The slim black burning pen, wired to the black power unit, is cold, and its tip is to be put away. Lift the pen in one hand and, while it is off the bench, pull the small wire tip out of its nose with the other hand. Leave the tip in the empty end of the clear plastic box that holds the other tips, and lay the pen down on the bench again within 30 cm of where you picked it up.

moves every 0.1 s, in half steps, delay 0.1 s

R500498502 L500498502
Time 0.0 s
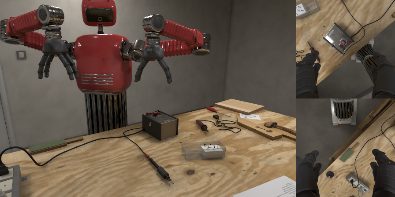C515 R404533461500600500597500477126t518426647i518574647m482574647r482426647e336487504 L504540477500600500403500523126t518574647i518426647m482426647r482574647e567502525

Rt500504500i500496500m500496500r500504500 L501500494500498500500t500496500i500504500m500504500r500496500
R504498500498500498500t500507500i500493500m500493500r500507500 L500506480500494500500t500493500i500507500m500507500r500492500
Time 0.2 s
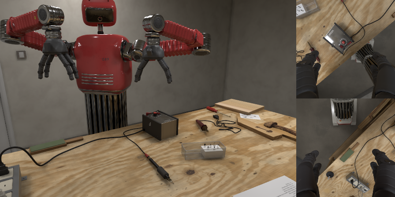C515 R404533461500600500597500477126t518429647i518571647m482571647r482429647e336487504 L504540476500600500402500522126t518571647i518429647m482429647r482571647e567502525

R508498497498498496500t500510500i500491500m500491500r500509500 L499514456500490500500t500490500i500510500m500510500r500490500
R509498495497498494500t500510500i500490500m500490500r500510500 L498522432500484500500t500490500i500510500m500510500r500490500
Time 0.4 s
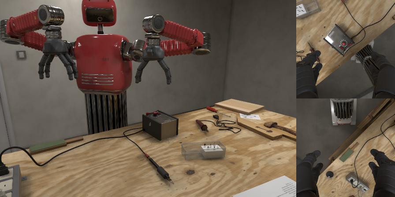C515 R405533461502600499597498478113t518436647i518565647m482565647r482435647e336487504 L504542470500600500402500518113t518565647i518435647m482435647r482564647e566501523

R511498495497498492500t500508500i500490500m500490500r500510500 L498530414500480500500t500492500i500510500m500510500r500490500
R513498494495496493500t500506500i500490500m500490500r500510500 L499534405498478500500t500494500i500510500m500510500r500490500
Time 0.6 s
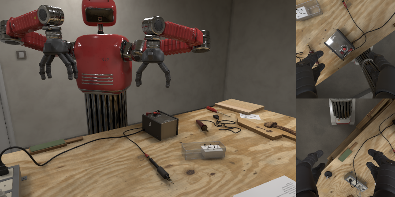C515 R406533460504600498597496478104t518440647i518560647m482560647r482440647e336488504 L504545463500600501401500512104t518560647i518440647m482440647r482560647e563497518

R515500494495496493500t500505500i500489500m500489500r500511500 L499534405498480500500t500495500i500511500m500511500r500489500
R516500496497496492500t500506500i500489500m500489500r500511500 L499534407498480500500t500494500i500511500m500511500r500489500
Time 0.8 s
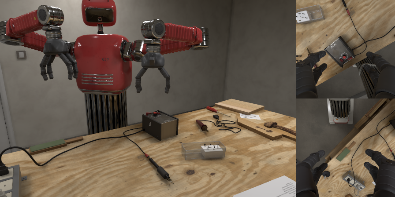C515 R408533459507600496598492480091t518444647i518552647m482552647r482448647e335488504 L503549451500600501400500503091t518556647i518448647m482448647r482551647e560495513

R514500496497498492500t500507500i500489500m500489500r500511500 L499536407498478500500t500493500i500511500m500511500r500489500
R513498494495498493500t500507500i500489500m500489500r500511500 L499540403498476500500t500492500i500511500m500511500r500489500
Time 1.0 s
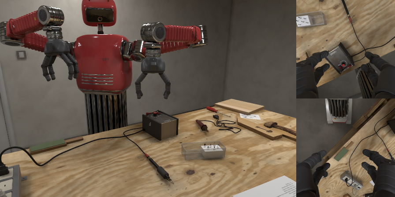C515 R410533459510599495598489481080t518449647i518545647m482545647r482455647e335489504 L503554441500600501400500495080t518551647i518455647m482455647r482545647e555493507

R513498492495498493500t500508500i500489500m500489500r500511500 L497540408498478500500t500492500i500511500m500511500r500489500
R515498494495496493500t500508500i500489500m500489500r500511500 L497542410498478500500t500492500i500512500m500512500r500489500
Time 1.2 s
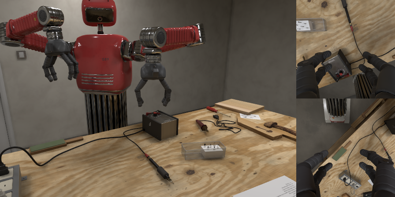C515 R411534458513599493597486482068t518454647i518538647m482538647r482462647e335490504 L503558431500600501401500487068t518546647i518462647m482462647r482538647e550492500

R516500496497496492500t500509500i500489500m500489500r500511500 L499546409498478500500t500492500i500512500m500512500r500488500
R516500496497496492500t500508500i500489500m500489500r500511500 L499550409498478500500t500492500i500510500m500510500r500490500
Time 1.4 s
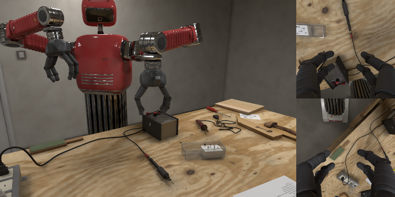C515 R413534457515599493597484483059t518458647i518533647m482533647r482467647e335491504 L503562424500600501402500481059t518542647i518467647m482467647r482533647e544492494

R513500494495496491500t500509500i500494500m500494500r500506500 L498556416498478500500t500491500i500505500m500505500r500495500
R513498494495498493500t500510499i500495499m500495499r500505499 L497560422498478500500t500490500i500504500m500504500r500496500e435522445
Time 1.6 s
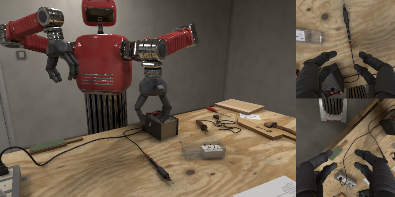C515 R414534456518598491597481485048t518464647i518528647m482528647r482472647e335492503 L503568415500600501404500474049t518537647i518472647m482472647r482528647e538495488

R514498496495498493500t500511500 L498566432498478498500t500489500
R514498496497498492500t500505499i500491498m500491498r500509498 L499568442496480498500t500490497i500517495m500517495r500483495
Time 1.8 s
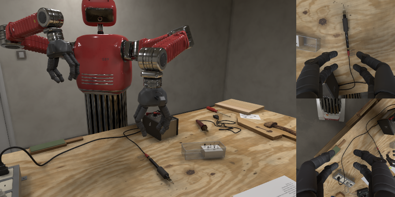C515 R416534456520597490597478486039t518471647i518526646m482526646r482474646e335492503 L502575408500600501406500466040t518530647i518474647m482474647r482527647e531497482

R512500497497496494500t500516495i500474491m500474491r500526491 L501564460498482500500t500499500i500501500m500501500r500499500
R510498497498498496500t500502500i500501501m500501501r500499501 L501546476498486500500t500498500i500501500m500501500r500499500
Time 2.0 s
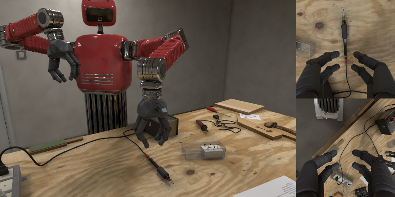C515 R417534455523597489596476488015t518480644i518511642m482511642r482489642e335493503 L502584402500600501409500459031t518526646i518480646m482480646r482520646e526502478

L501524490t500501501i500492502m500492502r500508502
R502496504500500498500 L500508498
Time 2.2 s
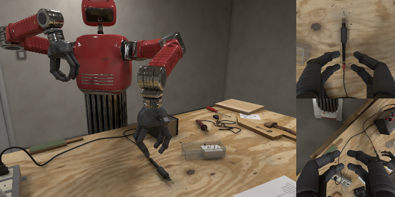C515 R417534454523597489596475487026t518477646i518519646m482519646r482481646e335494503 L502586401500600501410500457032t518526646i518478646m482478646r482523646e524504477

Ri500506501m500506501r500494501
hold
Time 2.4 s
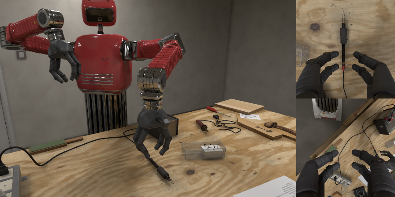C515 R418534455524596489596475488033t518475647i518524647m482524647r482476647e335494503 L502586401500600500410500457036t518526646i518475647m482475647r482526647e524504477

hold
hold
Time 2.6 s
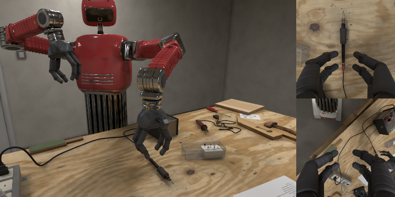C515 R418534455524596489596475488034t518475647i518525647m482525647r482475647e335494503 L502586401500600500410500457036t518526646i518474647m482474647r482526647e524504477

hold
R498496504 L500492504
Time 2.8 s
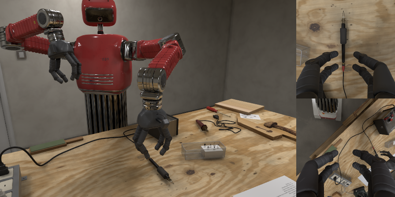C515 R418534455524596489596475488034t518475647i518525647m482525647r482475647e335494503 L502586401500600500410500457036t518526646i518474647m482474647r482526647e524504477

hold
R500494504
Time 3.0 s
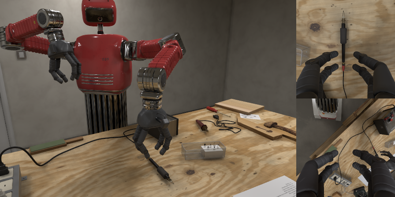C515 R417534455524596489596475488034t518475647i518525647m482525647r482475647e335494503 L502585401500600500410500457036t518526646i518474647m482474647r482526647e524504478

hold
hold
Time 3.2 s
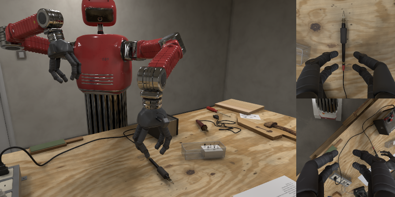C515 R417534455524596489596475488034t518475647i518525647m482525647r482475647e335494503 L502585401500600500410500457036t518526646i518474647m482474647r482526647e524504478

R500498502 L502506504
L505518507t500499500i500502500m500502500r500498500
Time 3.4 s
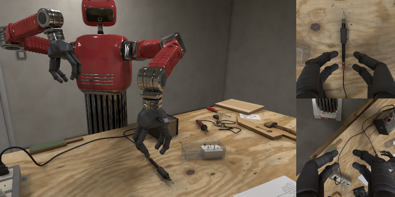C515 R417534455524596489596475488034t518475647i518525647m482525647r482475647e335494503 L502586401500600500410500457036t518526646i518474647m482474647r482526647e524504478

L507534509500498500500t500495500i500505500m500505500r500495500
L505544511i500505500m500505500r500495500
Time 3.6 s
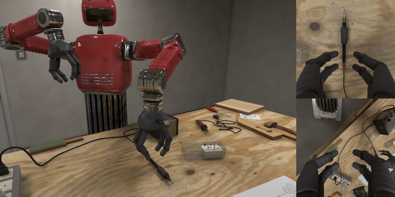C515 R417534455524596489596475488034t518475647i518525647m482525647r482475647e335494503 L503591402500600500410500456030t518523646i518477647m482477647r482523647e525506478

L503544508t500495500i500505500m500505500r500495500
L503536506t500495500i500505500m500505500r500495500
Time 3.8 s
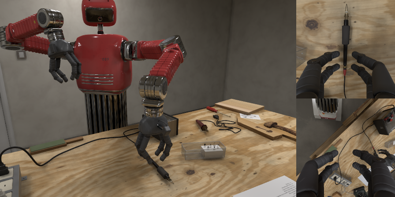C515 R417534455524596489596475488034t518475647i518525647m482525647r482475647e335494503 L504595403500600500410500456026t518521646i518479647m482479647r482521647e525508478

L502522502t500495500i500505500m500505500r500495500
L500512504t500495500i500505500m500505500r500495500
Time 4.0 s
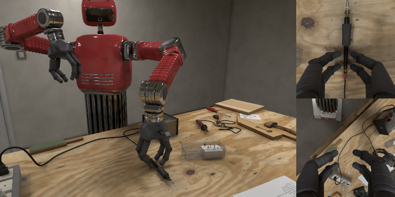C515 R417534455524596489596475488034t518475647i518525647m482525647r482475647e335494503 L504597403500600500410500456020t518518646i518482647m482482647r482518647e525510477

L500504502t500495500i500505500m500505500r500495500
Lt500495500i500505500m500505500r500495500
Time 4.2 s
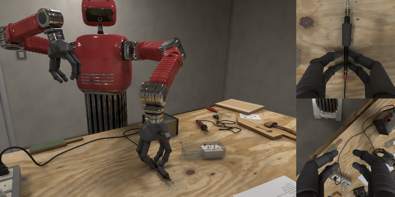C515 R417534455524596489596475488034t518475647i518525647m482525647r482475647e335494503 L504597403500600500410500456014t518514646i518484647m482484647r482516647e525510477

Lt500495500i500505500m500505500r500495500
Lt500495500i500505500m500505500r500495500
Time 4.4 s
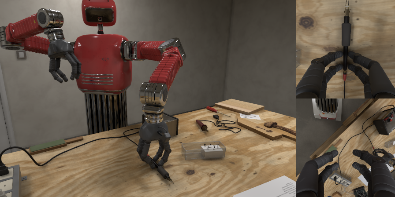C515 R417534455524596489596475488034t518475647i518525647m482525647r482475647e335494503 L504597403500600500410500456009t518512647i518486647m482487647r482513647e525510477

Lt500501500i500501500m500505500r500495500
L500506502t500498499i500504499m500503499r500497499
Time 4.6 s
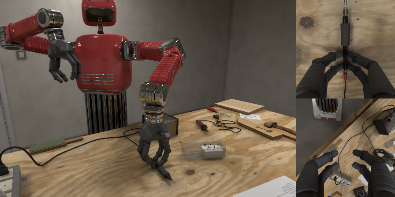C515 R417534455524596489596475488034t518475647i518525647m482525647r482475647e335494503 L504597403500600500410500456009t518512647i518487647m482488647r482512647e525510477

Lt500493497i500510496m500509496r500491496
Lt500488495i500516493m500515493r500486493
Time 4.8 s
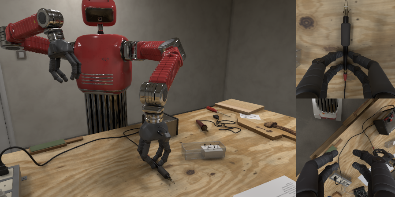C515 R417534455524596489596475488034t518475647i518525647m482525647r482475647e335494503 L504597403500600500410500456008t518511647i518487647m482488647r482511647e525510477

Lt500488494i500517492m500517492r500484492
Lt500489495m500516493
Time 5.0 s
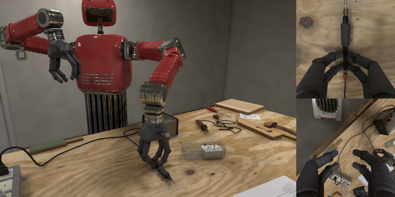C515 R417534455524596489596475488034t518475647i518525647m482525647r482475647e335494503 L504598403500600500410500456006t518510646i518488646m482489646r482510646e525510477

R502498500 L500502502r500485493
R510498497498498496500 L500496502
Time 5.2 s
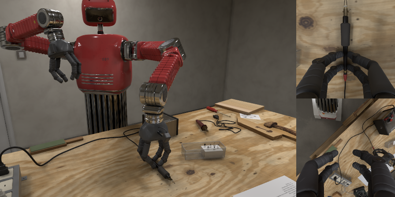C515 R418534455524596489596474488034t518475647i518525647m482525647r482475647e335494503 L504598403500600500410500456006t518510646i518488646m482489646r482510646e525510477

R521500491493496489500 L500484504
R538504483490492481500 L497458508496504502500
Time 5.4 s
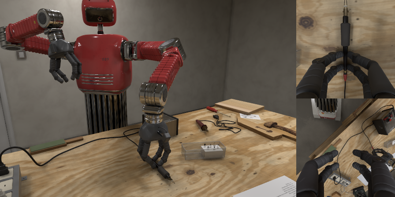C515 R420534453529595487595470490034t518475647i518525647m482525647r482475647e335495503 L504596403500600500410500457006t518510646i518488646m482489646r482510646e525509478

R550504476485490474500e503526494 L494430515491510505500
R561506471482488470500 L489406525485518510500e559446539
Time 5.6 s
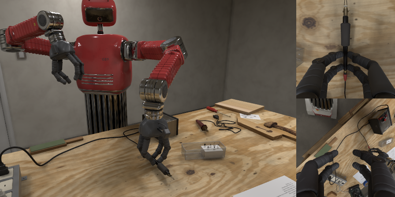C515 R425535451536592484593463494034t518475647i518525647m482525647r482475647e335498502 L503591404499600497409498459006t518510646i518488646m482489646r482510646e529506480

R565506468482486468500 L484396536483524512500
R567506468482486466500 L475396547482526514500
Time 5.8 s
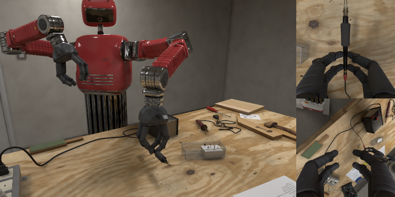C515 R433536447549585480587450503034t518475647i518525647m482525647r482475647e336502501 L501578409493599490405490470006t518510646i518488646m482489646r482510646e536500485

R567508468482488466500 L468404556480528514500
R567508468482488464500 L462416569478530517500
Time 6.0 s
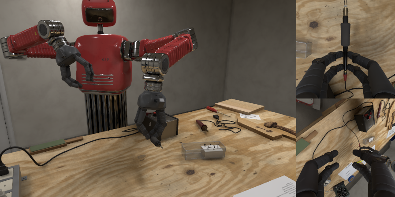C515 R439536444557579478582443508034t518475647i518525647m482525647r482475647e338508500 L498571413488598485404485477006t518510646i518488646m482489646r482510646e544497492

R567508468482486466500 L457428580478530517500
R565510466480486466500 L452446588480530514500
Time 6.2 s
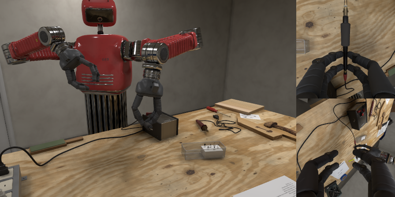C515 R446537440568570477573434516034t518475647i518525647m482525647r482475647e340515499 L493563421480596478403478490006t518510646i518488646m482489646r482510646e552497500

R567512468482488466500 L446458593480530514500
R565518472484490470500e540558497 L446472591482528514500
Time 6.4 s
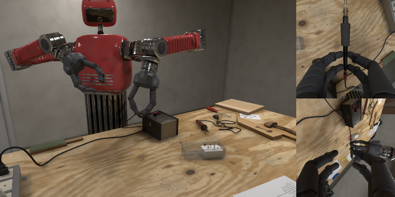C515 R453539436577559476564427524034t518475647i518525647m482525647r482475647e344522499 L488559430473593473404473502006t518510646i518488646m482489646r482510646e557499508

R560520479487492477500 L453480584484526514500
R548518484490494487500 L465488564487520510500
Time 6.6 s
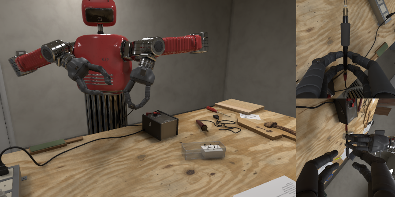C515 R460540434582552476557423530034t518475647i518525647m482525647r482475647e349526499 L482556438466589470406469513006t518510646i518488646m482489646r482510646e561502513

R535516490495498493500 L477494543491512507500
R518506496 L486498520496506504500
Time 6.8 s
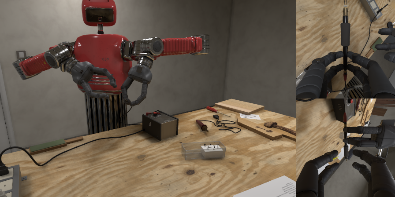C515 R464543432584548476554422532034t518475647i518525647m482525647r482475647e352529498 L479556444462587468408467519006t518510646i518488646m482489646r482510646e563504516

L495498507
hold
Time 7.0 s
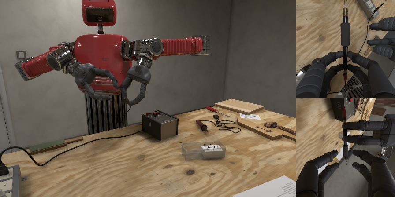C515 R464543432584548476554422532034t518475647i518525647m482525647r482475647e353529498 L479556444462587469408466520006t518510646i518488646m482489646r482510646e563504517

R500498502
hold
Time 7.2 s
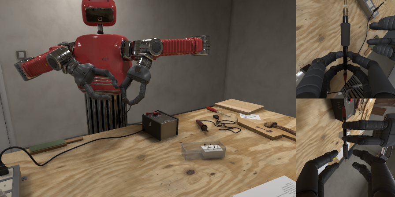C515 R464543432584548476554422532034t518475647i518525647m482525647r482475647e353529498 L479556444462587469408466520006t518510646i518488646m482489646r482510646e563504517

hold
hold
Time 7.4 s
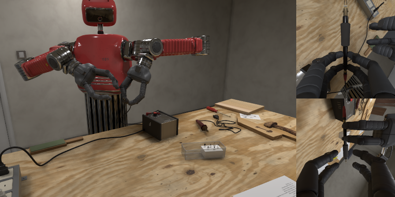C515 R464543432584548476554422532034t518475647i518525647m482525647r482475647e353529498 L479556444462587469408466519006t518510646i518488646m482489646r482510646e563504517

L500498500
hold
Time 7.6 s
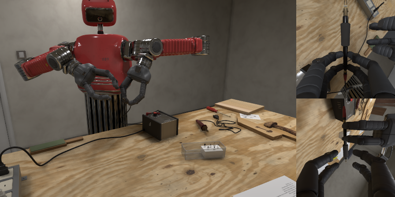C515 R464543432584548476554422532034t518475647i518525647m482525647r482475647e353529498 L479556444462587469408466519006t518510646i518488646m482489646r482510646e563504517

hold
L500498502
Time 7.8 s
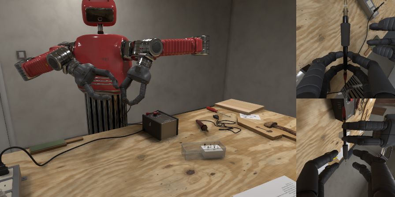C515 R464543432584548476554422532034t518475647i518525647m482525647r482475647e353529498 L479556444462587469408466519006t518510646i518488646m482489646r482510646e563504516

hold
R504500500
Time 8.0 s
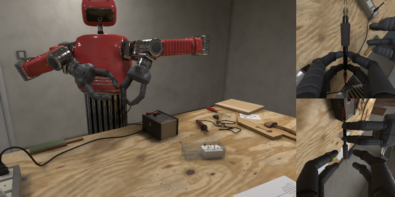C515 R464543432584548476554422532034t518475647i518525647m482525647r482475647e353529498 L479556444462587469408466519006t518510646i518488646m482489646r482510646e563504516

R514504498
R528514495500498500500
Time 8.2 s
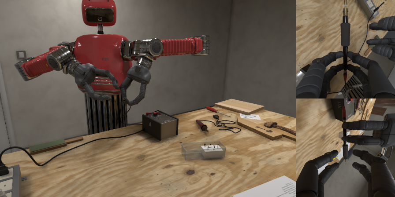C515 R465543432584548476554422532034t518475647i518525647m482525647r482475647e354530498 L479556444462587469408466519006t518510646i518488646m482489646r482510646e563504516

R543522491
R547526488t500503500i500496500m500496500r500504500
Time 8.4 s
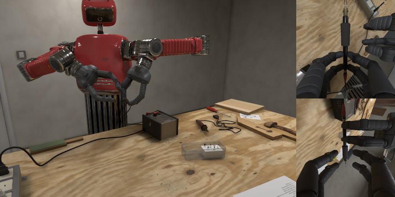C515 R469546431584548477554422532034t518475647i518525647m482525647r482475647e359531498 L479556444462587469408466519006t518510646i518488646m482489646r482510646e563504516

R543522489t500505500i500495500m500495500r500505500
R531516492t500505500i500495500m500495500r500505500
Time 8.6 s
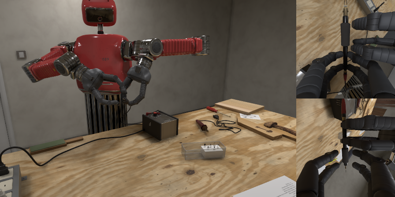C515 R474549429584548477554422532029t518478647i518522647m482522647r482478647e364532498 L479556444462587469408466519006t518510646i518488646m482489646r482510646e563504516

R522508495500500500500t500505500i500495500m500495500r500505500
R512504499t500505500i500495500m500495500r500505500
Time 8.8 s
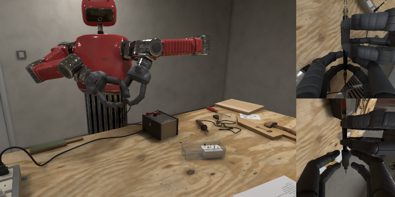C515 R476550429584548477554422532023t518481647i518520647m482520647r482480647e367532498 L479556444462587469408466519006t518510646i518488646m482489646r482510646e563504516

Rt500505500i500495500m500495500r500505500
Rt500505500i500495500m500495500r500505500
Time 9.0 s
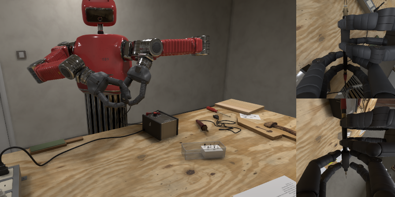C515 R477551429584548477554422532018t518483647i518517647m482517647r482483647e368532498 L479556444462587469408466519006t518510646i518488646m482489646r482510646e563504516

Rt500499500i500499500m500499500r500503500
Rt500514494i500479491m500479491r500520491
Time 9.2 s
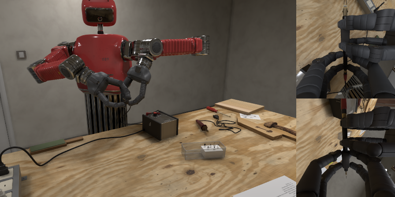C515 R477550429584548477554422532017t518484647i518517647m482517647r482484647e368532498 L479556444462587469408466519006t518510646i518488646m482489646r482510646e563504517

Rt500528484i500462476m500461476r500538476
Rt500536476i500452462m500451462r500548462
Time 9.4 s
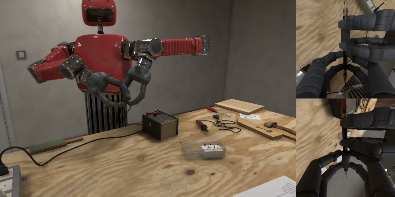C515 R477550429584548477554422532013t518485646i518515646m482515646r482486646e368532498 L479556444462587469408466519006t518510646i518488646m482489646r482510646e563504516

Rt500535477r500547464
Ri500453464m500453464
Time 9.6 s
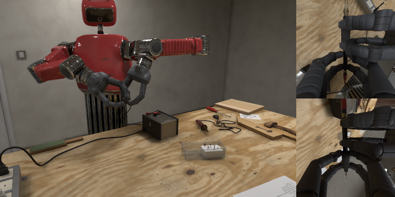C515 R477551429584548477554422532012t518486645i518514646m482514646r482486645e368532498 L479556444461587469408466520006t518510646i518488646m482489646r482510646e563504516

Rt500534478r500546465 Lt500494498i500508497m500508497r500493497
Lt500501500i500501500m500501500r500499500
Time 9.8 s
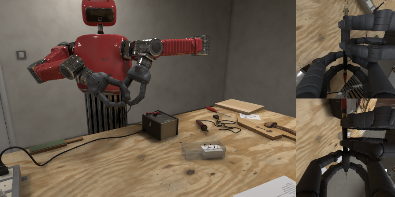C515 R477551429584548477554422532012t518486645i518514646m482515646r482486645e368532498 L479556444461587469408466520006t518510646i518488646m482489646r482510646e563504517

Li500499500m500499500r500501500
hold
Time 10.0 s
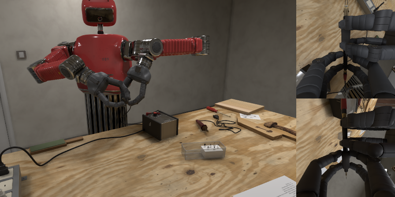C515 R477551429584548477554422532012t518486645i518514646m482515646r482486645e368532498 L479556444462587469408466520009t518512647i518487647m482487647r482512646e563504517

Lt500500499i500499500m500499500r500500499
Lt500501500i500499500r500501500
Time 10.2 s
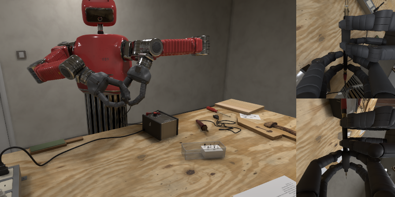C515 R477551429584548477554422532012t518486645i518514646m482514646r482486645e368532498 L479556444462587469408466519010t518512646i518486646m482487647r482512646e563504517

Lt500502500i500498500m500498500r500502500
hold
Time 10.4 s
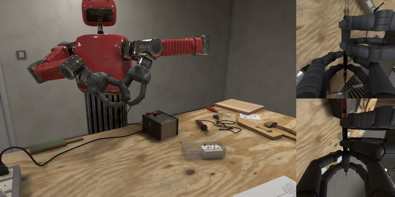C515 R477550429584548477554422532012t518486645i518514646m482514646r482486645e368532498 L479556444462587469408466519012t518513646i518485646m482486647r482513646e563504517

L502496504t500503500i500497500m500497500r500503500
L505490505t500505500i500496500m500496500r500504500
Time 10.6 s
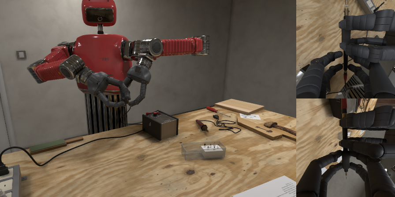C515 R477550429584548477554422532012t518486645i518514646m482514646r482486645e368532498 L479556444462587469408466519014t518514646i518484646m482485647r482514646e563504517

R500496502498500502500 L511480507i500497500r500504500
R500494504496500502500 L521466510500498502500
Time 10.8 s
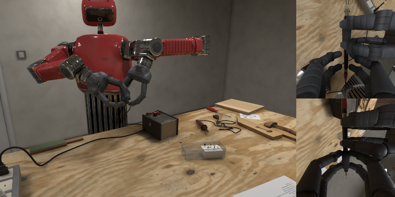C515 R477550429584549476554423533012t518486645i518514646m482514646r482486645e368532498 L481554444462587469408466519021t518518646i518482646m482482647r482517646e564504518

R499488508491500505500 L539456509501496506500
R497482512481502510500 L557452503499490508500m500499500
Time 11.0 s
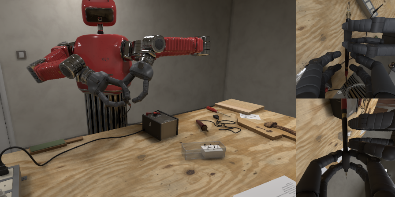C515 R477550429583549475555424534012t518486645i518514646m482514646r482486645e367531498 L484550445461586468408465518021t518519646i518482647m482482647r482518646e565505521

R498474516474502515500e471464493 L562452495503484506500r500501500
R496472519470502518500e473454491 L555454488506480501500
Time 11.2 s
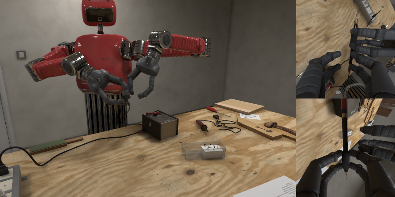C515 R477547431580552468560433542012t518486645i518514646m482514646r482486645e364528497 L492545444460586466408462511021t518519646i518481647m482481647r482519646e567507525

R496468521468502518500e473450493 L542454479512474497500
R496470521466504518500 L525454473517472494500
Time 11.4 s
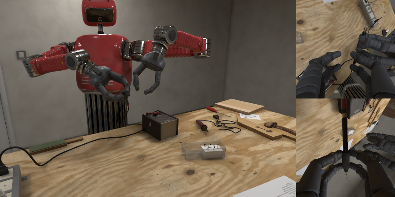C515 R476545432577552463564440548012t518486645i518514646m482514646r482486645e361523496 L495541442463587466407462503021t518519646i518481647m482481647r482519646e567507525

R499472522466504518500 L507452473519470492500e474452451
R498474520468502518500 L493450475523470493500e467440445
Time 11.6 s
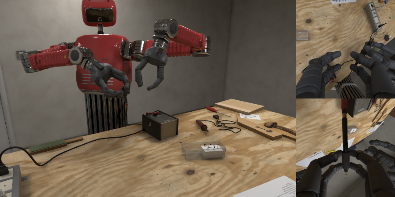C515 R476542434573552455568451554012t518486645i518514646m482514646r482486645e359518496 L496537439469590469407465491021t518519646i518481647m482481647r482519646e564502520

R498478520470502518500 L483450478526470495500
R498478520472502517500 L478450480526470495500
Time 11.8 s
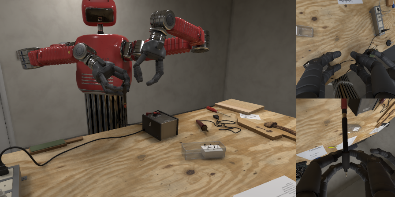C515 R475540436569552449572461558012t518486645i518514646m482514646r482486645e359515496 L495532437474593475408468478021t518519646i518481647m482481647r482519646e561496514

R500480520474502515500 L472450485526472495500
R500478520473502513500 L469448492528474497500
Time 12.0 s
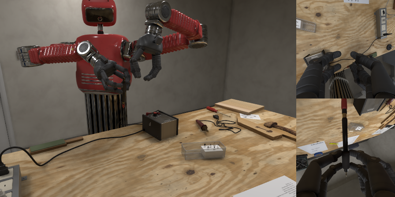C515 R475538437566550444574471561012t518486645i518514646m482514646r482486645e359513496 L492527435478596481410472466021t518519646i518481647m482481647r482519646e556490508

R500482520473504513500 L468450498530474498500t500498500i500502500m500502500r500498500
R500484518476504515500 L468452502530476500500t500494498i500510497m500510497r500491497
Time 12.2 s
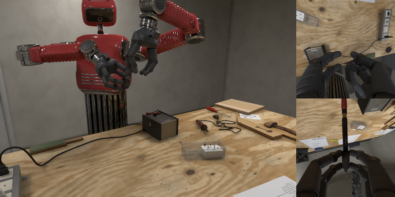C515 R475536439563548438576480562012t518486645i518514646m482514646r482486645e359512496 L489522435480597490414477455020t518518646i518482646m482481647r482519646e550485503

R502484520476502515500 L469456508532476500500t500499500i500501500m500501500r500500501
R500484518475502513500 L469460512532476500500t500498500i500503499m500503499r500498500e452462469
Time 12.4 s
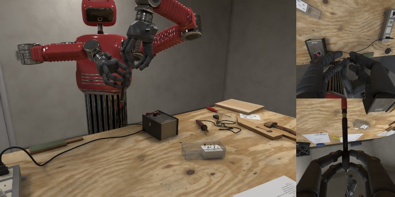C515 R475535441560545434577490563012t518486645i518514646m482514646r482486645e360511496 L486518436480598499418483445012t518515645i518487645m482486645r482514645e545481499

R500486516477502513500 L470466516530478500500t500502501i500497501m500497501r500502501
R500488514481502512500 L472470517528482501500i500498501
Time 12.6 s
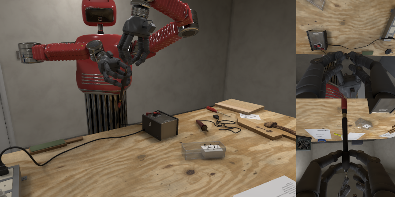C515 R475533442557542429578501563012t518486645i518514646m482514646r482486645e360510496 L482513438479597511424491436015t518516646i518485646m482485646r482516646e541478497

R502490514485502510500 L480480516524486501500
R501494508491502505500 L489488511514490502500
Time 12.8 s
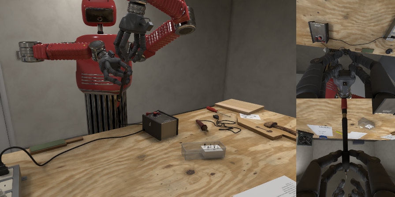C515 R475533443555540427578505562012t518486645i518514646m482514646r482486645e361509496 L480512439479596516427495432016t518517646i518484646m482484646r482516646e538476495

R501496506494500503500 L495492507508496501500
hold
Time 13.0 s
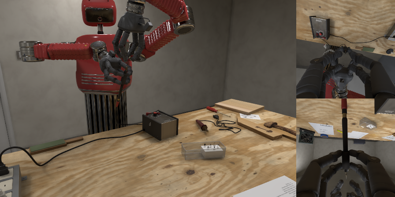C515 R475532444555539426578508562012t518486645i518514646m482514646r482486645e361509496 L479511440478596520428498431017t518517646i518484646m482484646r482516646e537476494

L498496502500500500500
L500498502
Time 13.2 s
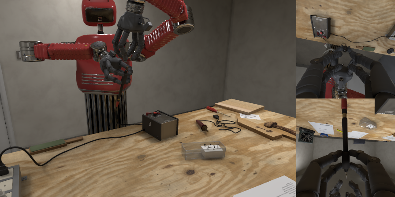C515 R475532444555539426578508562012t518486645i518514646m482514646r482486645e361509496 L479511440478596519428497431017t518517646i518484646m482484646r482516646e537476494

hold
L500500504500502502500
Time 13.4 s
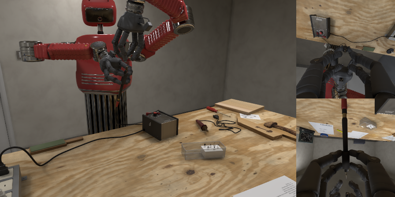C515 R475532444555539426578508562012t518486645i518514646m482514646r482486645e361509496 L479511440478596519428497431017t518517646i518484646m482484646r482516646e537476494

L499506506498504502500
L497514510496508504500t500497500i500503500m500503500r500498500
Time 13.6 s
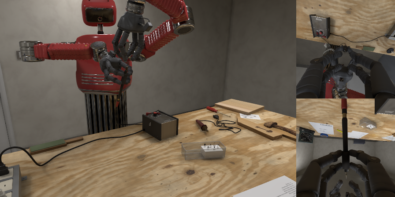C515 R475532443555539426578508562012t518486645i518514646m482514646r482486645e361509496 L479512440477595519427496432017t518517646i518484646m482484646r482516646e537476494

L495520513496512504500t500496500i500505500m500504500r500496500
R500496502 L494522515496510504500t500496500m500504500
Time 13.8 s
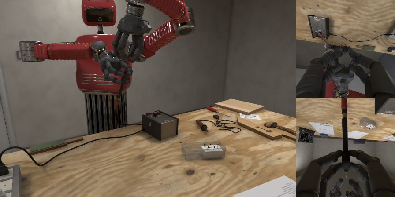C515 R475532444555539426578508562012t518486645i518514646m482514646r482486645e361509496 L479514441476595519425494435012t518514646i518486647m482486646r482515646e539478495

L493518513498508504500t500496500i500505500m500504500r500496500
L495512509498504502500t500496500i500505500m500504500r500496500
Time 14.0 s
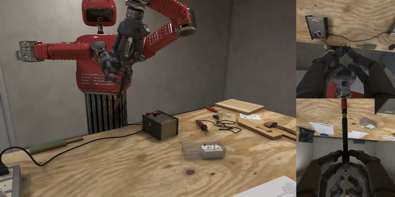C515 R475532443555539426578508562012t518486645i518514646m482514646r482486645e361509496 L478517443476595519422493437006t518511646i518490647m482489646r482512646e540479495

L498506504t500496500i500505500m500504500r500496500
Lt500496500i500505500m500504500r500496500
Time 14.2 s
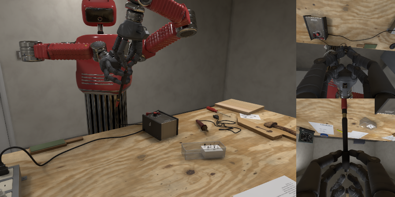C515 R475532443555539426578508562012t518486645i518514646m482514646r482486645e361509496 L478518443475595518422492437000t518509646i518492647m482491646r482509646e541480495

Lt500496500i500504500m500504500r500496500
L500498502t500501500i500501500m500504500r500496500
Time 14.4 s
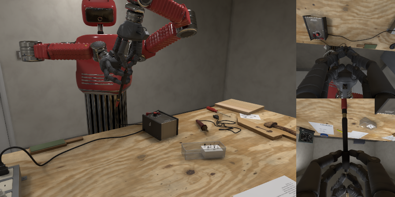C515 R475532443555539426578508562012t518486645i518514646m482515646r482486645e361509496 L478518443475595518422492437000t518508647i518493647m482493646r482508646e541480496

Rt500533479i500452463m500453463r500546466 Lt500495497i500508496m500506497r500494497
Lt500483491i500525486m500522487r500478488
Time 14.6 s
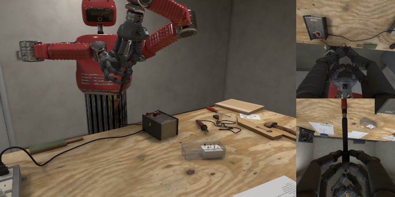C515 R475532443555539426578508562012t518486645i518514646m482514646r482486645e361509496 L478518443476595518422492437000t518508646i518494647m482494647r482507646e541480496

Lt500473484i500537474m500535475r500466476
Lt500471481i500540469m500538471r500462471
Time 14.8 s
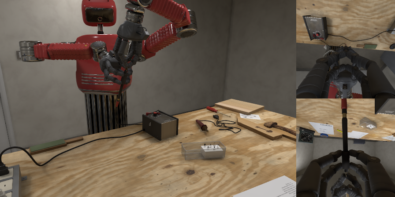C515 R475532443555539426578508562012t518486645i518514646m482514646r482486645e361509496 L478518443476595518422492437000t518506646i518495646m482495645r482505645e541480496

Lm500537472r500463472
Lt500473482
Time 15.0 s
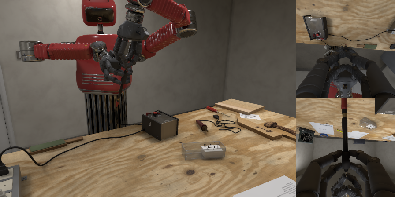C515 R475532443555539426578508562012t518486645i518514646m482514646r482486645e361509496 L478518443476595518422492437000t518506645i518495646m482496645r482505645e541480496

hold
L500496502
L500494502
L502492502
L502488500
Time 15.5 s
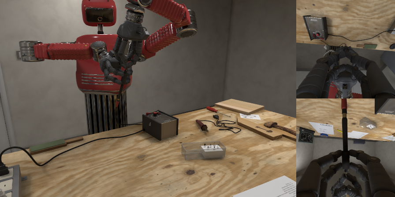C515 R475532443555539426578508562012t518486645i518514646m482514646r482486645e361509496 L478518443476595519422492437000t518506645i518495646m482496645r482505645e541480495

L504484498
L505478495
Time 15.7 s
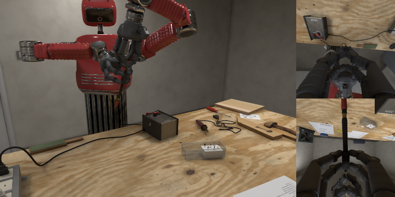C515 R475532443555539426578508562012t518486645i518514646m482514646r482486645e361508496 L478517443476595519422492437000t518506645i518495646m482496645r482505645e540479495

L509470495
L509468495
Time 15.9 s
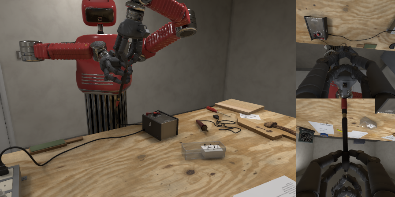C515 R475532443555539426578508562012t518486645i518514646m482514646r482486645e361509496 L478515442475595518423492437000t518506645i518495646m482496645r482505645e540479495

L509470495
L507476495e492486501
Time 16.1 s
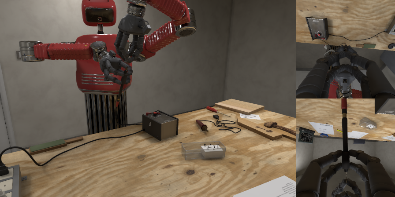C515 R475532444555539426578508562012t518486645i518514646m482514646r482486645e361509496 L480511441475595518422492437000t518506645i518495646m482496645r482505645e539478495

L506484497
hold
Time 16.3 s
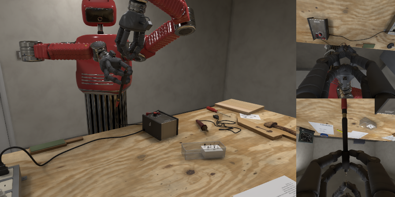C515 R475532443555539426578508562012t518486645i518514646m482514646r482486645e361509496 L480510440475595519422492437000t518506645i518495646m482496645r482505645e538476495

hold
hold
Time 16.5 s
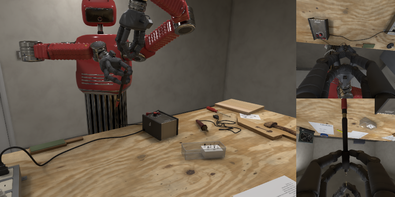C515 R475532443555539426578508562012t518486645i518514646m482514646r482486645e361509496 L480509440476595518422492437000t518506645i518495646m482496645r482505645e538476495

L516498496498502500500
L535500492496506500500
L565506484494508499500
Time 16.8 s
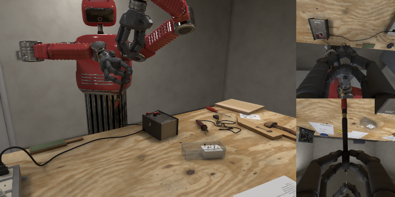C515 R475532443555539426578508562012t518486645i518514646m482514646r482486645e361509496 L482509439476595518422492438000t518506645i518495646m482496645r482505645e539477496

L586514478492512499500
R500498502 L597526472490514499500
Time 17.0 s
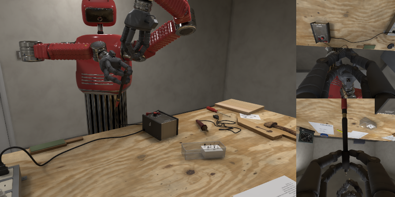C515 R475532443555539426578508562012t518486645i518514646m482514646r482486645e361509496 L490510437477596516420491441000t518506645i518495646m482496645r482505645e542479497

R500500500504500498500 L597536472490516499500e526522515
R502504496511500493500 L595552473490516497500
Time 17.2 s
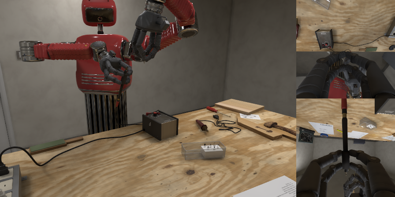C515 R475532443555539426578507562012t518486645i518514646m482514646r482486645e361509496 L500514434477596514417488446000t518506645i518495646m482496645r482505645e544482498

R501508490519498490500 L588560476488516497500
R500514486525498487500 L578574477488514497500
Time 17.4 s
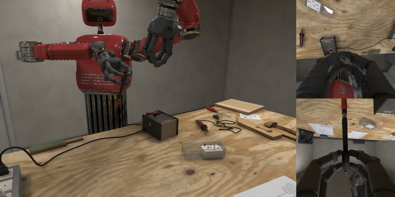C515 R475533443556541428578502562012t518486645i518514646m482514646r482486645e361510496 L509520431479597512414487451000t518506645i518495646m482496645r482505645e547485500

R500518480530496482500 L574582479488516499500
R504520481534496482500 L564588482488516499500
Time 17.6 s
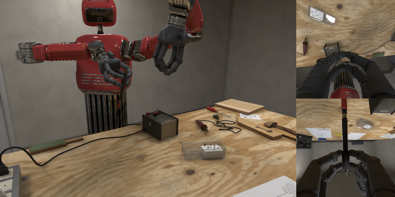C515 R475535441559545433578492563012t518486645i518514646m482514646r482486645e360512496 L517528428479597509411485456000t518506645i518495646m482496645r482505645e550489501

R502518480534496482500 L557594485488514497500
R502518484534498480500 L551600488488514497500
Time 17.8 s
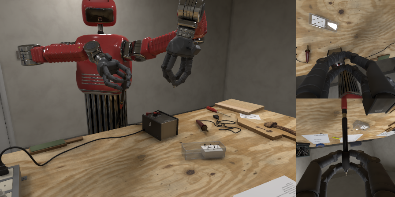C515 R476538438564550441575476561012t518486645i518514646m482514646r482486645e359514496 L525540426480598506408484464000t518506645i518495646m482496645r482505645e553494503

R502520482532498480500e498514500 L545600489488516497500e518532512
R502520480534496480500 L541604489488516499500e513528509
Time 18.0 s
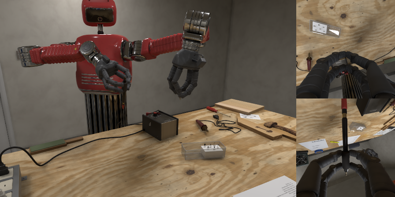C515 R476540437567551446573466559012t518486645i518514646m482514646r482486645e359516496 L529548425481598503407483468000t518506645i518495646m482496645r482505645e554498504

R502520480534496482500 L535606492488516499500
R502520482534496482500 L532604494490512499500
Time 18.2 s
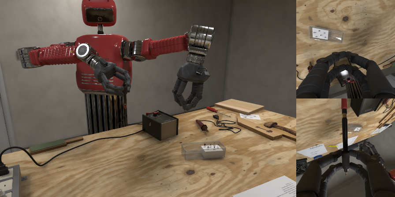C515 R476543435571552453570454555012t518486645i518514646m482514646r482486645e359517496 L533559423481598501405482474000t518506645i518495646m482496645r482505645e556500505

R504518481532496480500 L528594495492510499500
R502520482532498480500 L520570496494506499500
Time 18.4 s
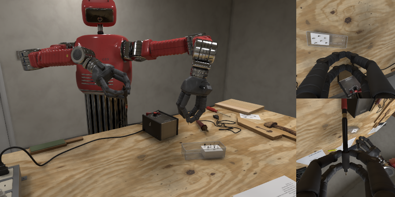C515 R477545433576552462564441549012t518486645i518514646m482514646r482486645e361521496 L537572422482598498404482480000t518506645i518495646m482496645r482505645e556504505

R500522482534498482500 L512548499496504498500
R500518484530498484500 L506520499
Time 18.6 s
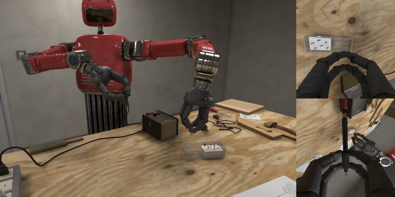C515 R477548431580551469560431541012t518486645i518514646m482514646r482486645e363525497 L538578422482598497403482482000t518506645i518495646m482496645r482505645e556506504

R503514488524498485500
R501508494515498490500 L500496502
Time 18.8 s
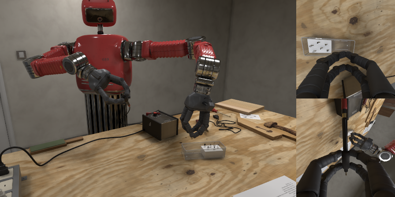C515 R477550429583549474556425535012t518486645i518514646m482514646r482486645e366529497 L539579422482598497403482482000t518506645i518495646m482496645r482505645e556506504

R500504498507500495500
R500498498
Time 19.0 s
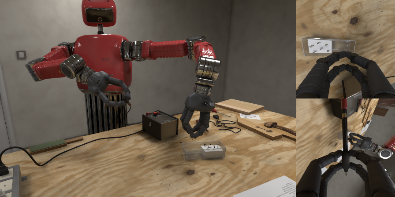C515 R477551429584548476554422533012t518486645i518514646m482514646r482486645e367530497 L539579422482598497403482482000t518506645i518495646m482496645r482505645e556506505

hold
hold
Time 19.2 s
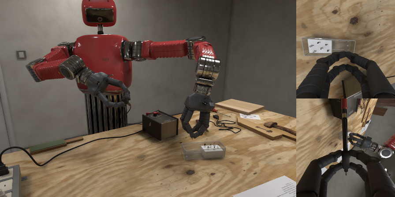C515 R477551428584548476554422532012t518486645i518514646m482514646r482486645e367530497 L538579422482598497403482482000t518506645i518495646m482496645r482505645e556506505

hold
L500502502
L500510502
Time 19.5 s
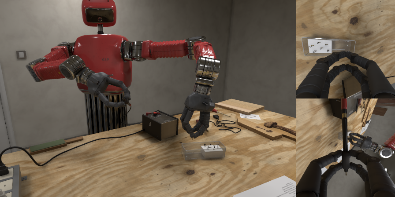C515 R477551428584548476554422533012t518486645i518514646m482514646r482486645e367530497 L538580422482598497403482482000t518506645i518495646m482496645r482505645e556506504

L500522500500500502500
L498532500500498502500
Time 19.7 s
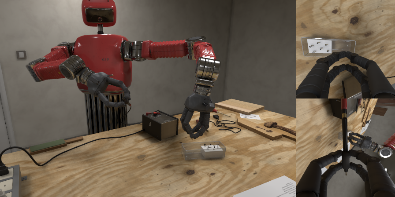C515 R477551428584548476554422533012t518486645i518514646m482514646r482486645e367530497 L539581422482598497403482482000t518506645i518495646m482496645r482505645e556507504

L498536502
L500534502
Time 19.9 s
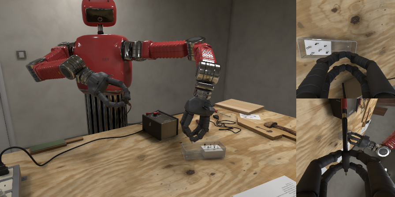C515 R477551428584548476554422533012t518486645i518514646m482514646r482486645e367530497 L538585422481598497404481481000t518506645i518495646m482496645r482505645e555508503

L502528502
L500524502
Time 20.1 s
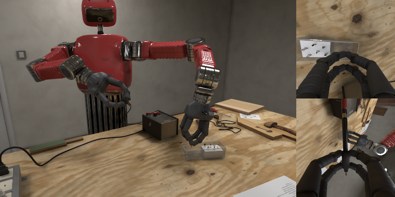C515 R477551428584548476554422533012t518486645i518514646m482514646r482486645e367530497 L538589422481598497404481481000t518506645i518495646m482496645r482505645e555509503

L500514502
hold
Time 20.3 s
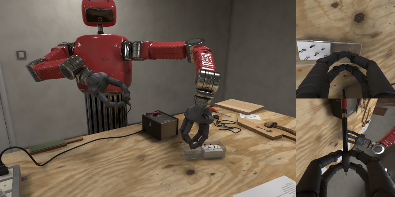C515 R477551428584548476554422533012t518486645i518514646m482514646r482486645e367530497 L538591422481598497404481481000t518506645i518495646m482496645r482505645e555510502

L500498502
hold
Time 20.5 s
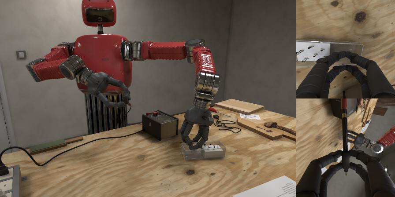C515 R477551428584548476554422533012t518486645i518514646m482514646r482486645e367530497 L538592422481598497404481481000t518506645i518495646m482496645r482505645e555510502

hold
Lt500486493i500523487m500521489r500479489
Ri500452462r500545467 Lt499500500i500501500m500501500r500499500
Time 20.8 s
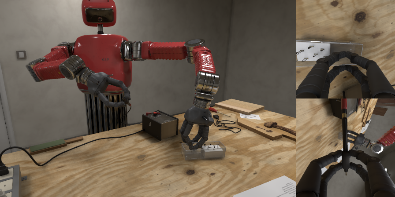C515 R477551428584548476554422533012t518486645i518514646m482514646r482486645e367530497 L538592422481598497404481481000t518506645i518495646m482495645r482505645e555510502

Lt500501500i500499500m500499500r500501500
hold
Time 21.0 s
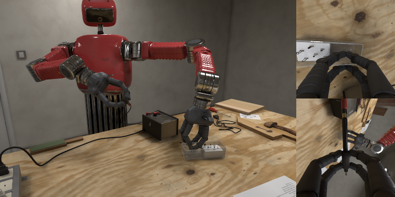C515 R477551428584548476554422533012t518486645i518514646m482514646r482486645e367530497 L538592422481598497404481481000t518508646i518493647m482493646r482507646e555510502

Lt500500499i500500499m500500499r500500499
Lt500500499i500500499m500500499r500500499
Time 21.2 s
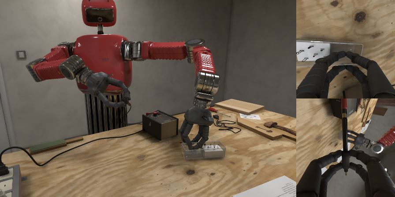C515 R477551428584548476554422533012t518486645i518514646m482514646r482486645e367530497 L538592422481598497404481481000t518508646i518493646m482493645r482508645e555510502

Lt500502499i500498499m500499499r500501499
Lm500499500r500501500
L500494502i500499500
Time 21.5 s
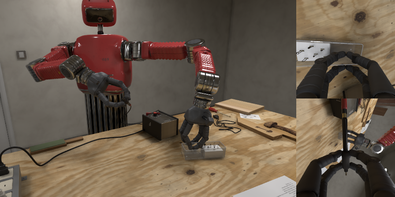C515 R477551428584548476554422533012t518486645i518514646m482514646r482486645e367530497 L538592422481598497404481481002t518510645i518492646m482492645r482508645e555510502

L500490502t500501501i500497501m500498501r500502501
L500474502m500497501r500503501
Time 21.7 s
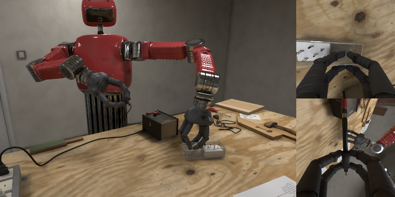C515 R477551428584548476554422533012t518486645i518514646m482514646r482486645e367530497 L538591422481598497404481481004t518510645i518491646m482492645r482509645e555509503

L498456502t500501501m500497501
L493434505498502500500t500505501i500495500m500494501r500506501e508478515
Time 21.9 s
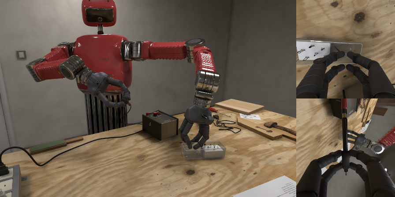C515 R477551428584548476554422533012t518486645i518514646m482514646r482486645e367530497 L538587422481598497404481481006t518511646i518489647m482490646r482510646e555508503

L485418510494504503500t500508501i500492500m500491501r500508501e517478528
L472406519490508503500t500508500i500492500m500492500r500508500e525482539
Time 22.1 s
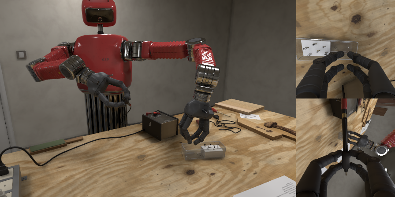C515 R477551428584548476554422533012t518486645i518514646m482514646r482486645e367530497 L537582422481598496404481482011t518514646i518487646m482487647r482513646e557506506

L461402529489510505500e528488547
L450402534485512506500t500502500m500497500r500503500e528492547
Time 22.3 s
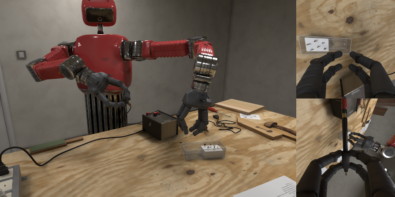C515 R477551428584548476554422533012t518486645i518514646m482514646r482486645e367530497 L533569425479597491403478487022t518519646i518481647m482481646r482519646e560505511

L444406537485512508500
L440406539485512508500
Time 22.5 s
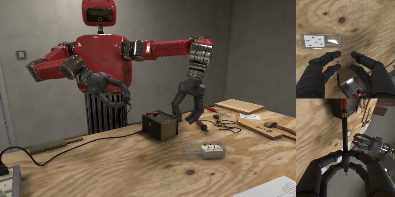C515 R477551428584548476554422533012t518486645i518514646m482514646r482486645e367530497 L527560429476596487403475492024t518520647i518480647m482480647r482520647e563504516

L436412542485512508500
L431420544485512506500
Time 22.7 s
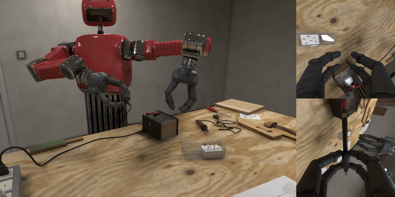C515 R477551428584548476554422533012t518486645i518514646m482514646r482486645e367530497 L522553432474595483404473496024t518520647i518480647m482480647r482520647e565505520

L423426547485514508500
L417438552485514508500
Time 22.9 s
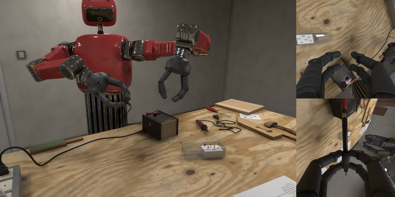C515 R477551428584548476554422533012t518486645i518514646m482514646r482486645e367530497 L515545436472594479404471502024t518520647i518480647m482480647r482520647e566505522

L412448555485514508500
L414466552485512508500
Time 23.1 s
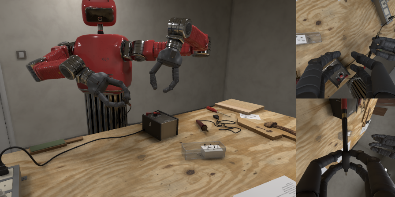C515 R477551428584548476554422533012t518486645i518514646m482514646r482486645e367530497 L506539441468591475405469509024t518520647i518480647m482480647r482520647e567506524

L413484548487512508500
L421510533489510505500
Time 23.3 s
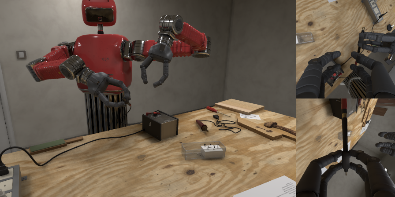C515 R477551428584548476554422533012t518486645i518514646m482514646r482486645e367530497 L497536446465589471407468515024t518520647i518480647m482480647r482520647e567506525

L437538511492506503500
L455550495496502502500
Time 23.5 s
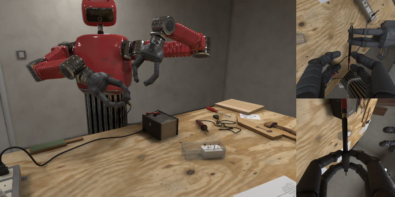C515 R477551429584548476554422533012t518486645i518514646m482514646r482486645e367530497 L489538449463587469407467519024t518520647i518480647m482480647r482520647e567506524

L471546489
L485528492
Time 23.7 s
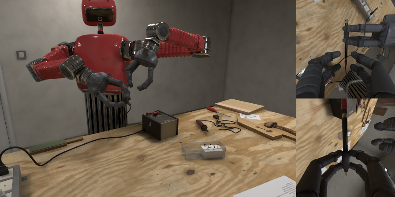C515 R477551428584548476554422533012t518486645i518514646m482514646r482486645e367530497 L484544448462587469408467520024t518520647i518480647m482480647r482520647e566506522

L494512497
hold
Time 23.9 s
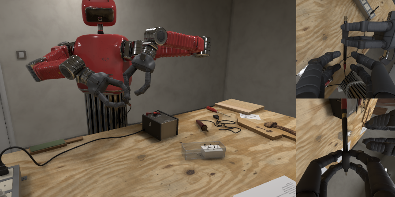C515 R477551428584548476554422533012t518486645i518514646m482514646r482486645e367530497 L483546447462587469408467520024t518520647i518480647m482480647r482520647e565506521

hold
hold
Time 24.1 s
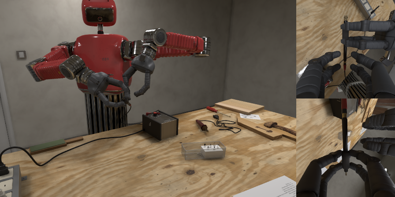C515 R477551428584548476554422533012t518486645i518514646m482514646r482486645e367530497 L483547447462587469408466519024t518520647i518480647m482480647r482520647e565506521

L498504498498500500500
L495514495496500500500
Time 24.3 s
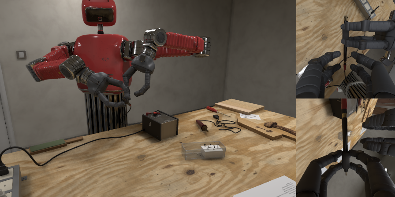C515 R477551428584548476554422533012t518486645i518514646m482514646r482486645e367530497 L483547447462587468408467520024t518520647i518480647m482480647r482520647e565506521

L489528489496498502500
L486534486494498503500t500498500i500502500m500502500r500498500e495496493
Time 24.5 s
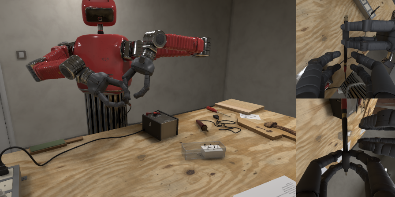C515 R477551428584548476554422533012t518486645i518514646m482514646r482486645e367530497 L481551445461586467408466519024t518520647i518480647m482480647r482520647e565506520

L486534486494498501500t500495500i500505500m500505500r500495500
L489524489496498500500t500495500m500505500
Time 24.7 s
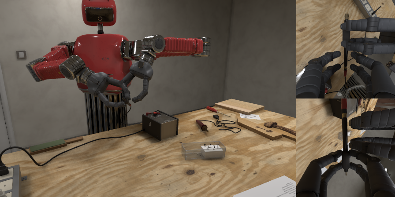C515 R477551428584548476554422533012t518486645i518514646m482514646r482486645e367530498 L480554444461585464408466520018t518517647i518483647m482483647r482517647e565505519

L493518495t500495500i500505500m500505500r500495500
L498508496t500495500i500505500m500505500r500495500
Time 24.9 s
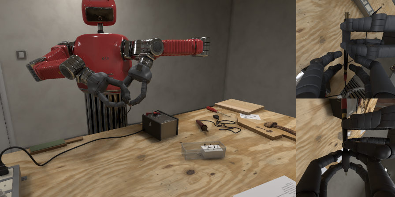C515 R477551428584548476554422533012t518486645i518514646m482514646r482486645e367530498 L479556443461585464408466519012t518514647i518486647m482486647r482514647e564506518

Lt500495500i500505500m500505500r500495500
Lt500501500i500505500m500505500r500495500
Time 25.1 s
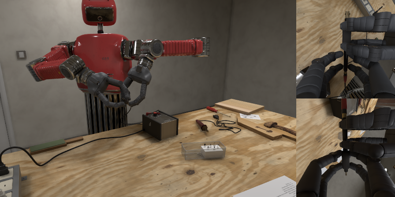C515 R477551428584548476554422533012t518486645i518514646m482514646r482486645e367530498 L479556443461585464408466519009t518512647i518488647m482487647r482513647e564506518

R500496504502498500500 Lt500498499i500502499m500502499r500498499
L500498502t500494498i500507497m500507497r500492497
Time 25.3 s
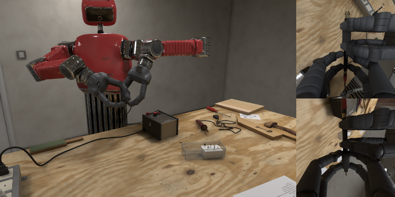C515 R477551429584548477554422532012t518486645i518514646m482514646r482486645e367530498 L479556443461585464408466519008t518513647i518489647m482488647r482513647e564506518

R500496502 Lt500489496i500512494m500513494r500486494
Lt500487495i500516493m500516493r500482492
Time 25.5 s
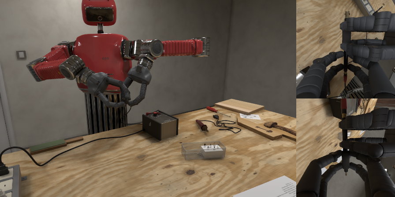C515 R477551428584548477554422532012t518486645i518514646m482514646r482486645e367530498 L479556443461585464408466519006t518511647i518489646m482489646r482511646e564506518

Li500516493r500483492
Lm500516493
Rt500526486i500460473m500461475r500537478
Rt500509496i500484494m500485494r500514495
Rt500499500i500500501m500499500r500501500
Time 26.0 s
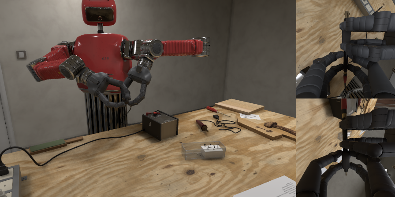C515 R477551428584548477554422532012t518486645i518514646m482514646r482486646e368530498 L479556443461585464408466519006t518511647i518489646m482489646r482511646e564506518

Ri500501500m500501500r500500499
Rr500500499
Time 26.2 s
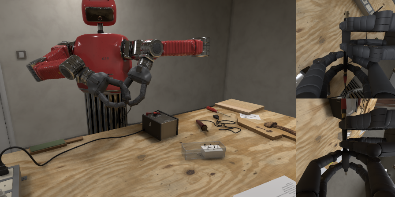C515 R477551429584548477554422532017t518483646i518517647m482517646r482484646e367530498 L479556443461585464408466519006t518511647i518489646m482489646r482511646e564506518

Rt500500499i500500499m500500499
Rt500498499i500502499m500501499r500499499
Rr500499500
Rt500499500m500501500r500499500
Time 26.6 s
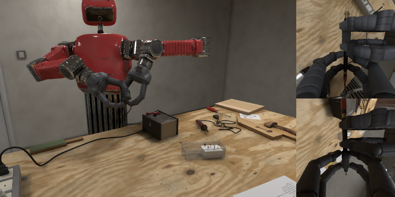C515 R477551429584548477554422532020t518482645i518518646m482518646r482483646e367530498 L479556443461585464408466519006t518511647i518489646m482489646r482511646e564506518

R496494502t500495501i500505501m500505501r500495501
R489490505t500491501i500509501m500509501r500491501 L500496500
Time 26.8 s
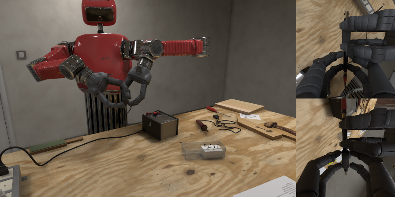C515 R477550429584548477554422532023t518480645i518519646m482519646r482481646e367530498 L479556443461585464408466519006t518511647i518489646m482489646r482511646e564506518

R475482509t500490501i500510501m500511501r500489501 L505498493
R459474513i500508500 L512498482500498500500
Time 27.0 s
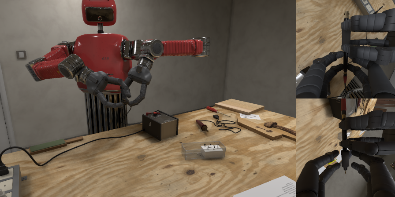C515 R474548430584549477554422532039t518472646i518527647m482527647r482473647e364529498 L480556442461585464408466519006t518511647i518489646m482489646r482511646e564506518

R446462516 L524502463506492497500
R436450520e426478501 L534504444511488493500
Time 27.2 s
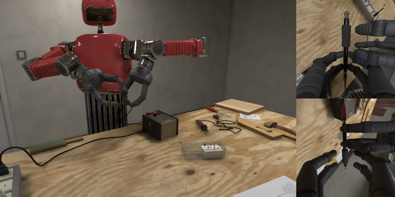C515 R468544431584548476554422532041t518471646i518528646m482529647r482471647e358529498 L483557438463586465407467516006t518511647i518489646m482489646r482511646e563505517

R432446522 L542508427517480490500e470474451
R432444520 L547516420521474488500e459464438
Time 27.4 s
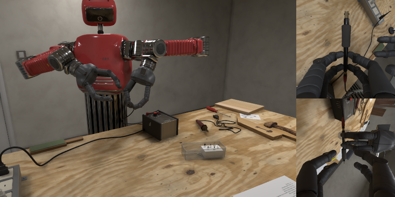C515 R461539433584549476554422532043t518471646i518530646m482529647r482471647e350526498 L488559429469590469405469506006t518511647i518489646m482489646r482511646e560504512

R446450516 L547522420522472485500e452468433
R465468512 L544536428524472485500e445480430
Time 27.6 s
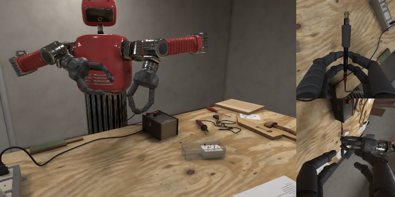C515 R455535435584548477554422532043t518471646i518530646m482529647r482471647e344524499 L492562422477594474403475495006t518511647i518489646m482489646r482511646e556500505

R485482506 L542548431524472485500
R494492503 L539558435522470483500
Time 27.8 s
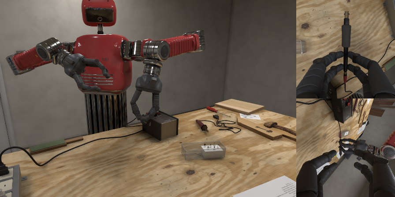C515 R454533435584548477554422532043t518471646i518530646m482529647r482471647e342523499 L496566416482596479403479485006t518511647i518489646m482489646r482511646e549498498

L530566446522472483500
L525572455522472485500
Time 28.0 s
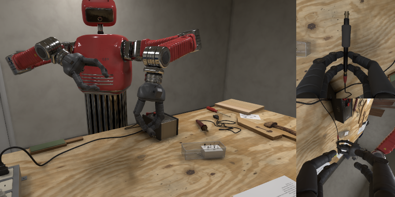C515 R454533435584548477554422532043t518471646i518530646m482529647r482471647e342523499 L500575409491599488405488472006t518511647i518489646m482489646r482511646e542499490

L522582463521474488500
L519584472517476488500
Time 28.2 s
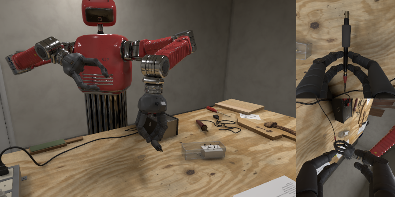C515 R454533435584548477554422532043t518471646i518530646m482529647r482471647e342523499 L502581406495600493407493464006t518511647i518489646m482489646r482511646e535502484

L514578480513484490500
L507560489507490493500
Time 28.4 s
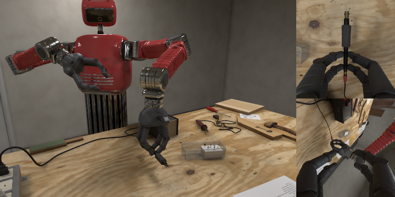C515 R454533435584549477554422532043t518471646i518530646m482529647r482471647e342523499 L503592403499600500409499457006t518511647i518489646m482489646r482511646e528507479

L504540496
L502524500
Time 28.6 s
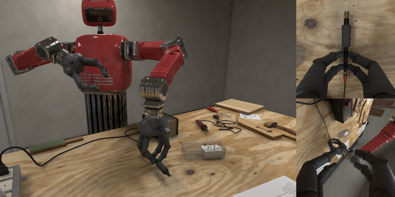C515 R454533435584548477554422532043t518471646i518530646m482529647r482471647e342523499 L503595403500600500410500456006t518511647i518489646m482489646r482511646e525510478

L502510502
L500504502
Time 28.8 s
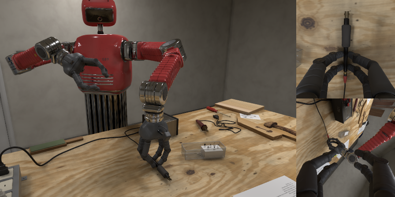C515 R454533435584549477554422532043t518471646i518530646m482529647r482471647e342523499 L504597403500600500410500456006t518511647i518489646m482489646r482511646e525511478

hold
hold
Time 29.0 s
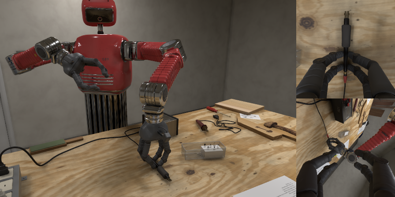C515 R454533435584548477554422532043t518471646i518530646m482529647r482471647e342523499 L504597403500600500410500456006t518511647i518489646m482489646r482511646e525511478

hold
Lt500494498i500508497m500508497r500492497
Lt500499500i500501500m500501500r500499500
Lt500501500i500499500m500499500r500501500
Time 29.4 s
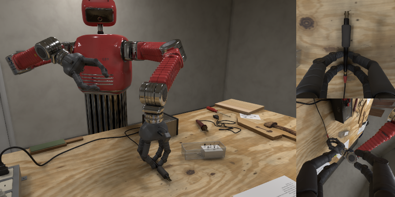C515 R454533435584548477554422532043t518471646i518530646m482529647r482471647e342523499 L504597403500600500410500456008t518512647i518488647m482488647r482512647e525511478

hold
Lt500501499i500500499m500499499r500501499
Li500499500
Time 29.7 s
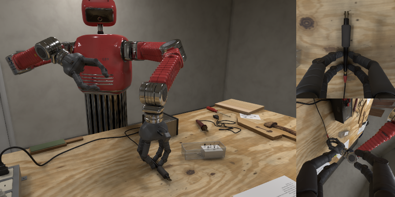C515 R454533435584548477554422532043t518471646i518530646m482529647r482471647e342523499 L504597403500600500410500456010t518513647i518487647m482487646r482513646e525511478

Lt500504500i500496500m500496500r500504500
Li500496500
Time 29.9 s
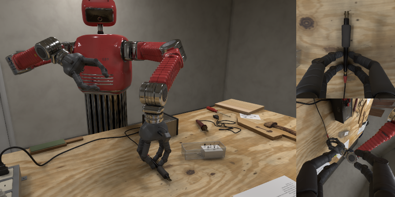C515 R454533435584548477554422532043t518471646i518530646m482529647r482471647e342523499 L504597403500600500410500456012t518514646i518486647m482486646r482514646e525511478

hold
Li500499500
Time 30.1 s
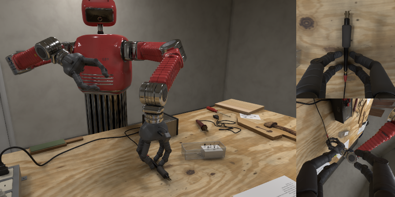C515 R454533435584548477554422532043t518471646i518530646m482529647r482471647e342523499 L504597403500600500410500456017t518517647i518483647m482484647r482516647e525511478

L500494502t500503500i500497500m500497500r500503500
L500488502t500506500i500494500m500494500r500506500
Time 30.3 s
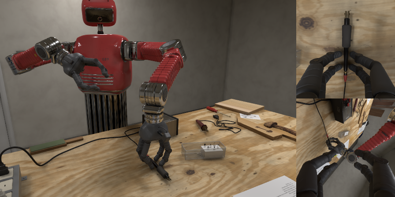C515 R454533435584548477554422532043t518471646i518530646m482529647r482471647e342523499 L504597403500600500410500456020t518518647i518482647m482482647r482518647e525511478

L500474502t500509500i500491500m500491500r500509500
L500458502t500510500i500489500m500489500r500511500
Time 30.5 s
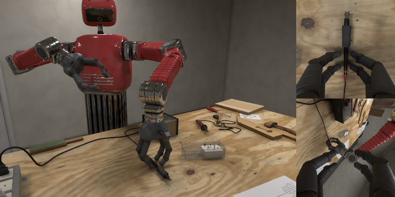C515 R454533435584548477554422532043t518471646i518530646m482529647r482471647e342523499 L504595403500600500410500456029t518523647i518478647m482478647r482522647e526510478

L500436502t500510500i500489500m500489500r500511500
Re500500500 L502414502t500507500e509456509
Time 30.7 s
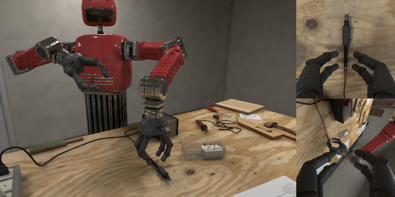C515 R454533435584548477554422532043t518471646i518530646m482529647r482471647e342523499 L504587403500600500410500456045t518531647i518470647m482470647r482530647e527507479

L500400502
L500402504
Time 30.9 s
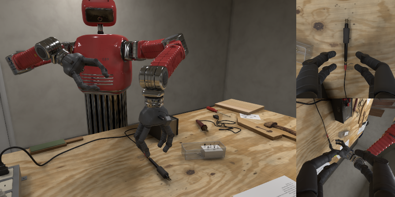C515 R454533435584548477554422532043t518471646i518530646m482529647r482471647e342523499 L504580403500600499410500456049t518533647i518468647m482468647r482532647e528502480

L500416502
L500436502
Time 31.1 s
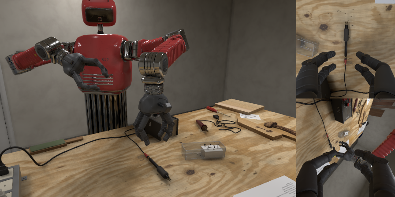C515 R454533435584548477554422532043t518471646i518530646m482529647r482471647e342523499 L504571403500600499410500456050t518533647i518467647m482467647r482533647e529498481

L500462502
L500482502
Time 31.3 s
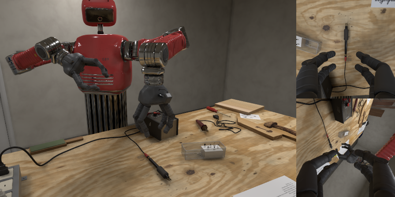C515 R454533435584548477554422532043t518471646i518530646m482529647r482471647e342523499 L504566403500600499410500456050t518533647i518467647m482467647r482533647e529497481

hold
hold
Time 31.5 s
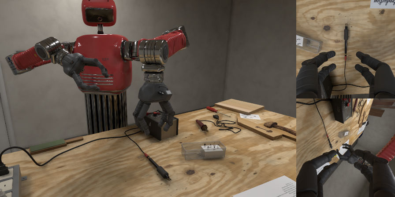C515 R454533435584548477554422532043t518471646i518530646m482529647r482471647e342523499 L504566403500600500410500456050t518533647i518467647m482467647r482533647e529497481

hold
hold
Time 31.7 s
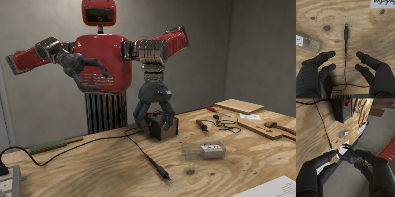C515 R454533435584548477554422532043t518471646i518530646m482529647r482471647e342523499 L504566403500600500410500456050t518533647i518467647m482467647r482533647e529497481

hold
hold
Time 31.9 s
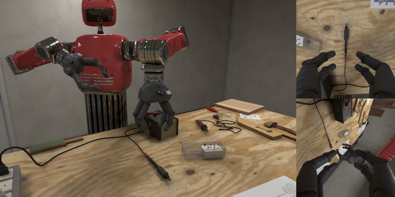C515 R454533435584548477554422532043t518471646i518530646m482529647r482471647e342523499 L504566403500600500410500456050t518533647i518467647m482467647r482533647e529497481

hold
hold
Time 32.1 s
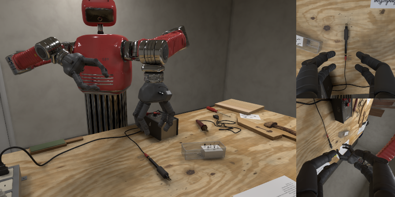C515 R454533435584548477554422532043t518471646i518530646m482529647r482471647e342523499 L504566403500600500410500456050t518533647i518467647m482467647r482533647e529497481

done
